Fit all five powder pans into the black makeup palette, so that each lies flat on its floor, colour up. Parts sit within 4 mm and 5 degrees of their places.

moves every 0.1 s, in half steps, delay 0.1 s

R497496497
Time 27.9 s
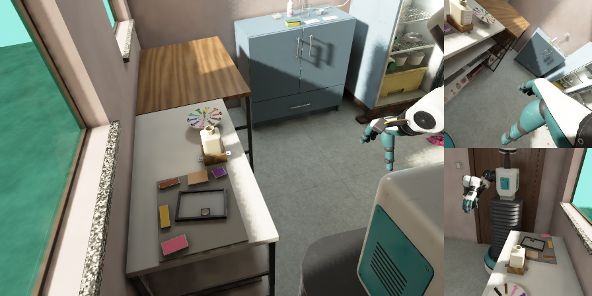C540 R590638401500600500483500598096t515488623i521606624m504606625r487607622l472604602e643646350

B500499501
B500497505
R499498499 B500494510
B501491516
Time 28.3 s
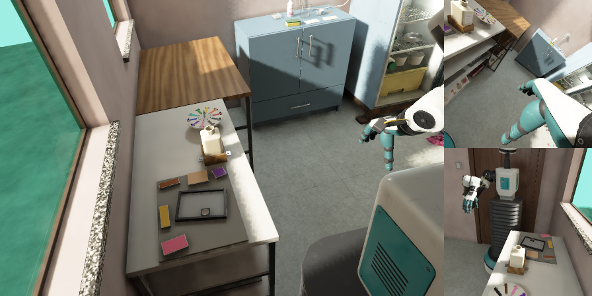C540 R589638401500600500481500598096t515488623i521606624m504606625r487607622l472604602e644646352

B501488521
B501486526
B501483531
B501480535
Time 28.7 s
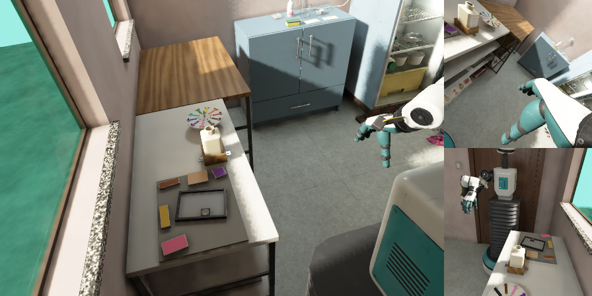C540 R588638404500600500474500596096t515488623i521606624m504606625r487607622l472604602e645646359

B502477540
B502475544
B502472549
B503469554
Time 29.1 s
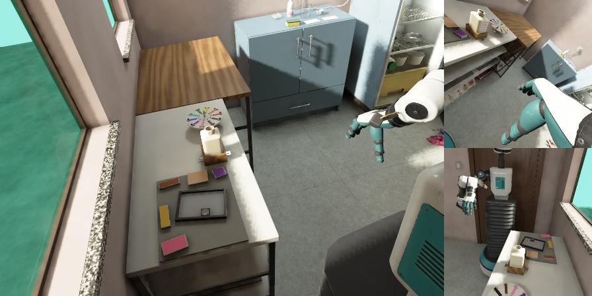C540 R584638409500600500461500592096t515488623i521606624m504606625r487607622l472604602e647646372

B503467558
B503466561
B504463565
B504462568
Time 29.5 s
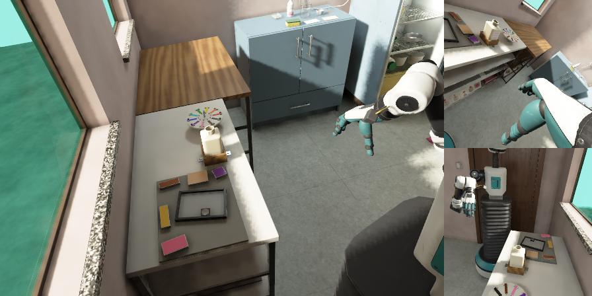C540 R576638416500600500443500582096t515488623i521606624m504606625r487607622l472604602e646646391

B504460571
B505458574
B505456577
B505455580
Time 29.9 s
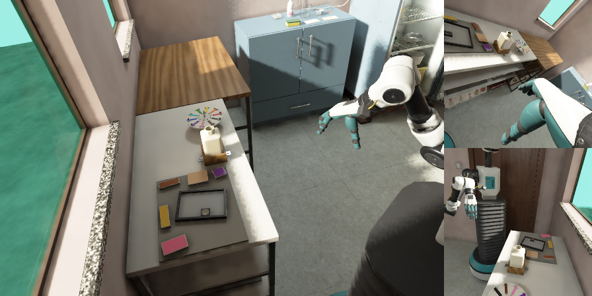C540 R568638421500600500428500569096t515488623i521606624m504606625r487607622l472604602e640646412

B505454582
B505454581
B506452585
B506452585
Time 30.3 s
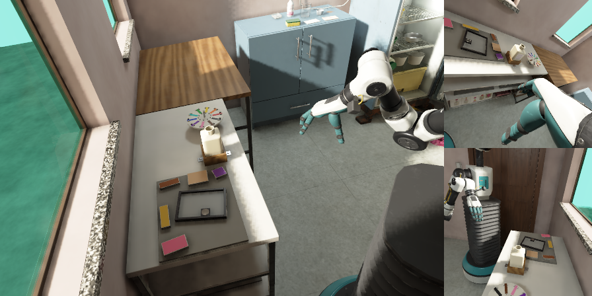C540 R556638425500600500413500549096t515488623i521606624m504606625r487607622l472604602e628646434

B506452586
B506452585
B506451587
B506451586
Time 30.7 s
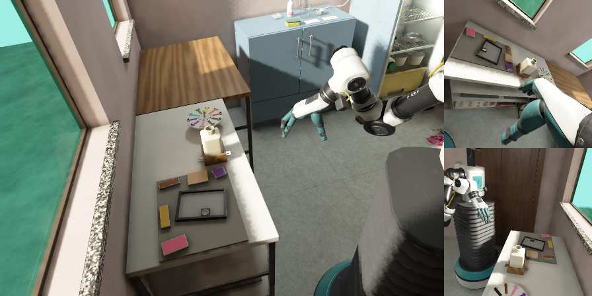C540 R543638426500600500403500524096t515488623i521606624m504606625r487607622l472604602e611646453

B505452585
B505453583
B506453583
B506454582
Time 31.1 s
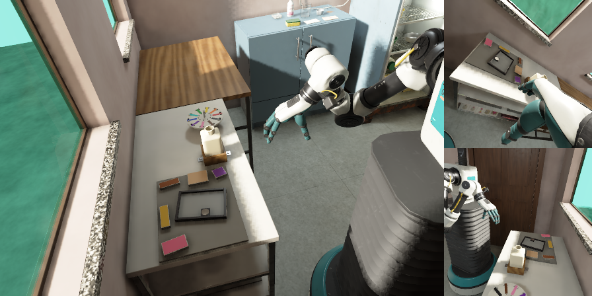C540 R531638423500600500400500499096t515488623i521606624m504606625r487607622l472604602e589646467

B505455580
B505456578
B505458575
B504458574
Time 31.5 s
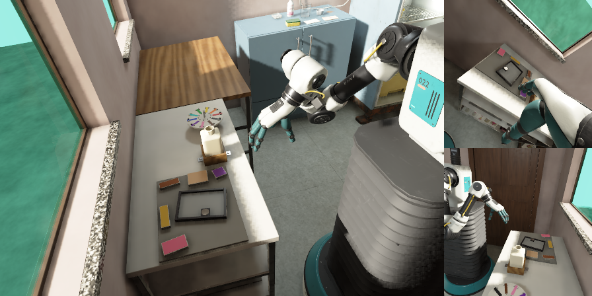C540 R521638418500600500403500475096t515488623i521606624m504606625r487607622l472604602e566646474

B504460570
B504462567
B504464563
B503466561
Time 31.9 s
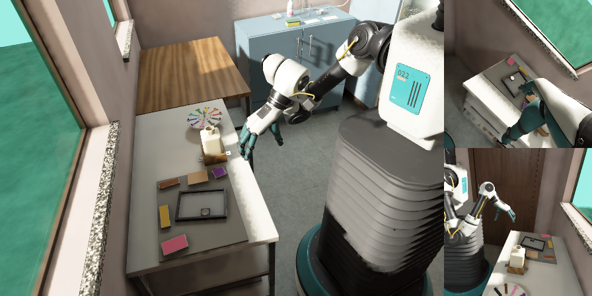C540 R513638412500600500410500456096t515488623i521606624m504606625r487607622l472604602e546646476

B503469556
B503471551
B502473547
B502475544
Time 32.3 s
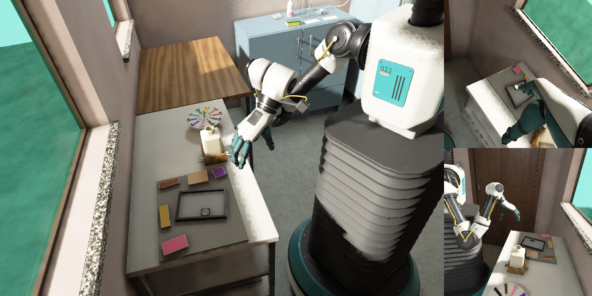C540 R507638406500600500419500442096t515488623i521606624m504606625r487607622l472604602e530646475

B502478539
B501481533
B501484529
B501487523
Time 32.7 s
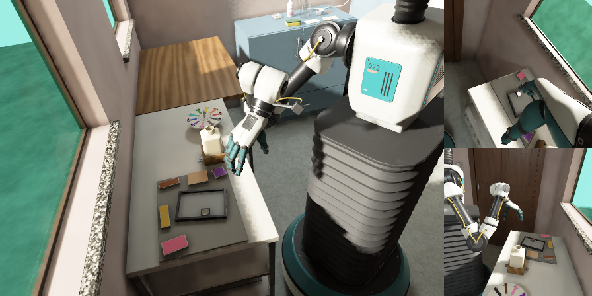C540 R505638401500600500425500434096t515488623i521606624m504606625r487607622l472604602e520646472

B501489519
B500492514
B500496508
hold
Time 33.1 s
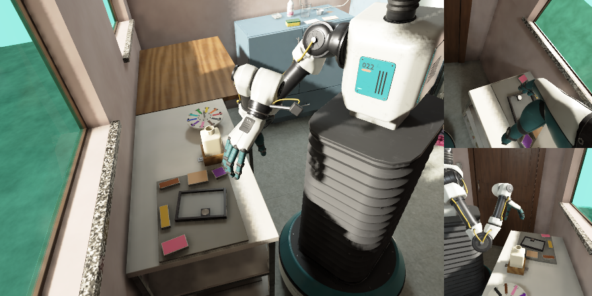C540 R503638400500600500428500430096t515488623i521606624m504606625r487607622l472604602e516646471

hold
hold
hold
hold
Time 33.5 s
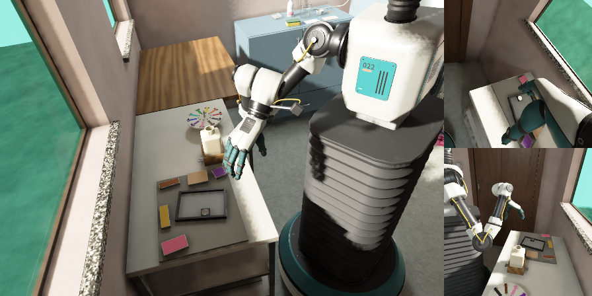C540 R504638399500600500428500430096t515488623i521606624m504606625r487607622l472604602e516646471

hold
Ri501500500r500492501l500499501
Ri502500500m501500500r500462496l502480507
Rm502500500r502437471l505448498
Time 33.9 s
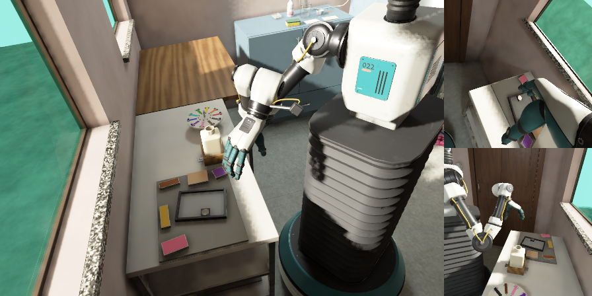C540 R504638399500600500428500430096t515488623i522605624m504606625r487593623l472599605e516646471

Ri502500500m502500500r502447450l507438471
Rr502474452l505459452
Rr501496473l502486462
Rl500500483
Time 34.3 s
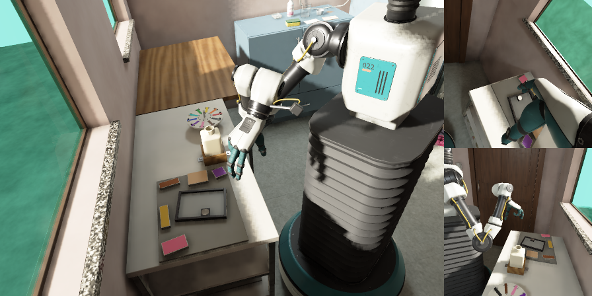C540 R504638399500600500428500430096t515488623i524605624m506606625r490540569l478538565e516646471

hold
Rr500500499l500501498
R504498498499500499500r500500499l501501499
R508498497l501501499
R510498495497500495500
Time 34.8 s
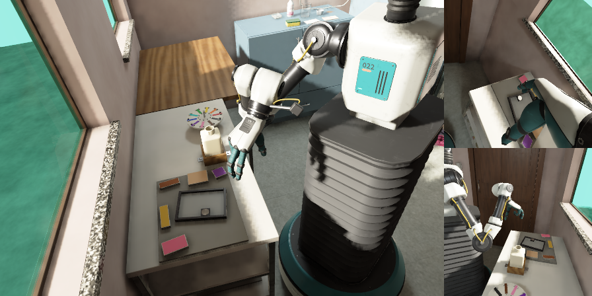C540 R504638399501600499428500430096t515488623i524605624m506606625r490540566l479539560e516646472

R514500494495500493500
R514500494492500491500
R518502492492502488500
R521502492491502484500
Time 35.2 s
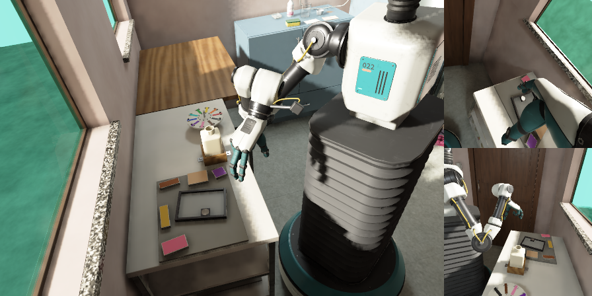C540 R506639398506600496428501430096t515488623i524605624m506606625r490540566l479539560e516646473

R526502489489502482500
R531500490487502478500
R533500490487504475500
R536498490486504471500
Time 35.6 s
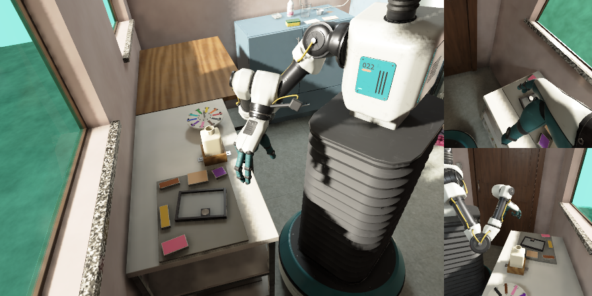C540 R512640396520597488428506431096t515488623i524605624m506606625r490540566l479539560e517646476

R539496489486506468500
R542494489485506463500
R543492491485508460500
R543486491485510454500
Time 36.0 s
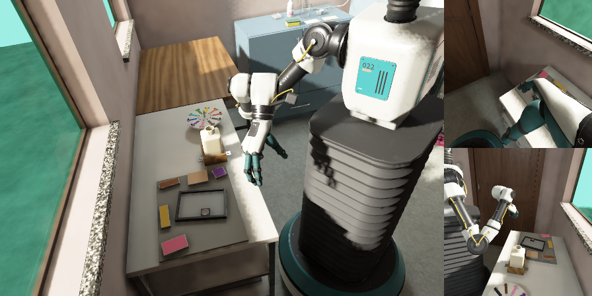C540 R520639393541589477427516433096t515488623i524605624m506606625r490540566l479539560e518646480

R545482492486512450500
R546476493487514445500
R545470495490516440500
R541464496491518435500
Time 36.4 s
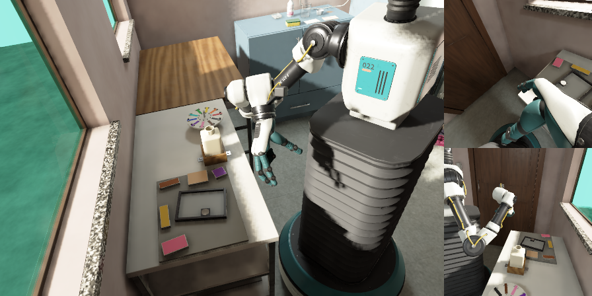C540 R531634392569563464432539438096t515488623i524605624m506606625r490540566l479539560e519645485

R535458497493518430500
R528452498494520425500
R520446499498522421500
R510444501501524418500
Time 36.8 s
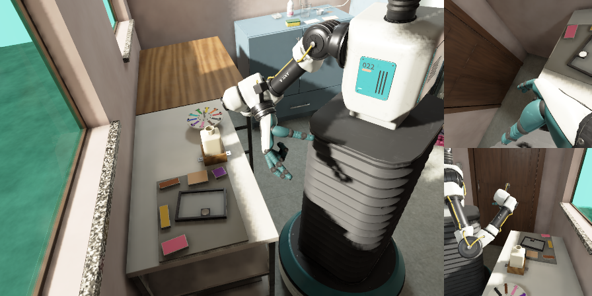C540 R536625391584527453448564443096t515488623i524605624m506606625r490540566l479539560e520644491

R499440501504526412500
R486440501509526406500
R470442500512526403500
R455444500514526397500
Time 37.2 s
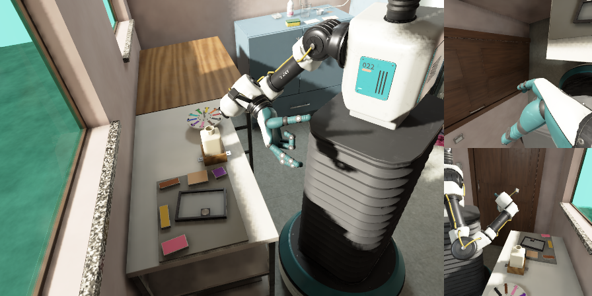C540 R535611391576479438486587453096t515488623i524605624m506606625r490540566l479539560e521641498

R441450500517526394500
R429458501518526390500
R417470503519526388500
R405482504522524383500
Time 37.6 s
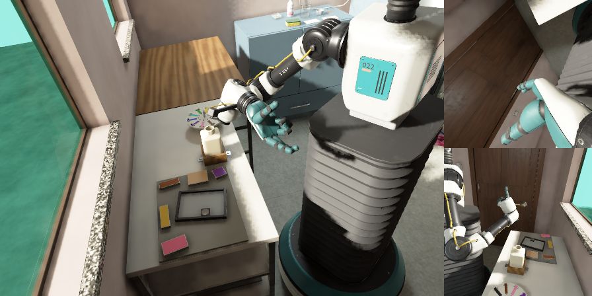C540 R520601391533446423543581461096t515488623i524605624m506606625r490540566l479539560e522637505

R400494507522522380500
R397506510520518378500
R400518513519516377500
R407526516516512377500
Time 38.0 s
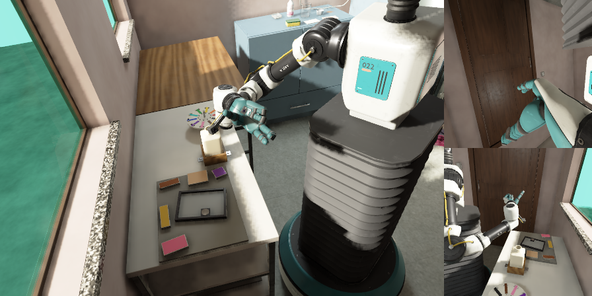C540 R497601393477455414587530462096t515488623i524605624m506606625r490540566l479539560e523633510

R419530519513506377500
R433530518507500378500
R446526519502496378500
R460518518495490380500
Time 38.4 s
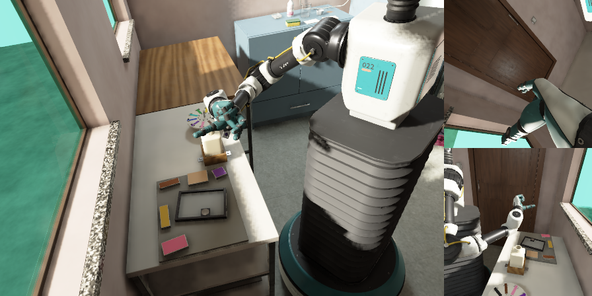C540 R480609397453495412581457459096t515488623i524605624m506606625r490540566l479539560e524630514

R474508517488484382500
R484498515481478383500
R492486515475472387500
R495476517469468391500
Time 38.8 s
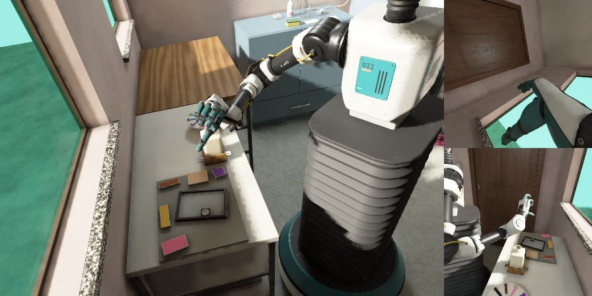C540 R476611400473520406527408473096t515488623i524605624m506606625r490540566l479539560e525629516

R497468519463464394500
R494464522459462396500
R491464525458462400500
R486468528454460402500
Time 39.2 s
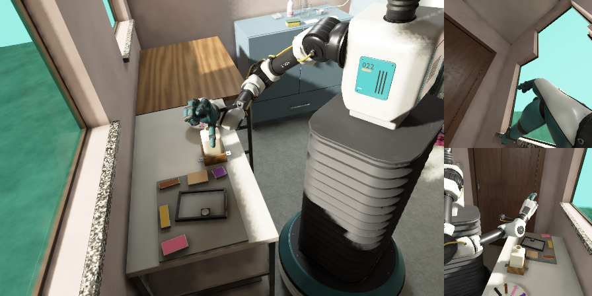C540 R475605405508502400460409495096t515488623i524605624m506606625r490540566l479539560e526629517

R482472529452458406500
R476478530451458408500
R473484530450460412500
R469494531450460415500
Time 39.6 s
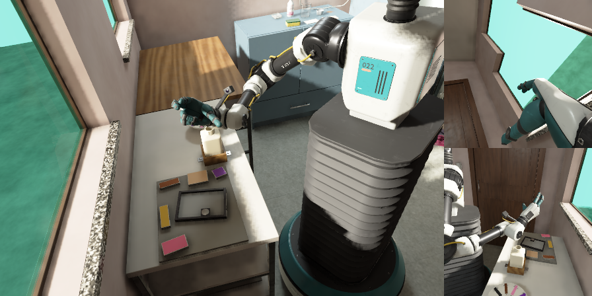C540 R472599411524458412412452499096t515488623i524605624m506606625r490540566l479539560e527631516

R469502531449462416500
R468510530447462421500
R468518527446464422500
R467524524445466427500
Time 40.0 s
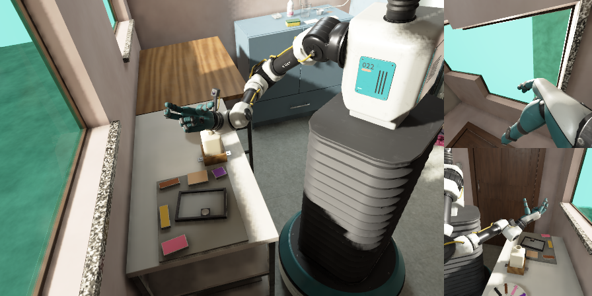C540 R464599419508421440402503482096t515488623i524605624m506606625r490540566l479539560e529632517

R471530520448468429500
R477536517450472433500
R480540514451474438500
R482546511450476439500
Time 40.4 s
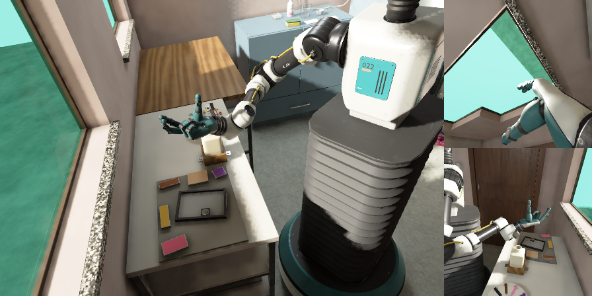C540 R457606425471408474422538451096t515488623i524605624m506606625r490540566l479539560e529632517

R488546508450478442500
R493546505453480445500
R496548502456482447500
R500548500458486451500
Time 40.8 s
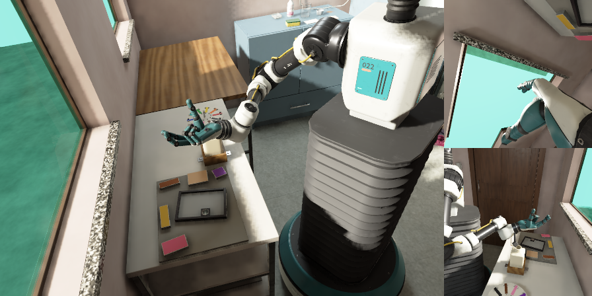C540 R453617427439421497447544427096t515488623i524605624m506606625r490540566l479539560e530632517

R504546498459488453500
R507542495462490455500
R508540494464490459500
R511540494467492462500
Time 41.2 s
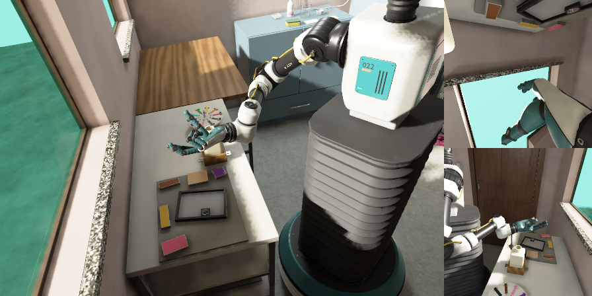C540 R453626427419442509464537414096t515488623i524605624m506606625r490540566l479539560e531633517

R512536495471494466500
R514532494473494468500
R512528492474496472500
R512524492479496476500
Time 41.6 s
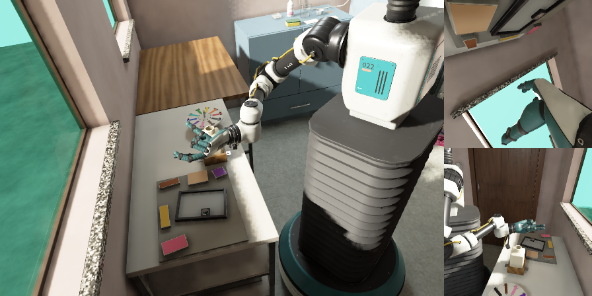C540 R455635427408465515476525406096t515488623i524605624m506606625r490540566l479539560e531633517

R512520492482498478500
R512516495485498481500
R510512495486498485500
R510510495491498489500
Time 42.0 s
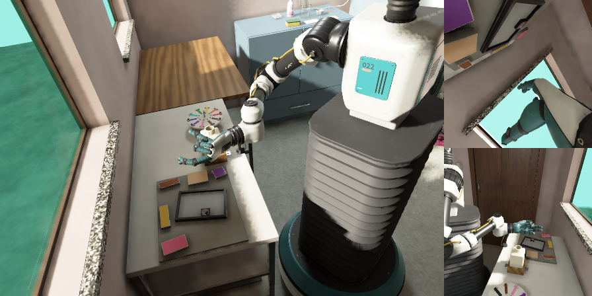C540 R457640426403481517480516403096t515488623i524605624m506606625r490540566l479539560e531633517

R507506495494500492500
R505502497497500495500
hold
hold
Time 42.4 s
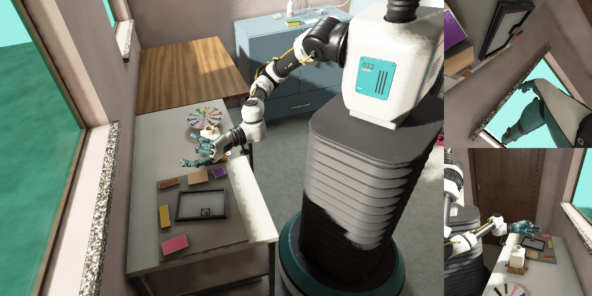C540 R458641425402486517481513403096t515488623i524605624m506606625r490540566l479539560e531633517

hold
hold
R503496497
hold
R503494497
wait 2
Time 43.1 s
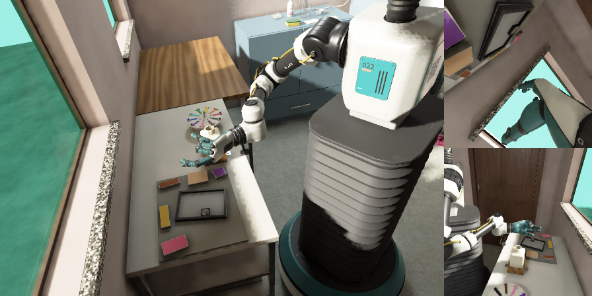C540 R458641425402486517481513403096t515488623i524605624m506606625r490540566l479539560e531633517

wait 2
R500496497500500503500
R498490493503498505500
R494482489506498511500
R492474485508496518500
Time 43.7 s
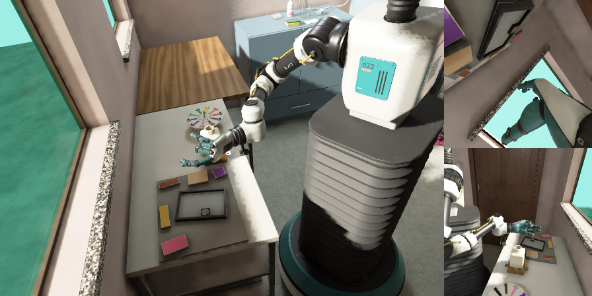C540 R457640424403484516482514403096t515488623i524605624m506606625r490540566l479539560e531634516

R490466481510494525500
R490458475514492532500
R488448471520494537500
R490444467525494544500
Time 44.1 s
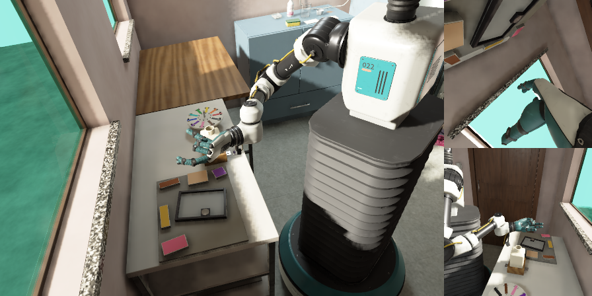C540 R455632420407465510483519403096t515488623i524605624m506606625r490540566l479539560e532637513

R492438464528494549500
R496438459531494555500
R502434456536496562500
R507438450540500566500
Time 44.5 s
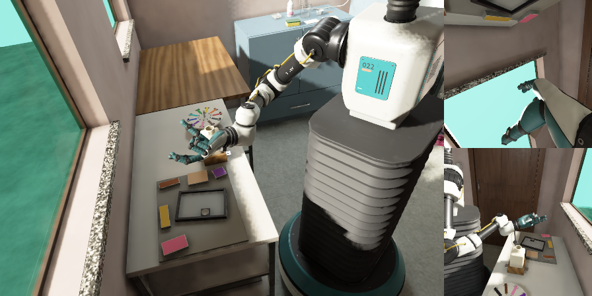C540 R454619413425434497477531408096t515488623i524605624m506606625r490540566l479539560e533642507

R514442445548504570500
R518450441551506572500
R521458435555508576500
R522470431557510578500
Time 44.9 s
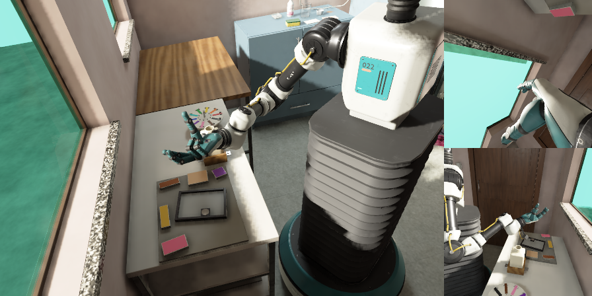C540 R459607399469411468452544424096t515488623i524605624m506606625r490540566l479539560e533648497

R522482428561512579500
R520496424562514580500
R517510421565516580500
R511524421569516578500
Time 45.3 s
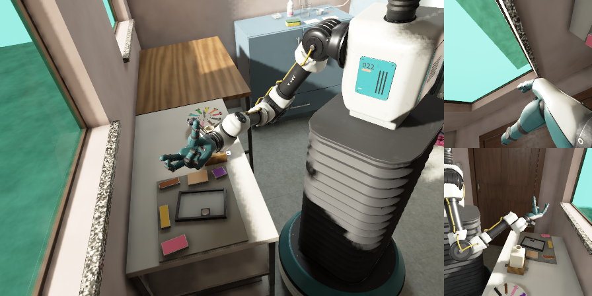C540 R463606385507423437426538445096t515488623i524605624m506606625r490540566l479539560e532653484

R504538426572516575500
R496548432572514573500
R490556440573512571500
R483560447574510567500
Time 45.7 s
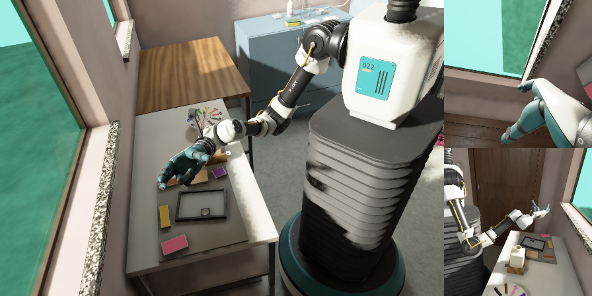C540 R464617369528472408407515467096t515488623i524605624m506606625r490540566l479539560e532656469

R479562457576510562500
R478562467577506558500
R479560478577504552500
R480554490575502545500
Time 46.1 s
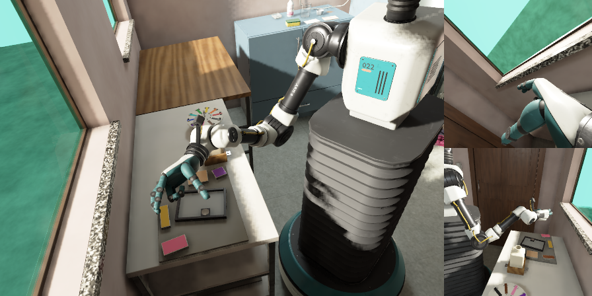C540 R459632361522532408404489473096t515488623i524605624m506606625r490540566l479539560e531655454

R482548500573500538500
R486540509568498532500
R491532516567496527500
R495524520564494522500
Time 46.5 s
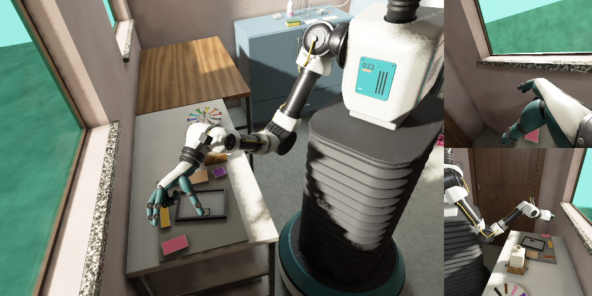C540 R455644362509575435408480465096t515488623i524605624m506606625r490540566l479539560e531652440

R498514523558494517500
R503508524553494513500
R508502524547494507500
R511498523543494506500
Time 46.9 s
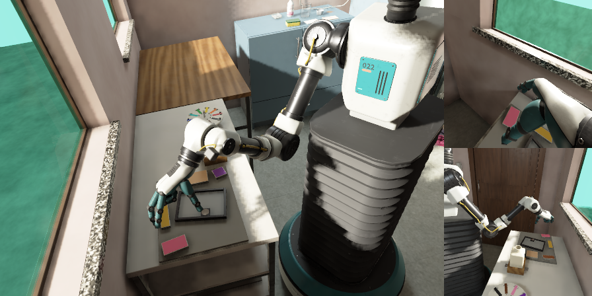C540 R454649368501595469412486454096t515488623i524605624m506606625r490540566l479539560e531649430

R513496522537494504500
R511494518530494503500
R511492515524496500500
R509492511518496500500
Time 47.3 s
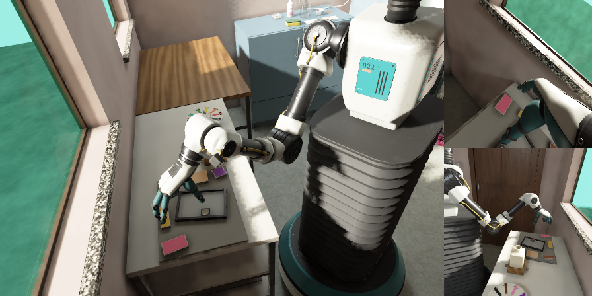C540 R456649373500600492414496449096t515488623i524605624m506606625r490540566l479539560e531646425

R509494508513498501500
hold
hold
hold
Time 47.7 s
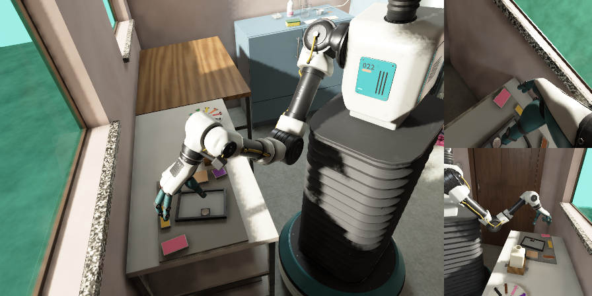C540 R457648375500600500415500448096t515488623i524605624m506606625r490540566l479539560e532645423

hold
hold
R503494500
R504494501
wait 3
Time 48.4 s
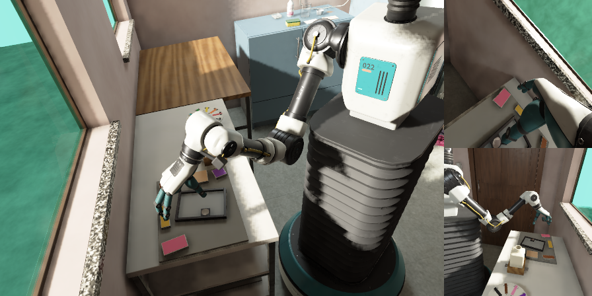C540 R457648375500600500415500448096t515488623i524605624m506606625r490540566l479539560e532645423

R494506495500502500500t500509501i500492501m500491500
R485518487500506500500t500510501m500490500
R476536479501512501500i500493501m500495500
R470550473501514501500t500502500i500499500
R467566471500514500500i500499500m500499500
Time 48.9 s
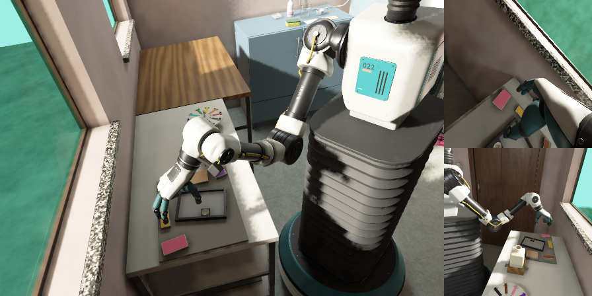C540 R453653372500600500412500452085t515498624i524597626m506598625r490540566l479539560e531644422

R466574469499514501500
R472570475499516501500
R478556480500514503500m500499500
R487536488500512503500
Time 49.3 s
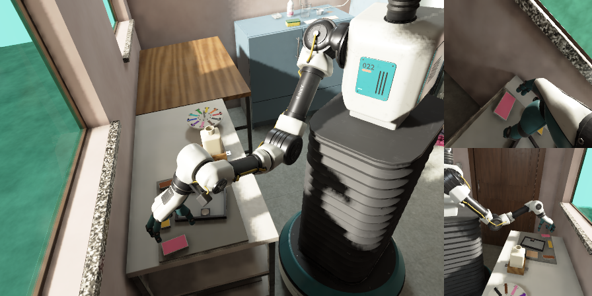C540 R446668367501600500408501461085t515497624i524596626m506597625r490540566l479539560e530642421

R494522495
R500508497500504500500
hold
hold
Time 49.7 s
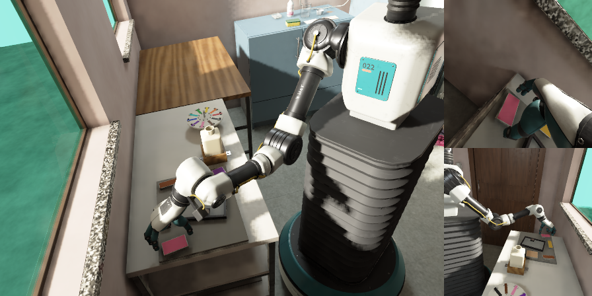C540 R445672365500600501406500466085t515497624i524596626m506597625r490540566l479539560e530642420

hold
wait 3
R503500497499500501500
R504504496
R504508496
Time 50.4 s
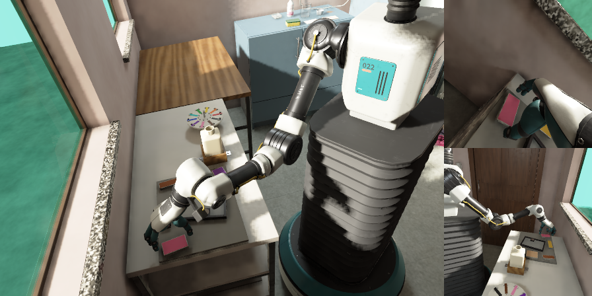C540 R445673365500600500406500466085t515497624i524596626m506597625r490540566l479539560e530642420

R504510496500498500500
R503512497
R503514497t500506500i500496500m500495500
R503510500
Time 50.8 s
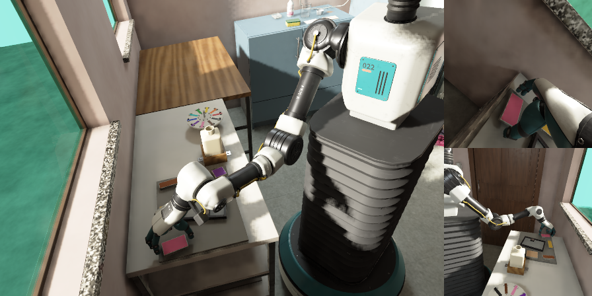C540 R445676364500600500406500465082t515498624i524595626m506596625r490540566l479539560e531642420

R503504500t500506500i500496500m500495500
Rt500505500i500496500m500495500
R501498501t500505500i500496500m500495500
Rt500505500i500496500m500495500
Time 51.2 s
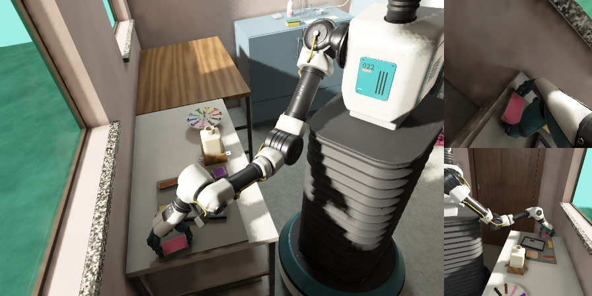C540 R445677364500600500406500465070t515505624i524590625m506589625r490540566l479539560e531643420

Rt499500500i500495500m501500500
R503496500t500504500i500499500m500499500
Rt500509500i500498500m500496499r500500498l500500498
Rt501514500i499496500m500494499r500500497
Rr500500497l501500497
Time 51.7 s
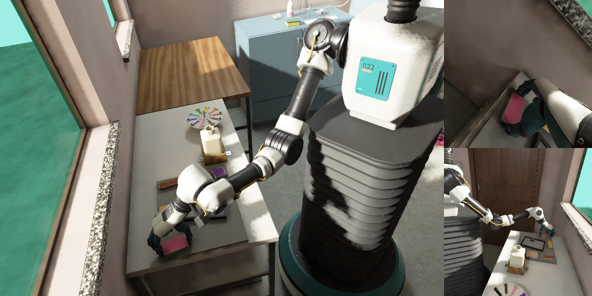C540 R445677364500600500406500465068t515506624i524589625m506589625r490540565l479539559e531643420

Rt501513500i499494500m500493500r500500497
R501492499t500512500r500500497l501500497
R501486499t500511500i500495500m500494500r500500497
R503478500499498501500t500510500r500500497l500500498
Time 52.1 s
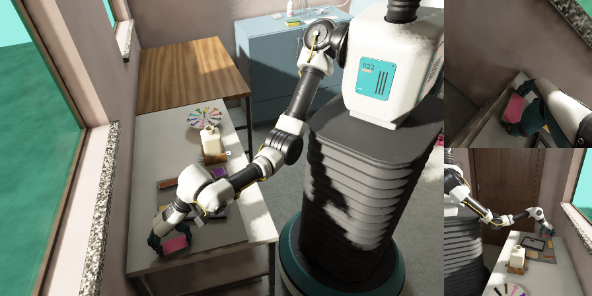C540 R445677364500600500406500465067t515506624i523589625m506589625r490540561l479540556e531642420

R503470500499494501500i500496500r500500497l500500498
R506470505500484500500t500509500m500495499l500500498
R510474509500474500500r500501498l500501498
R519482517500466500500
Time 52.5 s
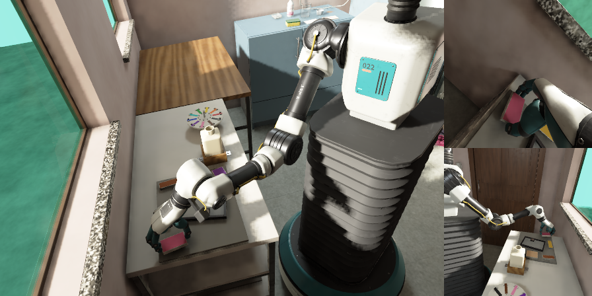C540 R445672364500600500409499458068t515506624i524589625m506589625r490540558l479540553e530643421

R525482526500462500500
R533482535500460500500r499502499l500501499
R541484542500458500500
R546488547500458500500
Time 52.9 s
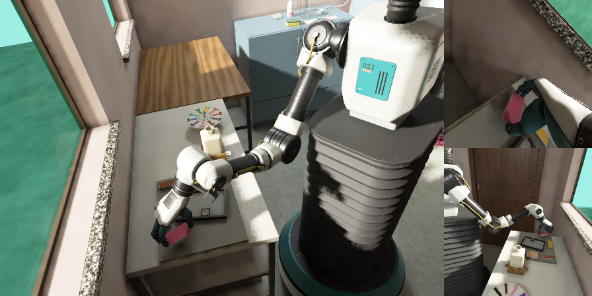C540 R450669370499600500423499436068t515506624i524589625m506589625r490542557l478541552e531648430

R549490547500458500500t501509500
R548494548501458499500
R546496547501458499500
R546498547500460497500
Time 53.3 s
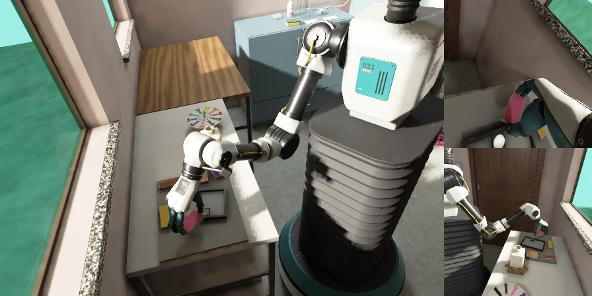C540 R459668379499600500445499417068t516506624i524589625m506588625r490542557l478541552e532653442

R548500548500460497500
R548504548500458497500
R546506547500458500500
R542508543500460500500
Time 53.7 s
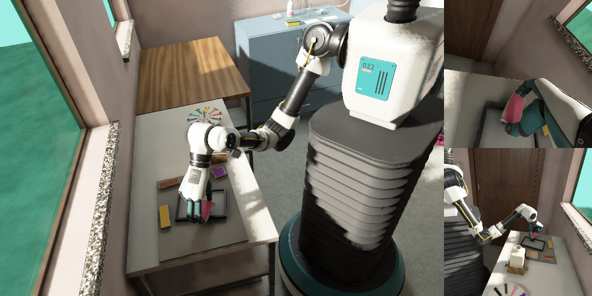C540 R470669390499600500474499403068t516506624i524589625m506588625r490542557l478541552e530655458

R535508536500460497500
R525508526500466497500
R515506516500476497500
R509502508500486500500
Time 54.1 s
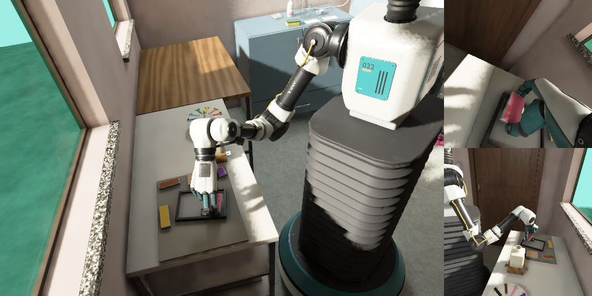C540 R475671395500600499496499400068t516506624i524589625m506588625r490542557l478541552e528654468

R506498503500494500500
hold
hold
hold
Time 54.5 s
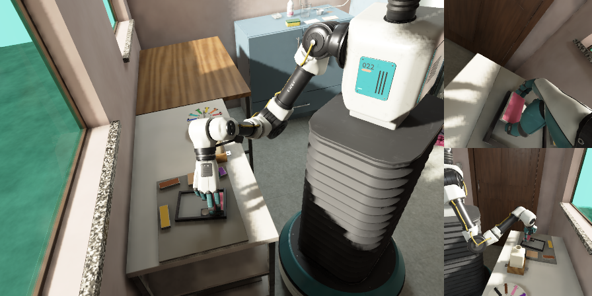C540 R475672396500600499500499400068t516506624i524589625m506588625r490542557l478541552e528654469

hold
Rt499509500m499496500l500500501
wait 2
R500500500503498500500
R499502501
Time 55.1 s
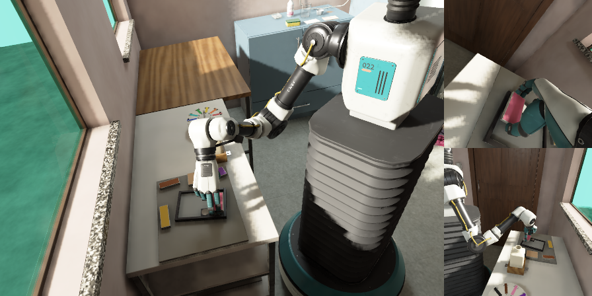C540 R475672396500600500500500400068t515506624i524589625m506589625r490542557l478541552e527654468

R499506501
R501508501
R503510503494500500500
R503508503489500501500
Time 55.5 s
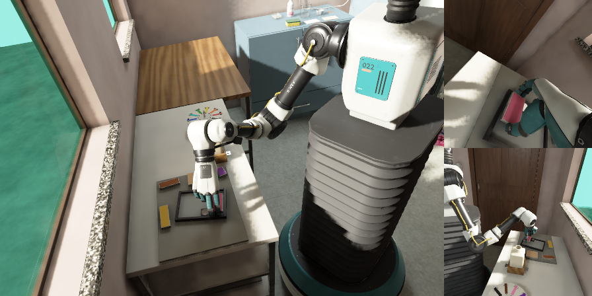C540 R475674396500600500501500400068t515506624i524589625m506589625r490542557l478541552e528654469

R503504503489500501500
R504502501492500500500t500506500i500497500m500496500
Rt500502500i500499500m500499500
Rt500499500i500501500m500501500
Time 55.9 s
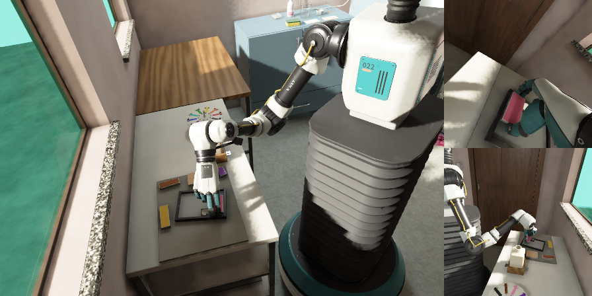C540 R475675397500600494501494400068t515506624i524589625m506589625r490542557l478541552e528654474

Rt500497500i500503500m500503500
Rt500496500i500505500m500505500
hold
Rt500497500i500502500m500501500r500498503l501498502
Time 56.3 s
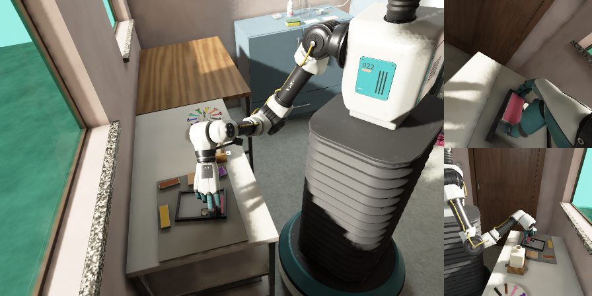C540 R475675397500600493501493400076t515502624i524593625m506593625r490542557l478541552e528654474

Rr501497504l500499503
Ri500499500r500499506l501497504
Rr500500504l501498503
Rr500501503l501499503
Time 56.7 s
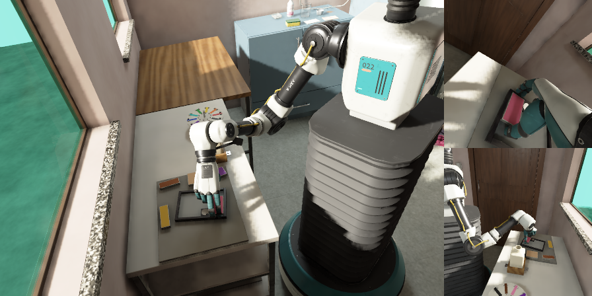C540 R475675397500600493501493400079t515500624i524593625m506593625r490540562l478539556e528654474

Rr500500502
Rr500500502
Rr500500502l500500501
R503492500l500500501
R503486500m501500500r500500501
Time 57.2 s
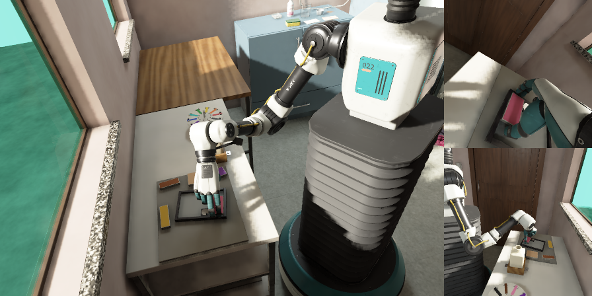C540 R475675397500600493501493400078t515500624i524593625m506593625r490540566l478538559e528654474

R501476499500502500500t500512500i500487500m501488500
R501470499500506500500
R502472504500514500500t500512500i500489500m500489500
R503480511501524499500t500503500
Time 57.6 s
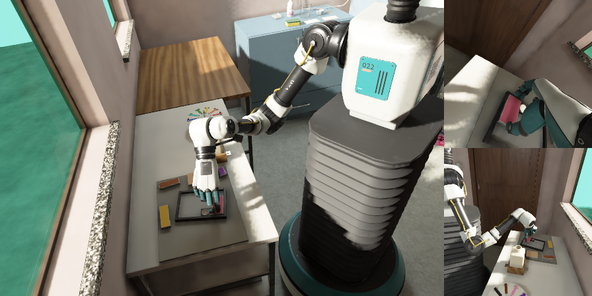C540 R475670397500600493496493400055t515511624i524581625m507582625r490540566l478538559e527653475

R505490521501532499500t500503500
R505492531501536499500t500502500i500498500m500498500r500500499
R504492541503538497500i500500501m500499500r500499500
R504492547504540498500t500503500i500498500m500498500r500500499
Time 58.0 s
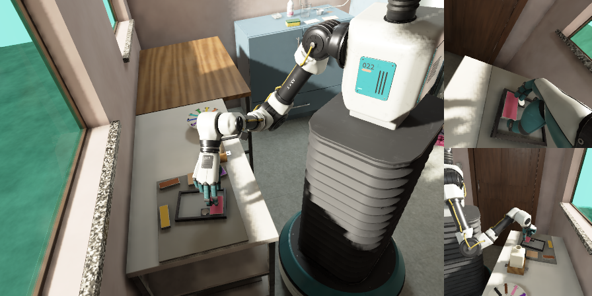C540 R475669403500600494473495404050t515514624i524579626m507579625r490540566l478538559e530653482

R506494551503540500500t500501500i500501500m500501500r500500501
R506496554503540500500m500501500
R504498555501538499500t500499500
R504500552501538499500
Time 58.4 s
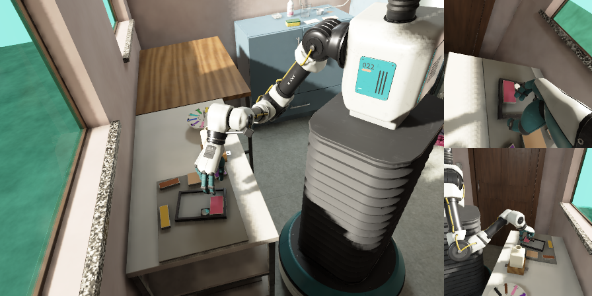C540 R476669413500600496447497415049t515515624i524579625m507579625r490540566l478539559e533649496

R504500552503538500500
R504502552504540498500
R504504552504540498500
R506506551503540500500
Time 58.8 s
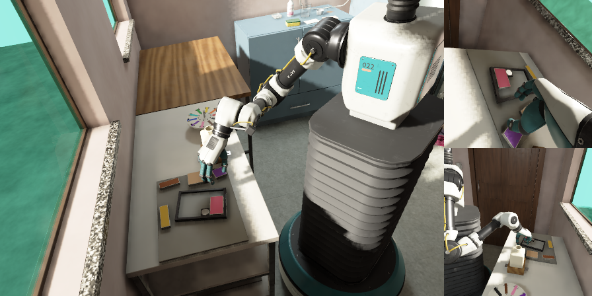C540 R476670424500600498426499432050t515515624i524579625m507579625r490540566l478539559e535643508

R504506547503538500500
R505506537503538500500
R503506527503532500500
R504506514503524500500
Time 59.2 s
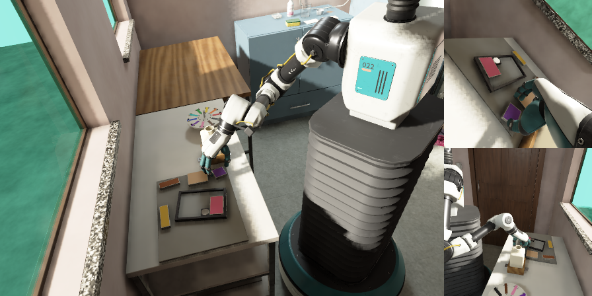C540 R477671432500600499412499453050t515514624i524579625m507579625r490540566l478539559e539642512

R502502507503514500500
hold
hold
hold
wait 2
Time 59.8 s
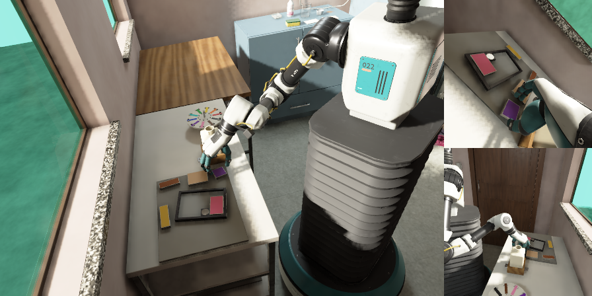C540 R477672433500600500409500459050t515514624i524579625m507579625r490540566l478539559e541645509

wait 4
R500500497
hold
hold
hold
R501506496
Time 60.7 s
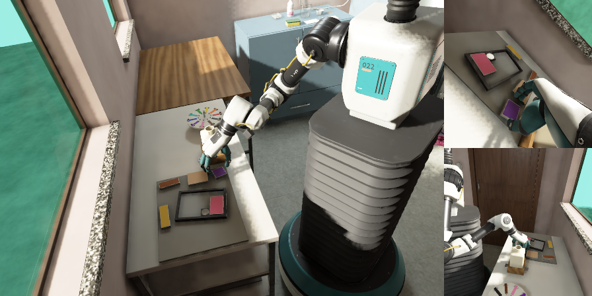C540 R477672433500600500409500459050t515514624i524579625m507579625r490540566l478539559e541645509

R501514496
R503520497
R503520497t500505500i500495500m500495500
R501516499
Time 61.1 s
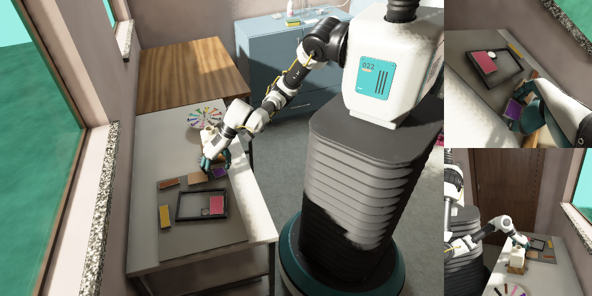C540 R477676433500600500409500459048t515515624i524578626m507578625r490540566l478539559e545648506

R501510499t500505500i500495500m500495500
Rt500504500i500495500m500495500
Rt500499500i500495500m500495500
Rt500503499i500498499m500499499r500500499
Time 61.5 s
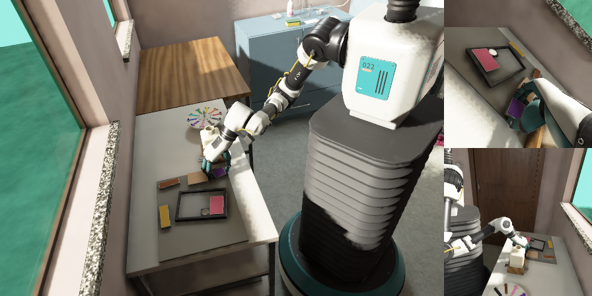C540 R477677433500600500409500459040t515518625i524573626m507573626r490540566l478539559e546649506

Rt501508499i499497499m500498499r500500498l501501499
Rt501514498i499497499m500497499r500500497l501501497
Ri499496499r500500497
Ri500494499m499494499r500500497l501500497
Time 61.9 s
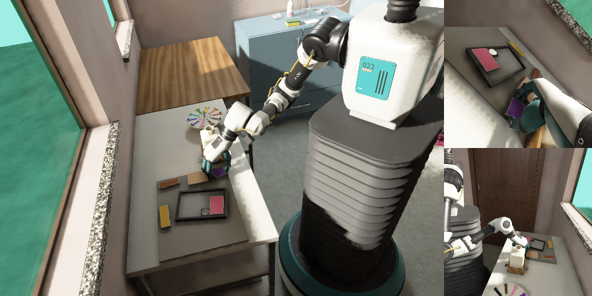C540 R477677433500600500409500459039t515520624i523573625m507574625r490540564l479539557e546649506

Rr500500497
Rr500500497l500500498
R500494497t501510498i499495499m500495498r500500497l500500498
R501488499m500496499l500500498
R501478499499498501500t500509499r500501497l500501498
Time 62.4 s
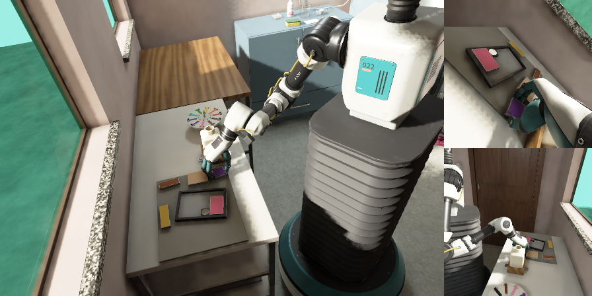C540 R477677433500600500409500459039t515520624i524573625m506573625r490540560l479539554e545648506

R503470497500494500500t500508499i500496500
R501470493500484500500l500501499
R498478490500476500500r499501499l500501499
R495484482500468500500
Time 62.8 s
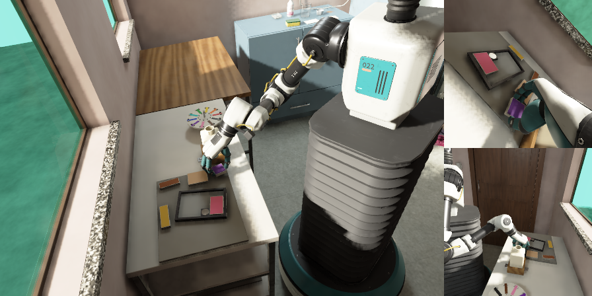C540 R477672433500600500412500452039t515519624i524573626m506573625r490541557l479541552e538641513

R493484472500464500500r499502499
R488482462500462500500
R485484454500462500500t500508499m500497499r500501500
R484488448500462500500
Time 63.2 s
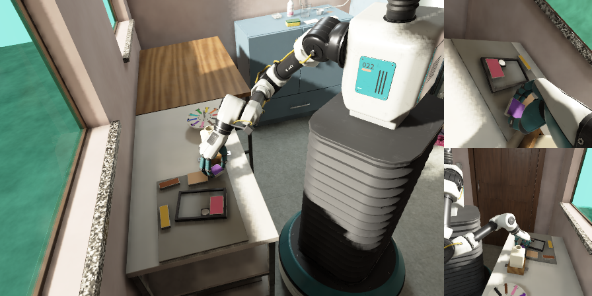C540 R474669426500600500429500430039t515519624i524573626m506573625r490543557l478541551e531638512

R484490446500460500500l500500501
R483492447500460500500
R482496449499460501500
R483498450499462501500
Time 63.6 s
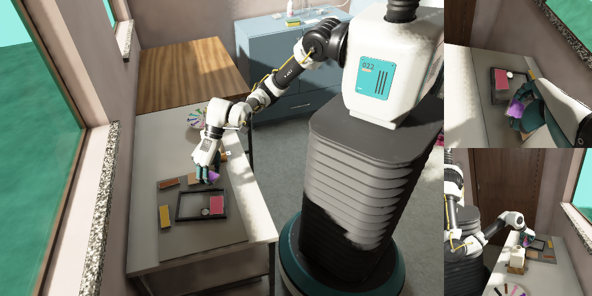C540 R471668417500600500448500415039t514519624i524573626m506574625r490543557l478541552e527645498

R484500448500462500500
R484502448500462500500
R485504451500462500500
R486506455500460500500
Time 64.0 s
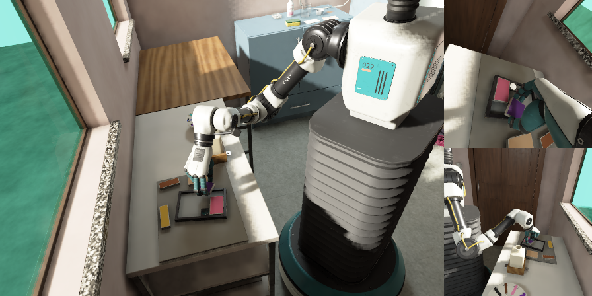C540 R467670406500600500475500403039t514519624i524573626m506574625r490543557l478541552e524649482

R488506462499462501500
R493504472499468501500
R498502485499478501500
R501500493500486500500
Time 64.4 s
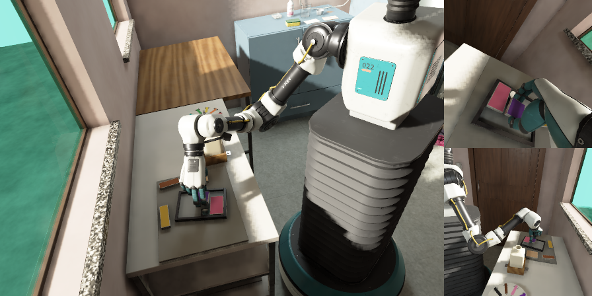C540 R465671400500600500496500400039t514519624i524573626m506574625r490543557l478541552e520649472

R501498499500494500500
hold
hold
hold
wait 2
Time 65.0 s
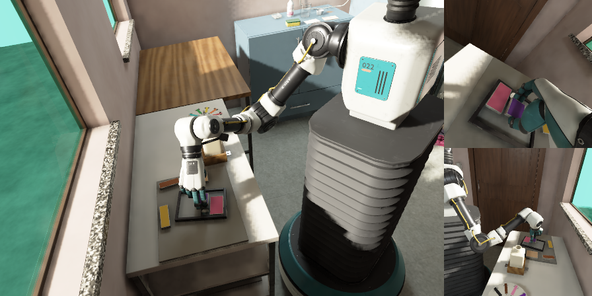C540 R464671400500600500500500400039t514519624i524573626m506574625r490543557l478541552e520649471

Rt502508499
hold
hold
hold
hold
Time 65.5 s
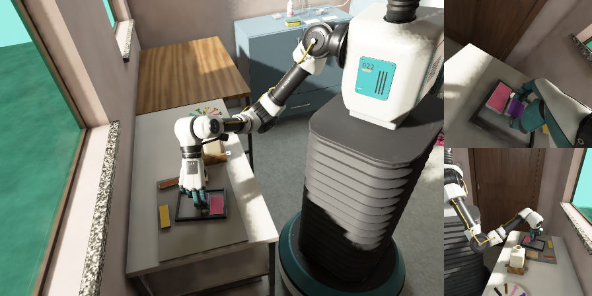C540 R464671400500600500500500400039t515519625i524573626m506573625r490543557l478541552e520649471

R504496501
hold
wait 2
R504498501501498496500
R504502501503498494500t500508498
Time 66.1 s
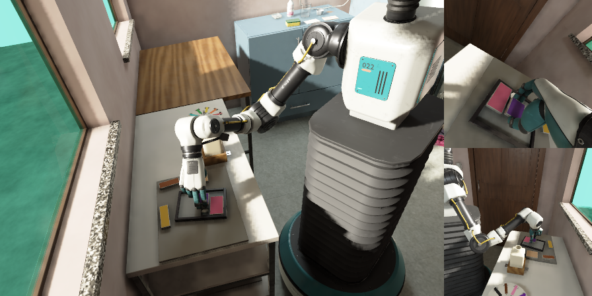C540 R465671400501600500501500400039t515519625i524573626m506573625r490543557l478541552e520649472

R503504503501498496500
R504506501
R504504501
hold
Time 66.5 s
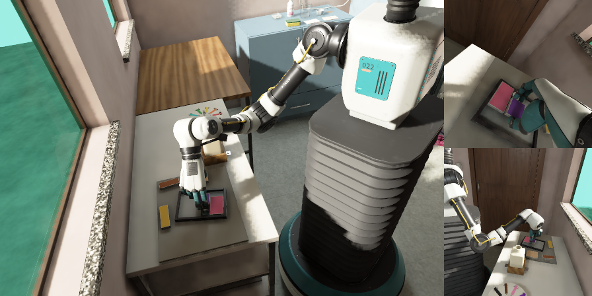C540 R465673400503600500501500400039t515520624i524573626m506573625r490543557l478541552e520649472

R503504503494500500500
R503506503487500499500
R504506504486500501500
R504502501489500501500t500505500i500497500m500497500
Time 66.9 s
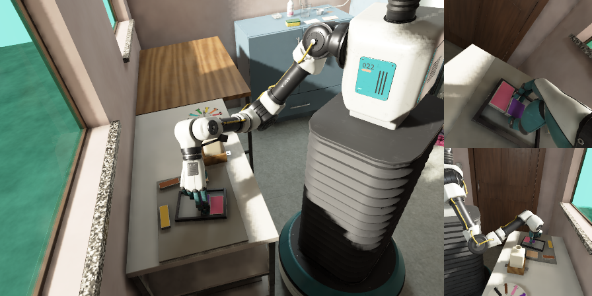C540 R465675401503600494501494400039t515520624i524573626m506573625r490543557l478541552e520648476

Rt500502500i500499500m500499500
Rt500499500i500501500m500501500
Rt500497500i500503500m500503500
Rt500496500i500504500m500504500
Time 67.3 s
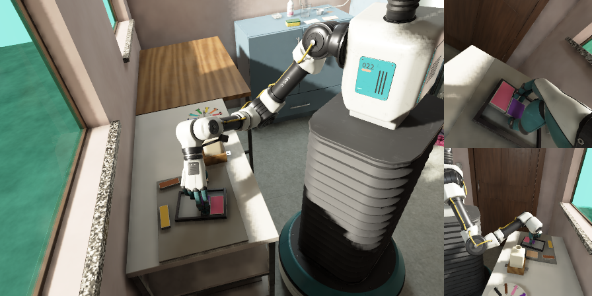C540 R465675400503600492501492400042t515518624i524575626m506575625r490543557l478541552e520648478

hold
Rt500499500i500503500m500502500r500498503l501498502
Rm500501500r500499503l500499503
Rr500497504l500500504
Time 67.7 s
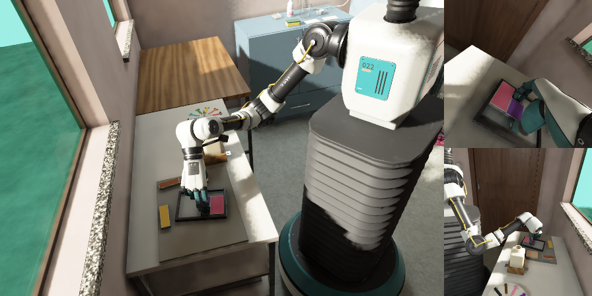C540 R466675400503600492501492400048t515515624i524578626m506578626r490541559l478540554e520648478

Rr500499506l500500503
hold
Rl501500502
Rr500500502
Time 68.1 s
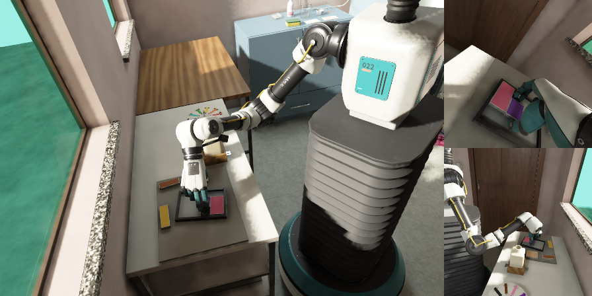C540 R466675400503600492501492400048t515515624i524579626m506578626r490540565l478540558e520648478

hold
R501496499l500499501
R501496496
R502496491
Rl501500501
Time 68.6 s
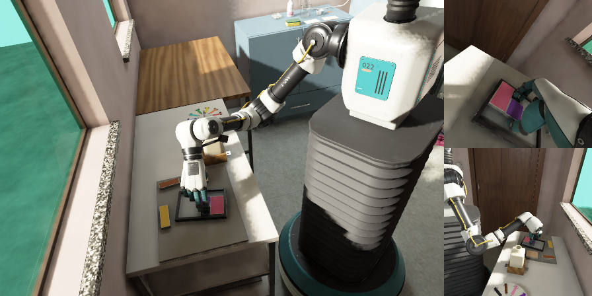C540 R465675400503600492501492400048t515515624i524579626m506578626r490540566l478539559e520648477

R503498494
hold
hold
hold
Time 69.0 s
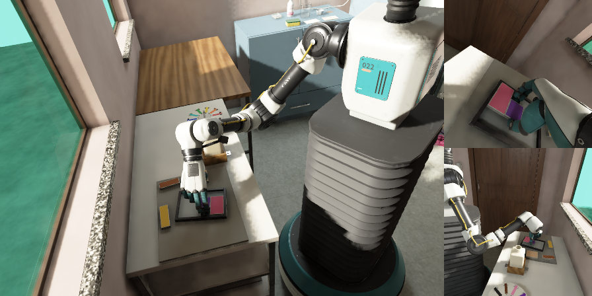C540 R465675399503600492501492400049t515515624i524579626m506578626r490540566l479539559e520649476

R503488500
R503480500t501494501i500505500m500506500
R503472500t501482500i500517500m500518500
R501468499501498501500t501481501i500521500m500524500
R494474492501494501500t500482499
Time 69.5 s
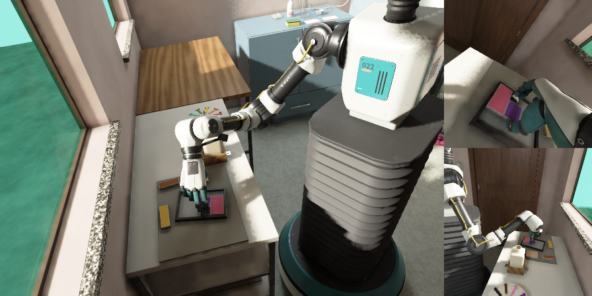C540 R465672399503600492502492400071t515504625i524590626m506590626r490540566l479539559e519648476

R483484482501492501500i499507499
R467492473503492500500i500503499
R451492467504492501500
R436494467504490504500
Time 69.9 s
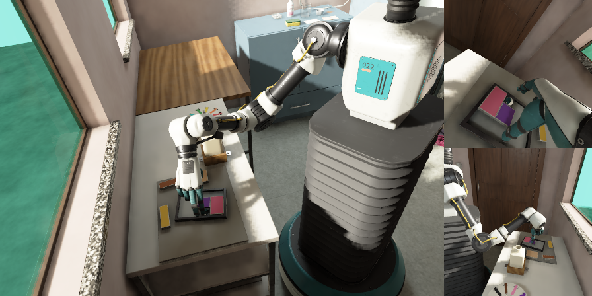C540 R460669395503600494507493400096t515491624i524602625m506603626r490540566l479539559e514646465

R425496470504490504500i500501500
R417498476504488504500
R418502483503488503500
R429506493504486504500
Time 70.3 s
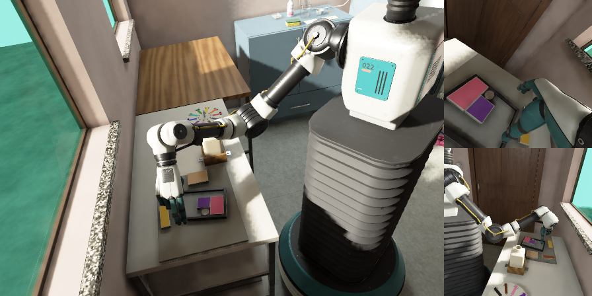C540 R445669390502600497515497401096t515490624i524604625m506603626r490540566l479539559e505635449

R445508502504486504500
R466506505504490504500
R483502507503494503500
R495500503
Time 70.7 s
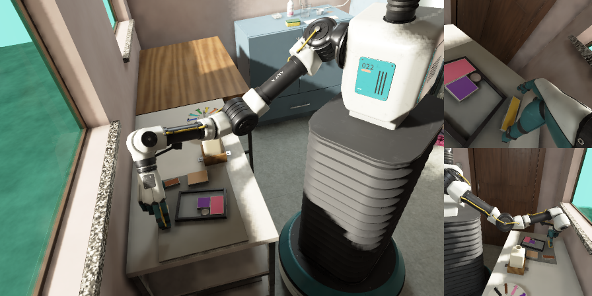C540 R434672390500600500523500403096t515490624i524604625m506603626r490540566l479539559e499625441

hold
hold
hold
hold
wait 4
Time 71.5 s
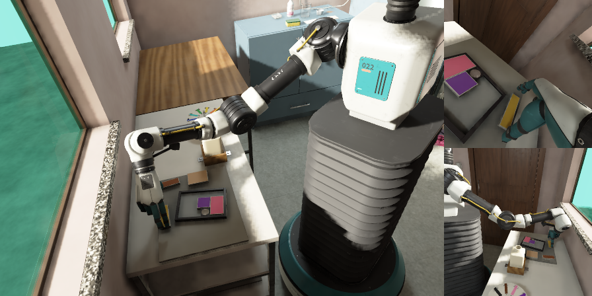C540 R433672390500600500523500403096t515490624i524604625m506603626r490540566l479539559e499624441

R504494501
hold
hold
R504496501
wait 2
R503504500
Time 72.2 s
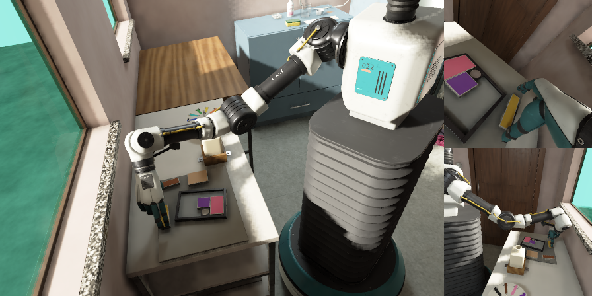C540 R434672390500600500523500403096t515490624i524604625m506603626r490540566l479539559e499624441

R503514500500498500500
R504520498
R504518498t500506501i500496501m500496500
R504514498
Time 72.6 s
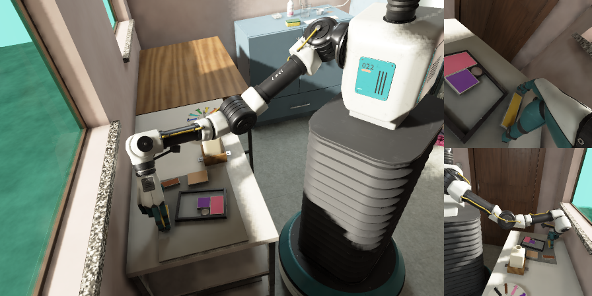C540 R433676390500600500524500403096t515492624i524602625m506603626r490540566l479539559e499623440

R504508501t500505500i500496500m500496500
Rt500503500i500497500m500496500
R504498501t500503500i500497500m500496500
Rt500504500i500497500m500496500
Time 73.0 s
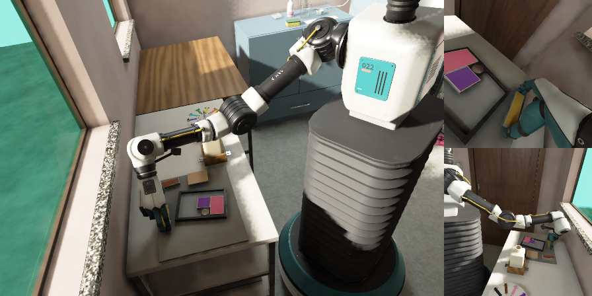C540 R434677390500600500524500403085t515497625i524597626m506597626r490540566l479539559e499623440

Rt500499500m500500499
Rt500503501i500501500m500499500
Rt500508501i500499500m500497500r500501498l500500498
Rt500514501i500496501m500494500r500500497
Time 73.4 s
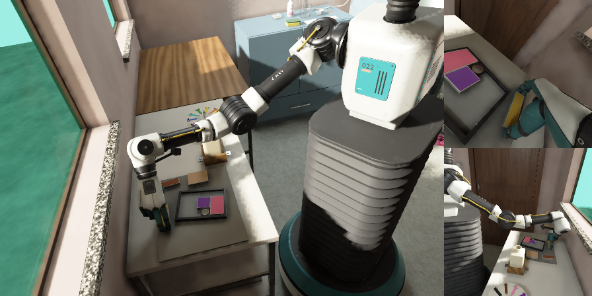C540 R433677390500600500524500403084t515498625i524597626m506597625r490540566l479539559e499623440

Rt500511501r500500497l501500497
Rt500510501i499494501m500493500r500500497
R503492500t500509500i499495500r500500497l501500498
R503486500t500508500m500494500r500500497l500500498
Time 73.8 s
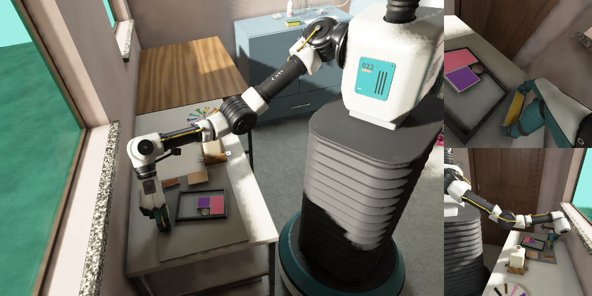C540 R433677390500600500524500403082t515499625i523596626m506596625r490540562l479540556e499623440

R504476501501502501500i500497500m500495500r500500497l500500498
R504470501501508501500t500508501i500498501m500496500r500500497l500500498
R506470503500516500500r500501497l500501498
R509478502500526500500t500507501l500501498
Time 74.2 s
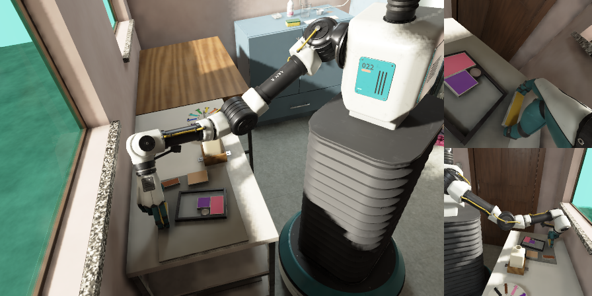C540 R434673390500600500519500402083t515499624i524597626m506596625r490540559l479540553e500626442

R515486508500534500500
R520486510500540500500r500501499l500501499
R526486513500540500500
R532486515500542500500r499502499
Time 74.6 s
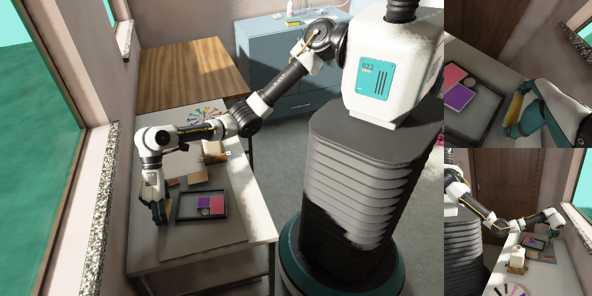C540 R437670392500600501494501400083t515499625i524597626m506596625r490541557l478541552e506636450

R535488515500542500500t499506501
R536488516500542500500
R536490516499540501500m500496500
R536492519500540500500
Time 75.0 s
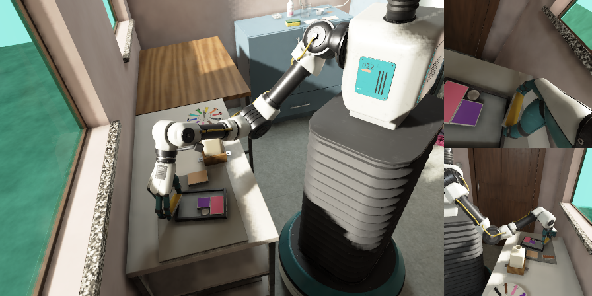C540 R443669395500600500465500406083t515499625i524597626m506596625r490543557l478541552e514645459

R535494518500542500500
R536494516500542500500
R536496516500542500500
R536496519500542500500
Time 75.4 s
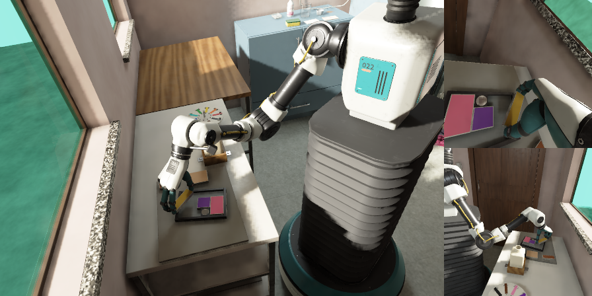C540 R451668399500600500437499422083t515499625i524597626m506596625r490543557l478541552e522651462

R535498518500542500500
R535498518503542500500
R536500516503542500500t501507501i500498500r500500501
R536500516501540501500
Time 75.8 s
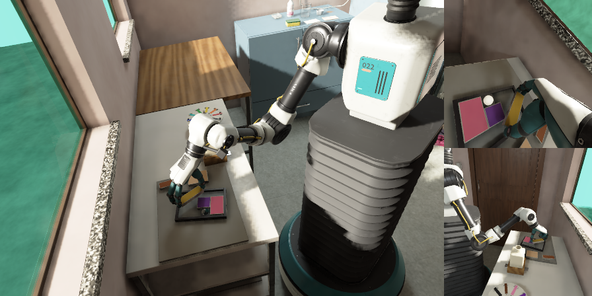C540 R457668403500600500419500441083t515499625i524596626m506596625r490543557l478541552e532656460

R536502516500540500500
R536502516500542500500
R535504518500542500500
R535506518503540500500
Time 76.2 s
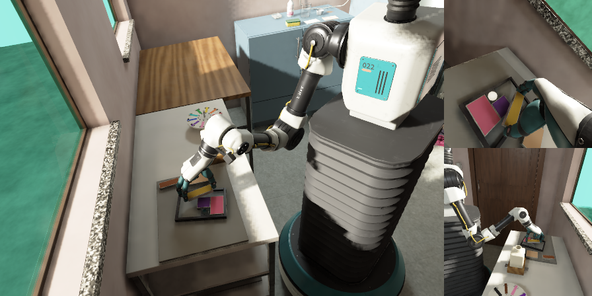C540 R463669406500600499406499467083t515499625i524597626m506596625r490543557l478541552e543660455

R533506517503540500500
R528506511501540501500
R520504507500536500500
R512502505500526500500
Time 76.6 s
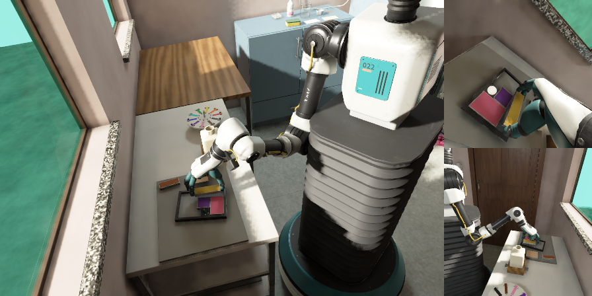C540 R469671409500600500400500493083t515499625i524597626m506596625r490543557l478541552e552661449

R507500504500514500500
R504498501
hold
hold
hold
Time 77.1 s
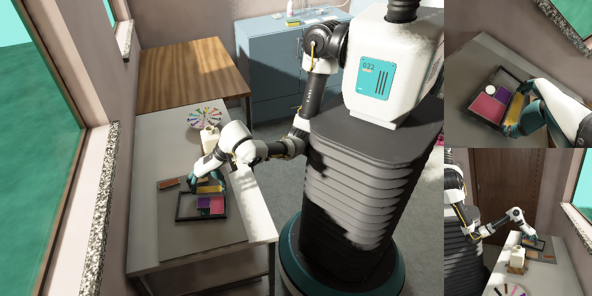C540 R469672409500600500400500499083t515499625i524597626m506596625r490543557l478541552e553661448

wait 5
R500496500
hold
hold
R503498500
hold
hold
R504500498
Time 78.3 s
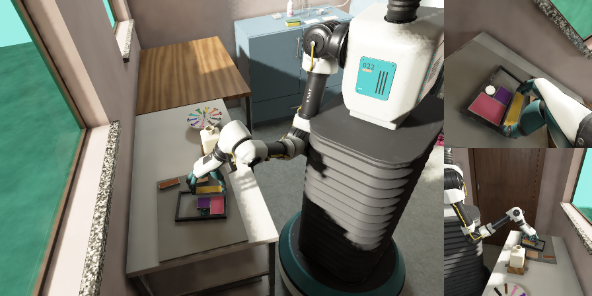C540 R469672409500600500400500500083t515499625i524597626m506596625r490543557l478541552e553661448

R506502500
R506506500
R503506500
R503504500
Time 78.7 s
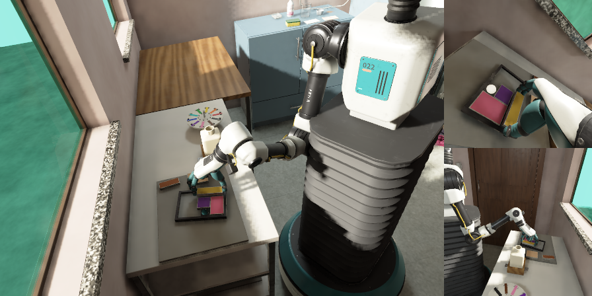C540 R470673409500600500400500499083t515499625i524597626m506596625r490543557l478541552e554661448

R501502499501500499500
R501502499501500493500t499506500
R500504497501500490500t499505500m500497500
R500502500t500502500i500499500m500499500
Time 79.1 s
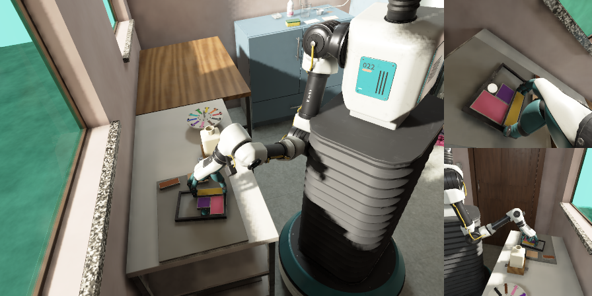C540 R469675409504600501400504499083t515499624i524597626m506596625r490543557l478541552e552661448

R500500500500500497500t500499500i500501500m500501500
R503496500t501497501i500503500m500503500
Rt500496501i500502501m500504500
Ri500503500m500504500
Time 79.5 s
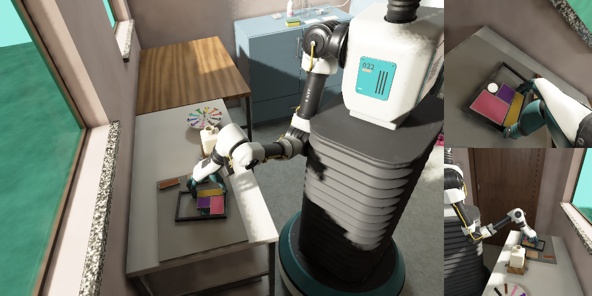C540 R469675409505600500400505500090t515495625i524600626m506599625r490543557l478541552e551661448

Rt500498500r500500503l500498504
Rr500498506l500499503
Rt500498500i500503499l501497504
Rl501499503
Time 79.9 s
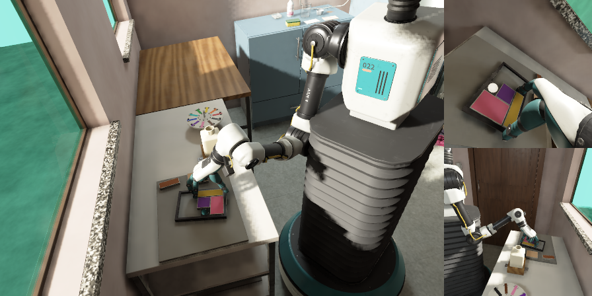C540 R469675409505600500400505499092t515493625i523598627m506602625r490541563l478540555e551661448

Rr500500502
Rr500500502
R503492500l500500502
R503486500r500500501
R503476500500498500500t500505500i500501499m500495500r500500501l500500502
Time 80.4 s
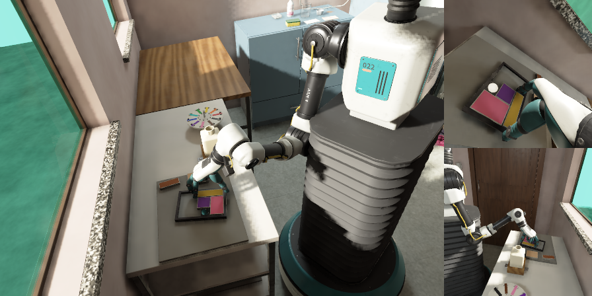C540 R469674409505600500400505500093t515492624i523598627m506602625r490541565l479539558e551661448

R503470500i500501499
R497470506500496500500t500504500i500502499
R492480515500496503500
R485488529500494503500
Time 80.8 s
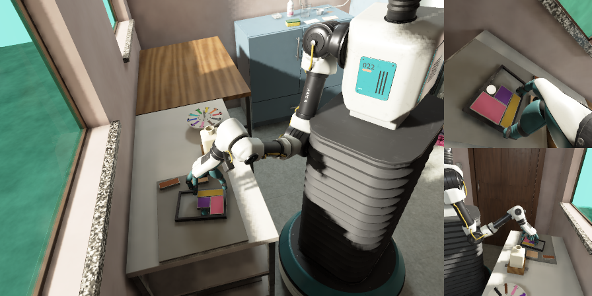C540 R469670409505600500400505498084t515497624i523595627m506597625r490541566l478539560e548660449

R478492545500492503500t500501500i501507498m500499500
R469494558499490504500t500506500i501506498m500497500r500500499l501500499
R464500567497490503500t499500500i501504498m500499500r500499500l501500500
R464504567497488503500t500499500i500502499m500501500
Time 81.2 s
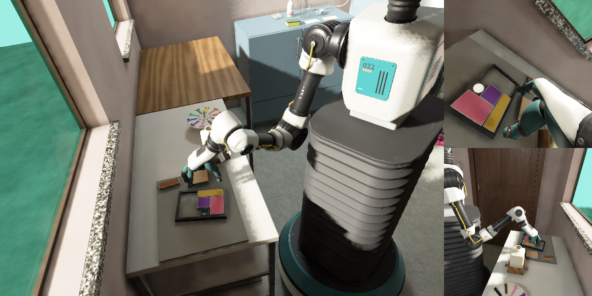C540 R463669419502600500400503492081t515500625i524597627m506595625r490541566l479539559e540659467

R471508557500488503500t500497500r500500501
R481508539500490503500i500503498m500501500
R490508523500492503500i500504498
R496504510
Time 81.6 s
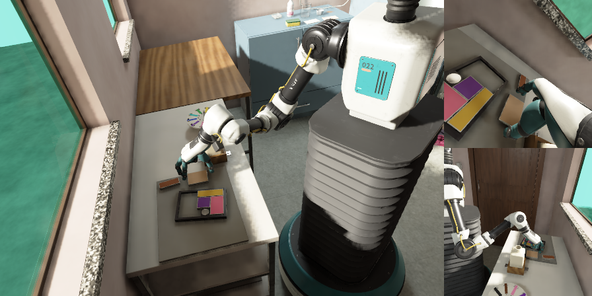C540 R458671429501600500401501484083t515497624i523595627m506596625r490540566l479539560e534654486

Rt500502500i500508498m500499500r500500499
Rt500507501i500505499m500496500r500500497l500501498
Rt500508501l500500497
Rt500498499i501500499m500501500r500500501l500500501
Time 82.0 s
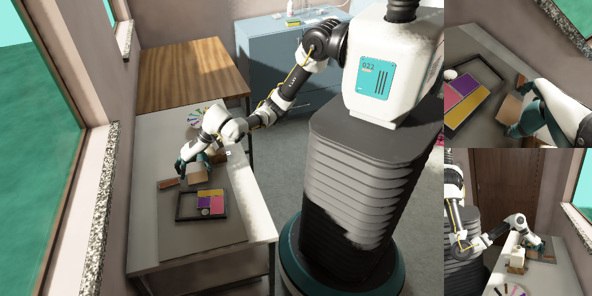C540 R457672430501600500401501483081t515501625i523600626m506594625r490540565l479539558e534653487

R503496500500498500500t500495499i501499499
Rt500494499i500498499l500500502
Ri500498500
Ri500498500
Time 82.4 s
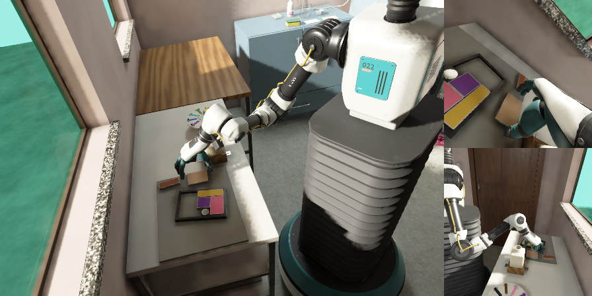C540 R457672430501600500402501482084t515498624i524597625m506596625r490540566l479539560e534653488

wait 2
R501506499499502501500
R500514500
R501520499
R501518499t500506500i500495500m500495500
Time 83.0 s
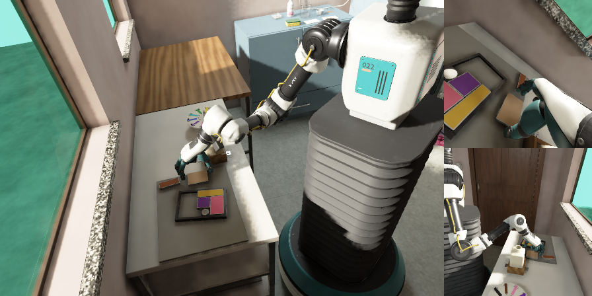C540 R457675430500600499401500483084t515498624i524596625m506596625r490540566l479539560e535654488

R501514499
R501508499501500501500t500506500i500495500m500495500
R501502499t500506500i500495500m500495500
Rt500506500i500495500m500495500
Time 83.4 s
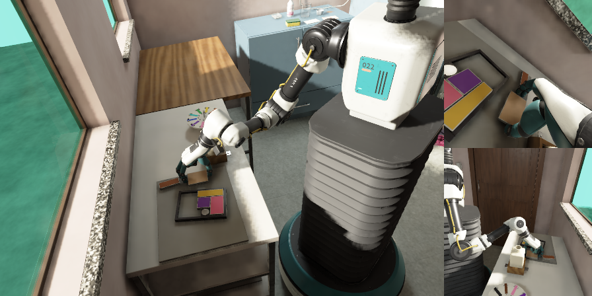C540 R457677430500600500401500483072t515504624i524591625m506591625r490540566l479539560e537655487

Rt500501500i500495500m500495500
Rt500503500i500499500m500499500
Rt500509500i500498500m500498500r500500498l500500499
Rt500514500i500496500m500496499r500500497l501500497
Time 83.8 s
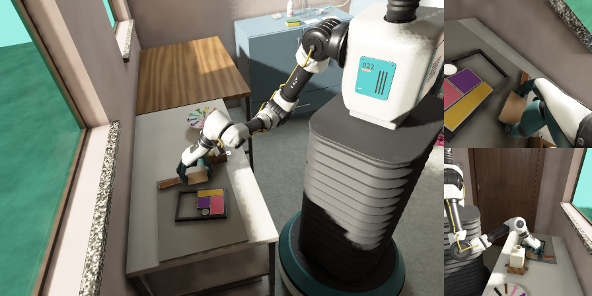C540 R457677430500600500401500483069t515505624i524588625m506589625r490540566l478539560e537655486

Rt500514500i499495500
Ri499493500m500493499r500500497l501501497
Rt501513500r500500497l501501497
R503494500t501511500m500493500
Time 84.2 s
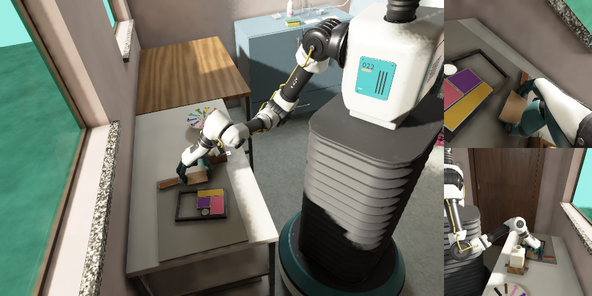C540 R457677430500600500401500483067t515506624i523589625m506589625r490540562l479540556e537655486

R503488500i500494500m500494500r500500497l500500498
R503478500500498500500t501510500i500495500l500500498
R501470499500494500500m500495500r500501497l500500498
R500470497500486500500l500501498
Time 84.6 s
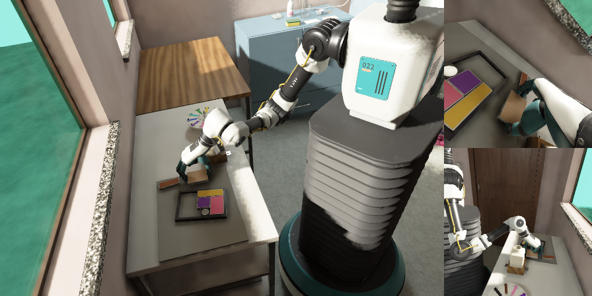C540 R457674430500600500402500482068t515506624i524588625m506588625r490540559l479540553e535654488

R500478494500476500500t500509500r500501498
R501484490500468500500r500501499l500501499
R499486486500464500500r500501499
R497484479499462501500
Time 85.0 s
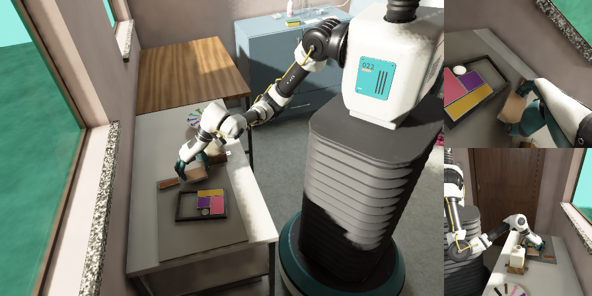C540 R457671428500600500407500463068t515506624i524588625m506588625r490542557l478541552e530649494

R497484473499460501500r499501500
R495486469500462500500
R495488469500462500500
R494490468499462499500m500496499
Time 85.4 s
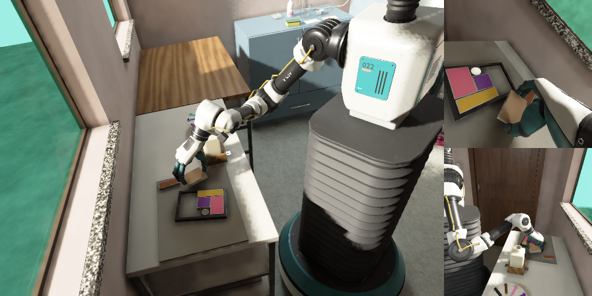C540 R455669422499600500421500439068t515506624i524588625m506588625r490542557l478541551e526646494

R495492469499462499500
R494494468500462500500
R495496469499462501500
R497496468499462501500
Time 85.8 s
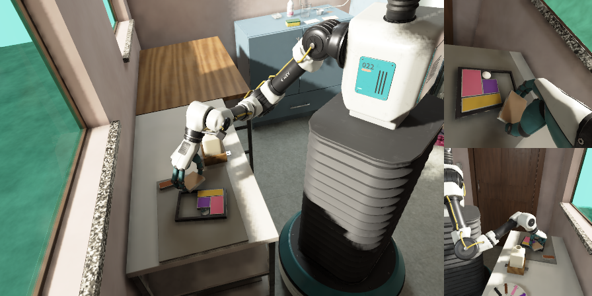C540 R454668416500600500440500420068t515506624i524588625m506589625r489542557l478541551e521645490

R495498469500462500500
R495500469500462500500
R495500469500462500500
R495502469500462500500
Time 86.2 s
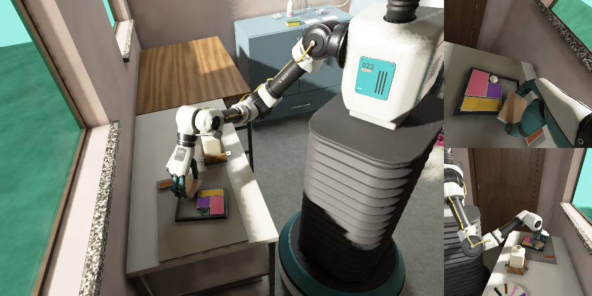C540 R453669410500600500463500407068t515506624i524588625m506589625r489542557l478541551e517645483

R495504469500462500500
R497504473500462500500
R499504477499462499500
R499502486499468501500
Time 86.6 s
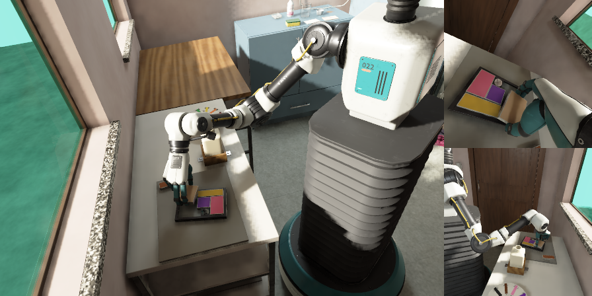C540 R451671405500600500488500401068t515506624i524588625m506589625r489542557l478541551e514644474

R501502490499476501500
R501500496500486500500
hold
hold
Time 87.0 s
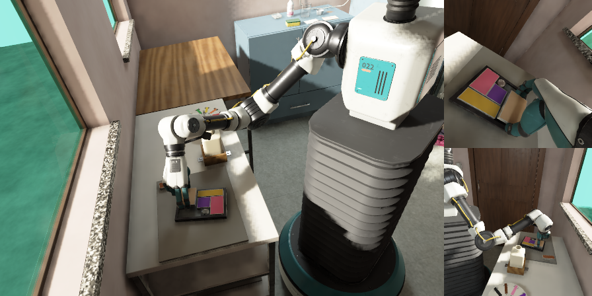C540 R451672403500600500501500400068t515506624i524588625m506589625r489542557l478541551e512643470

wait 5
R503500500501500501500
R503504500503502503500
R503506500
R503504500
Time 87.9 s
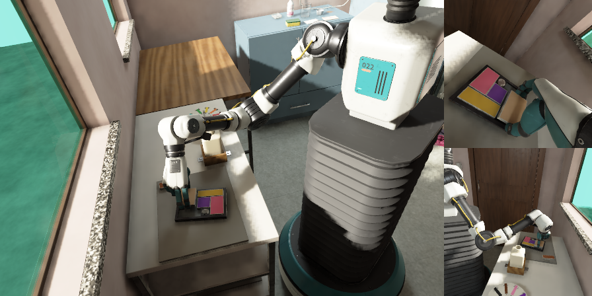C540 R451673403499600501500501400068t515506624i524588625m506589625r489542557l478541551e513644470

R503502500
R506500500
R504502498506500500500
R503504497511500499500
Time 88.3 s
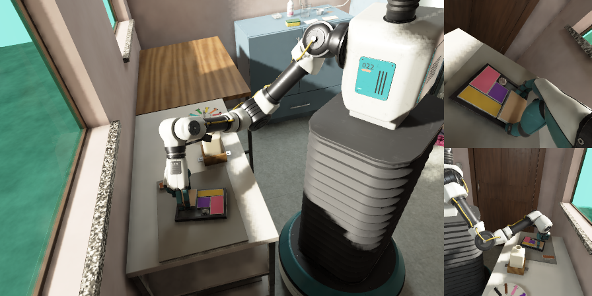C540 R451674404499600501499501400068t515506624i524588625m506589625r489542557l478541551e513644469

R501504496511498499500
R501502499507500501500t500507500i500497500m500497500
R501498501504500501500t500502500i500499500m500499500
Rt500499500i500501500m500501500
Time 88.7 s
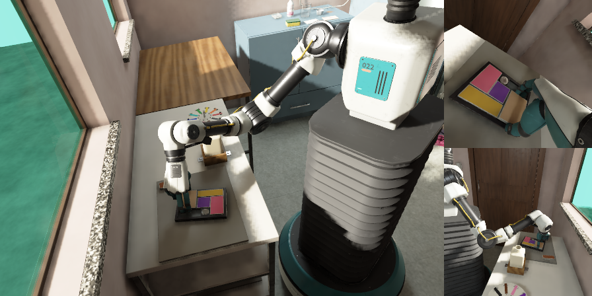C540 R451675403499600507500507400068t515506624i524589625m507589625r489542557l478541551e513645465

Rt500497500i500503500m500503500
Rt500495500i500505500m500505500
Rt500496500
Rm500502500r500499504l500499502
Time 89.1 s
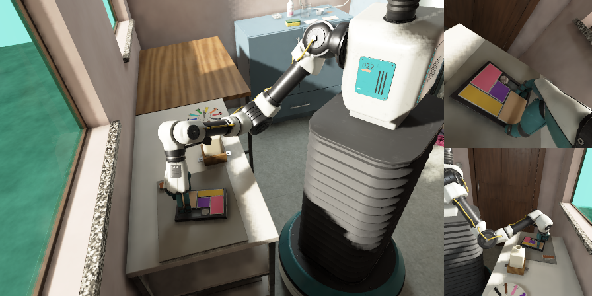C540 R451675403499600508500508400076t515502624i524593625m507593625r489542557l478541551e513645465

Rl500498505
Ri500499500l500499504
Rr500500502
Rr500500502l501500502
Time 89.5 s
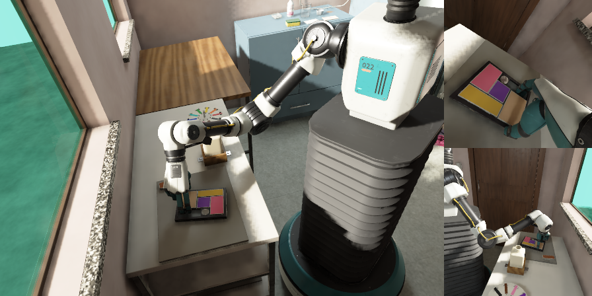C540 R451675403499600508500508400079t515500624i524593625m507594625r490541562l478540556e513645465

hold
Rr500500502
Rr500500502l500500502
R503492500
R503484500
R503476500499502501500t500497500i500503500m500502500r500499501l501500501
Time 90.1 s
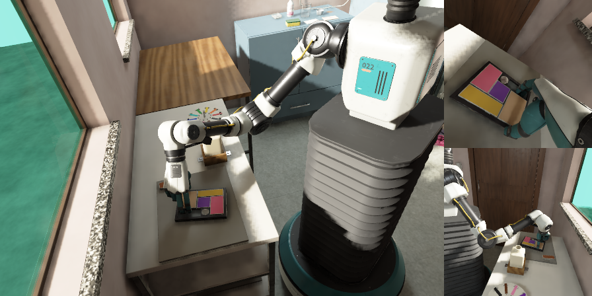C540 R451674403499600508500508400078t515500624i524593625m507594625r490541565l478539559e513645465

R501470501499506501500
R500472503499514501500
R497480506499524501500r500500501
R493488510499532501500
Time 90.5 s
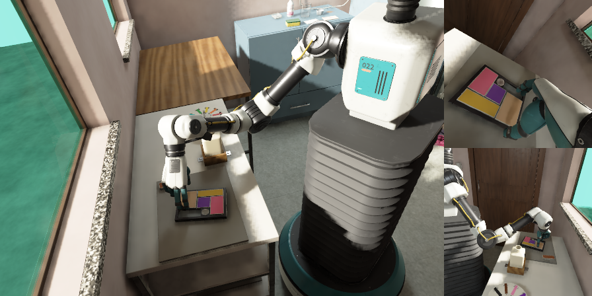C540 R451670404499600507490507401084t515497624i524596625m507596625r490540566l479539559e513644467

R488492516497536503500
R484494521497536503500
R480492525497538503500
R479492527497538503500
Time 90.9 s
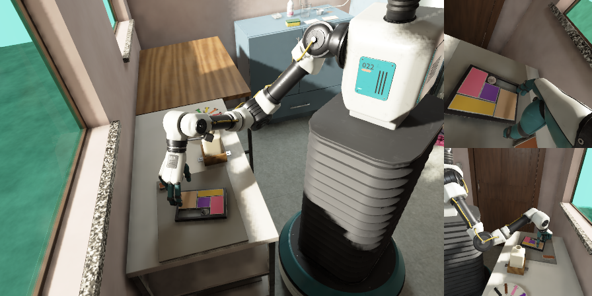C540 R447669408500600506466505406084t515497624i524596625m507596625r490541566l479539560e515645473

R477494528497538503500
R479496529497538503500
R479498529499538501500
R477498528499538501500
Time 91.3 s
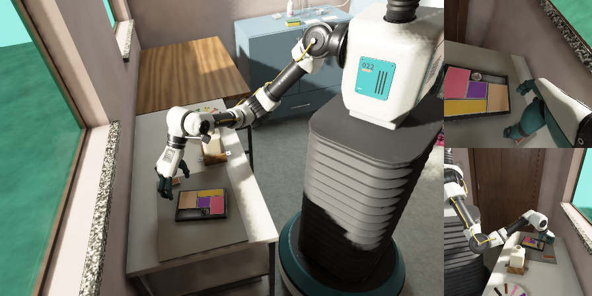C540 R443669414500600504442503418084t515497624i524596625m507596625r490541566l479539560e516645478

R477498528499538501500
R477500528497538503500
R479502529497538503500
R477502528497538500500
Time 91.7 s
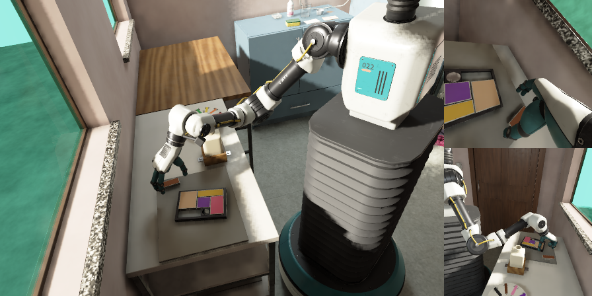C540 R437669419499600502423501436084t515497624i524596625m507596625r490541566l479539560e517645480

R477504528497538500500
R480506525499536501500
R487506521499536501500
R491504513499532501500
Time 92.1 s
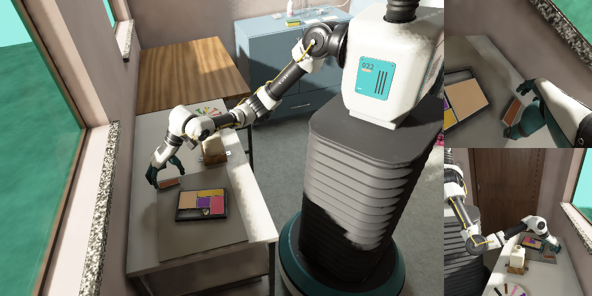C540 R433671425500600500408500461084t515497624i524596625m507596625r490541566l479539560e518646480

R495502509500524500500
R499500504500514500500
hold
hold
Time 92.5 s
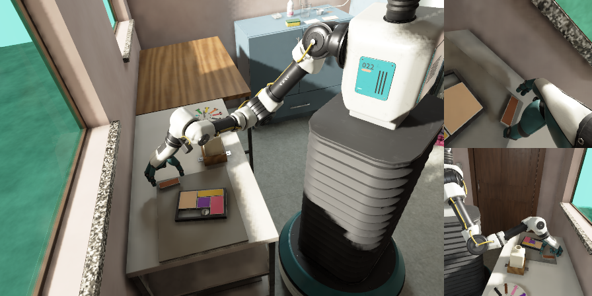C540 R432672425500600500405500469084t515497624i524596625m507596625r490541566l479539560e518647478

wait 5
R501504499
R500512500
R500518500
R500520500t500506500i500494500m500495500
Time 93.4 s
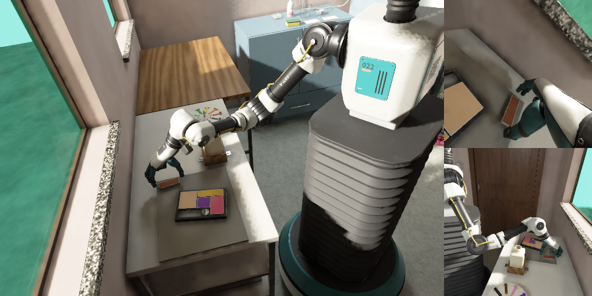C540 R432674425500600500405500469084t515497624i524596625m507596625r490541566l479539560e519647477

R501514499500498500500
R503508500t500505500i500494500m500495500
Rt500505500i500494500m500495500
Rt500505500i500494500m500495500
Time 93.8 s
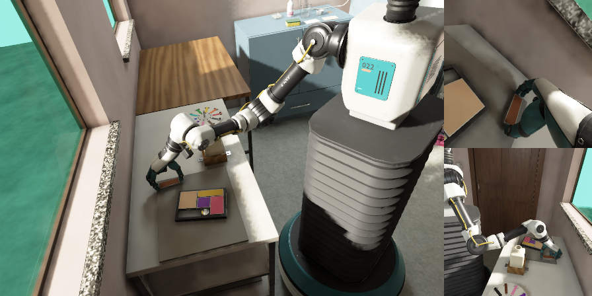C540 R432677425500600500405500468072t515503624i524589625m507590625r490541566l479539560e520648477

Rt500501500i500498500m500495500
Rt500502500i499498500m500499500
Rt500508500i499496500m500498500r500500499l500500499
Rt500513500i499494500m500497499r500500497l500500497
Rt500514500i500493500m500495499
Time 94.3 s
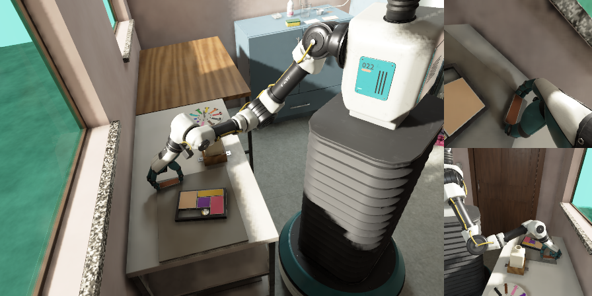C540 R432677425500600500405500468068t515504624i524587625m507588625r490541565l479539559e520648477

Rt501514500i500492500m499494499r500500497
Rr500500497l501501498
R503494500t501512500l501501498
R503486500t501511500i499493500m500495500r500500497l501501498
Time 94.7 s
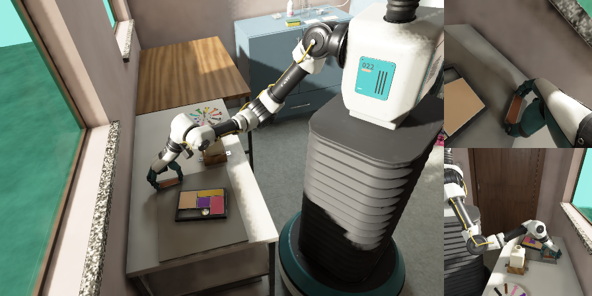C540 R432677425500600500405500468067t515505624i524587625m506587625r490541561l479540555e520648477

R503478500500502500500t501510500l500500498
R503468500500504500500i500494500m500496500r500501497l500500498
R505468494500506500500l500500498
R512472484501510501500t500509500r500501498l500501498
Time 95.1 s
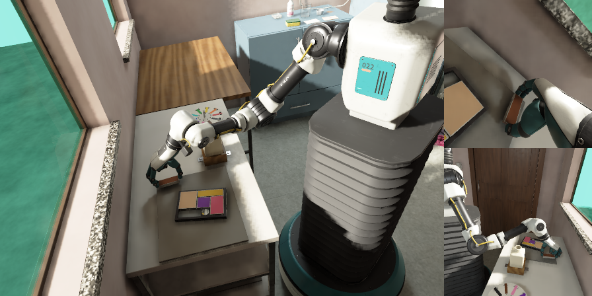C540 R432672425500600500404500471068t515505624i524587625m506587625r490541558l479540553e519647477

R522478466501514501500r500501498
R534480447500516500500r500501499
R544482430500516500500
R552486418500516500500
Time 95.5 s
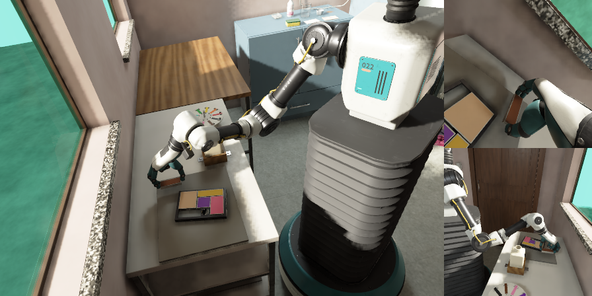C540 R438669416500600500402500481068t515504624i524587625m506587625r490542557l478541552e523651463

R559494410500516500500
R560500409500518500500
R553504416501516501500
R544508430501516501500
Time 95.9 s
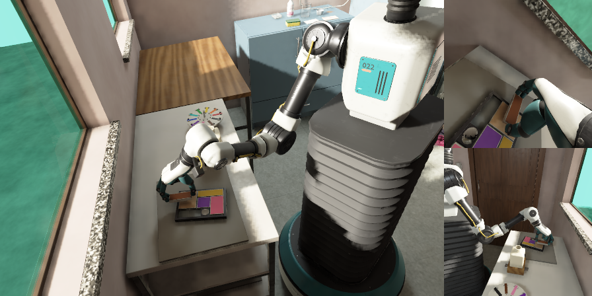C540 R448669398500600500400500492068t515504624i524587625m506587625r490542557l478541552e534654441

R533510451500514500500
R521508471500510500500
R511504485500506500500
R505500494
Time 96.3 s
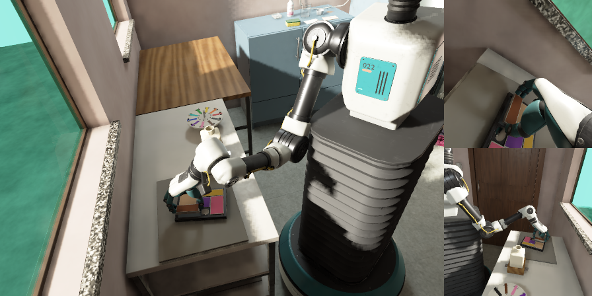C540 R453671391500600500400500500068t515504624i524587625m506587625r490542557l478541552e539653433

hold
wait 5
R503500500
R501504501499498499500
R501506501
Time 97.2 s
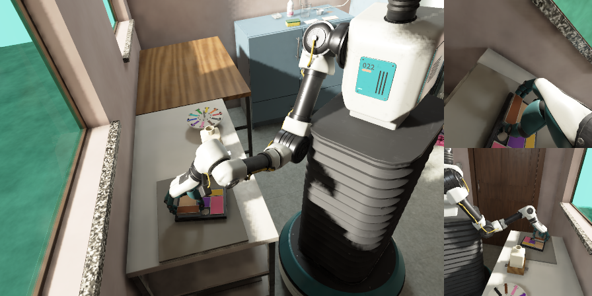C540 R453672390500600500400500500068t515504624i524587625m506587625r490542557l478541552e539653433

R501504501
hold
R501500501
R501502501
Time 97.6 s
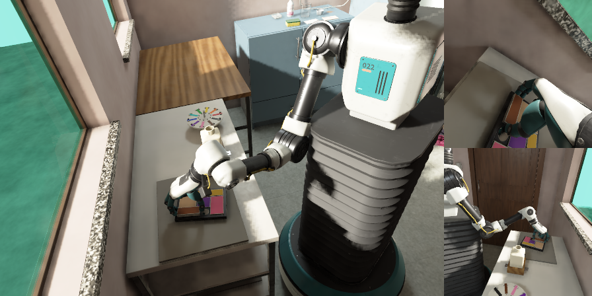C540 R453673391501600499400501499068t515504624i524587625m506587625r490542557l478541552e539653434

R501504501t501507500i499496500m500497500
R503502500t500502500i500499500m500499500
Rt500499500i500501500m500501500
Rt500497500i500503500m500503500
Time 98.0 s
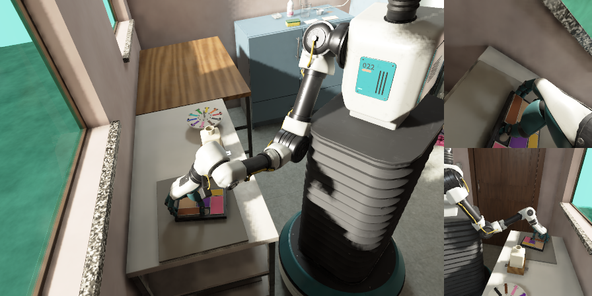C540 R453675391501600499400501499069t515504624i524587625m506587625r490542557l478541552e539654434

Rt500495500i500505500m500505500
Ri500506500m500505500r500498503l500499502
Rt500499500i500504500r500498506l500498505
Ri500501500
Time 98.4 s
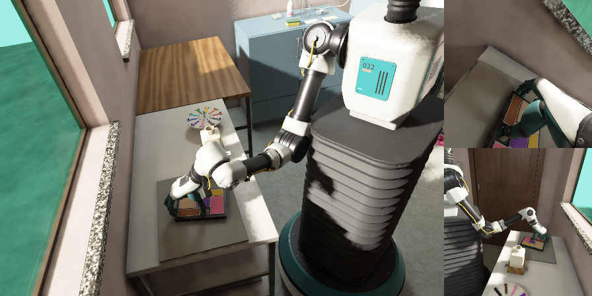C540 R453675391501600499400501499079t515499624i524593625m506593625r490541558l478541553e539654434

hold
Rr500500502l501500502
Rr500500502
Rr500500502l501500502
Rr500500502l500500502
hold
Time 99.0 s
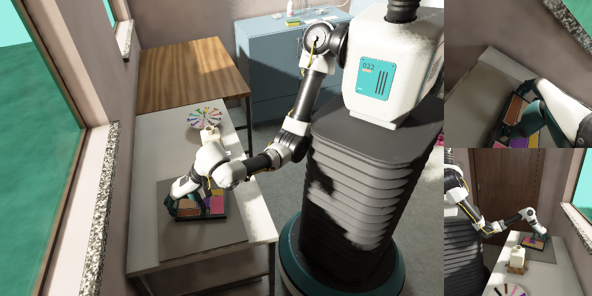C540 R453675391501600499400501499079t515500624i524593625m506593625r490540565l479539559e539654434

R503492500
R503484500
R503474500t500490500i500510500m500511500
R503468500t500488499i500512499m500513500
R507464501i500509499
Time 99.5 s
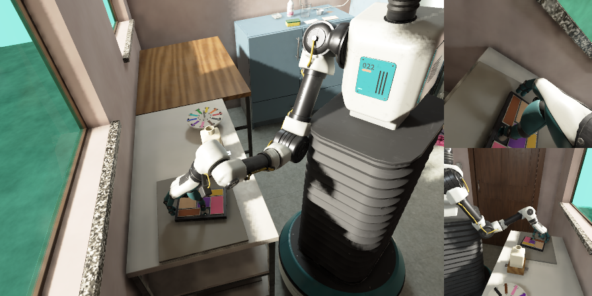C540 R453672391500600499400500499091t515494624i524600625m506599625r490540566l479539559e539653433

R517466502i500503499
R530458503i500501500
R541444505
R546434506501500501500
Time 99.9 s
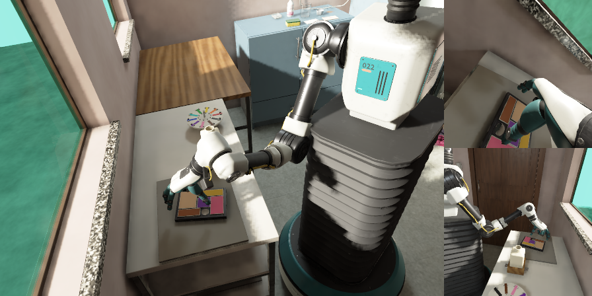C540 R457664391500600499400500499096t515488623i524606624m506606625r490540566l479539559e541653430

R543436506
R536448505
R524466503
R516480501
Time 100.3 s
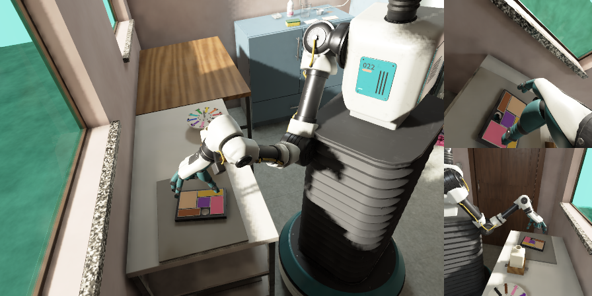C540 R464653392500600500400500499096t515488623i524606624m506606625r490540566l479539559e544651426

hold
hold
hold
hold
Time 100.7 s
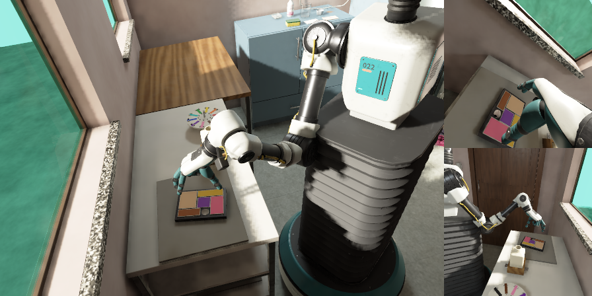C540 R465652393500600500400500499096t515488623i524606624m506606625r490540566l479539559e544651425

hold
hold
hold
hold
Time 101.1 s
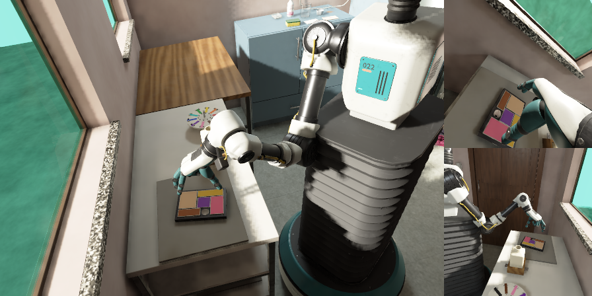C540 R465652393500600500400500499096t515488623i524606624m506606625r490540566l479539559e544651425

hold
hold
hold
hold
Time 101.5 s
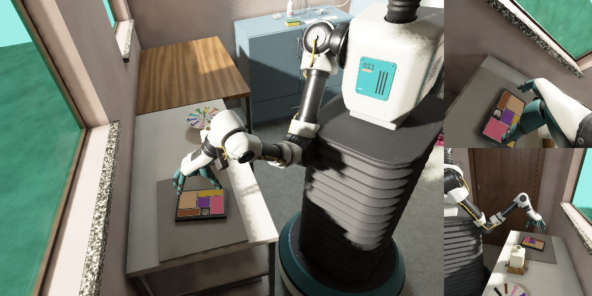C540 R465652393500600500400500499096t515488623i524606624m506606625r490540566l479539559e544651425

done
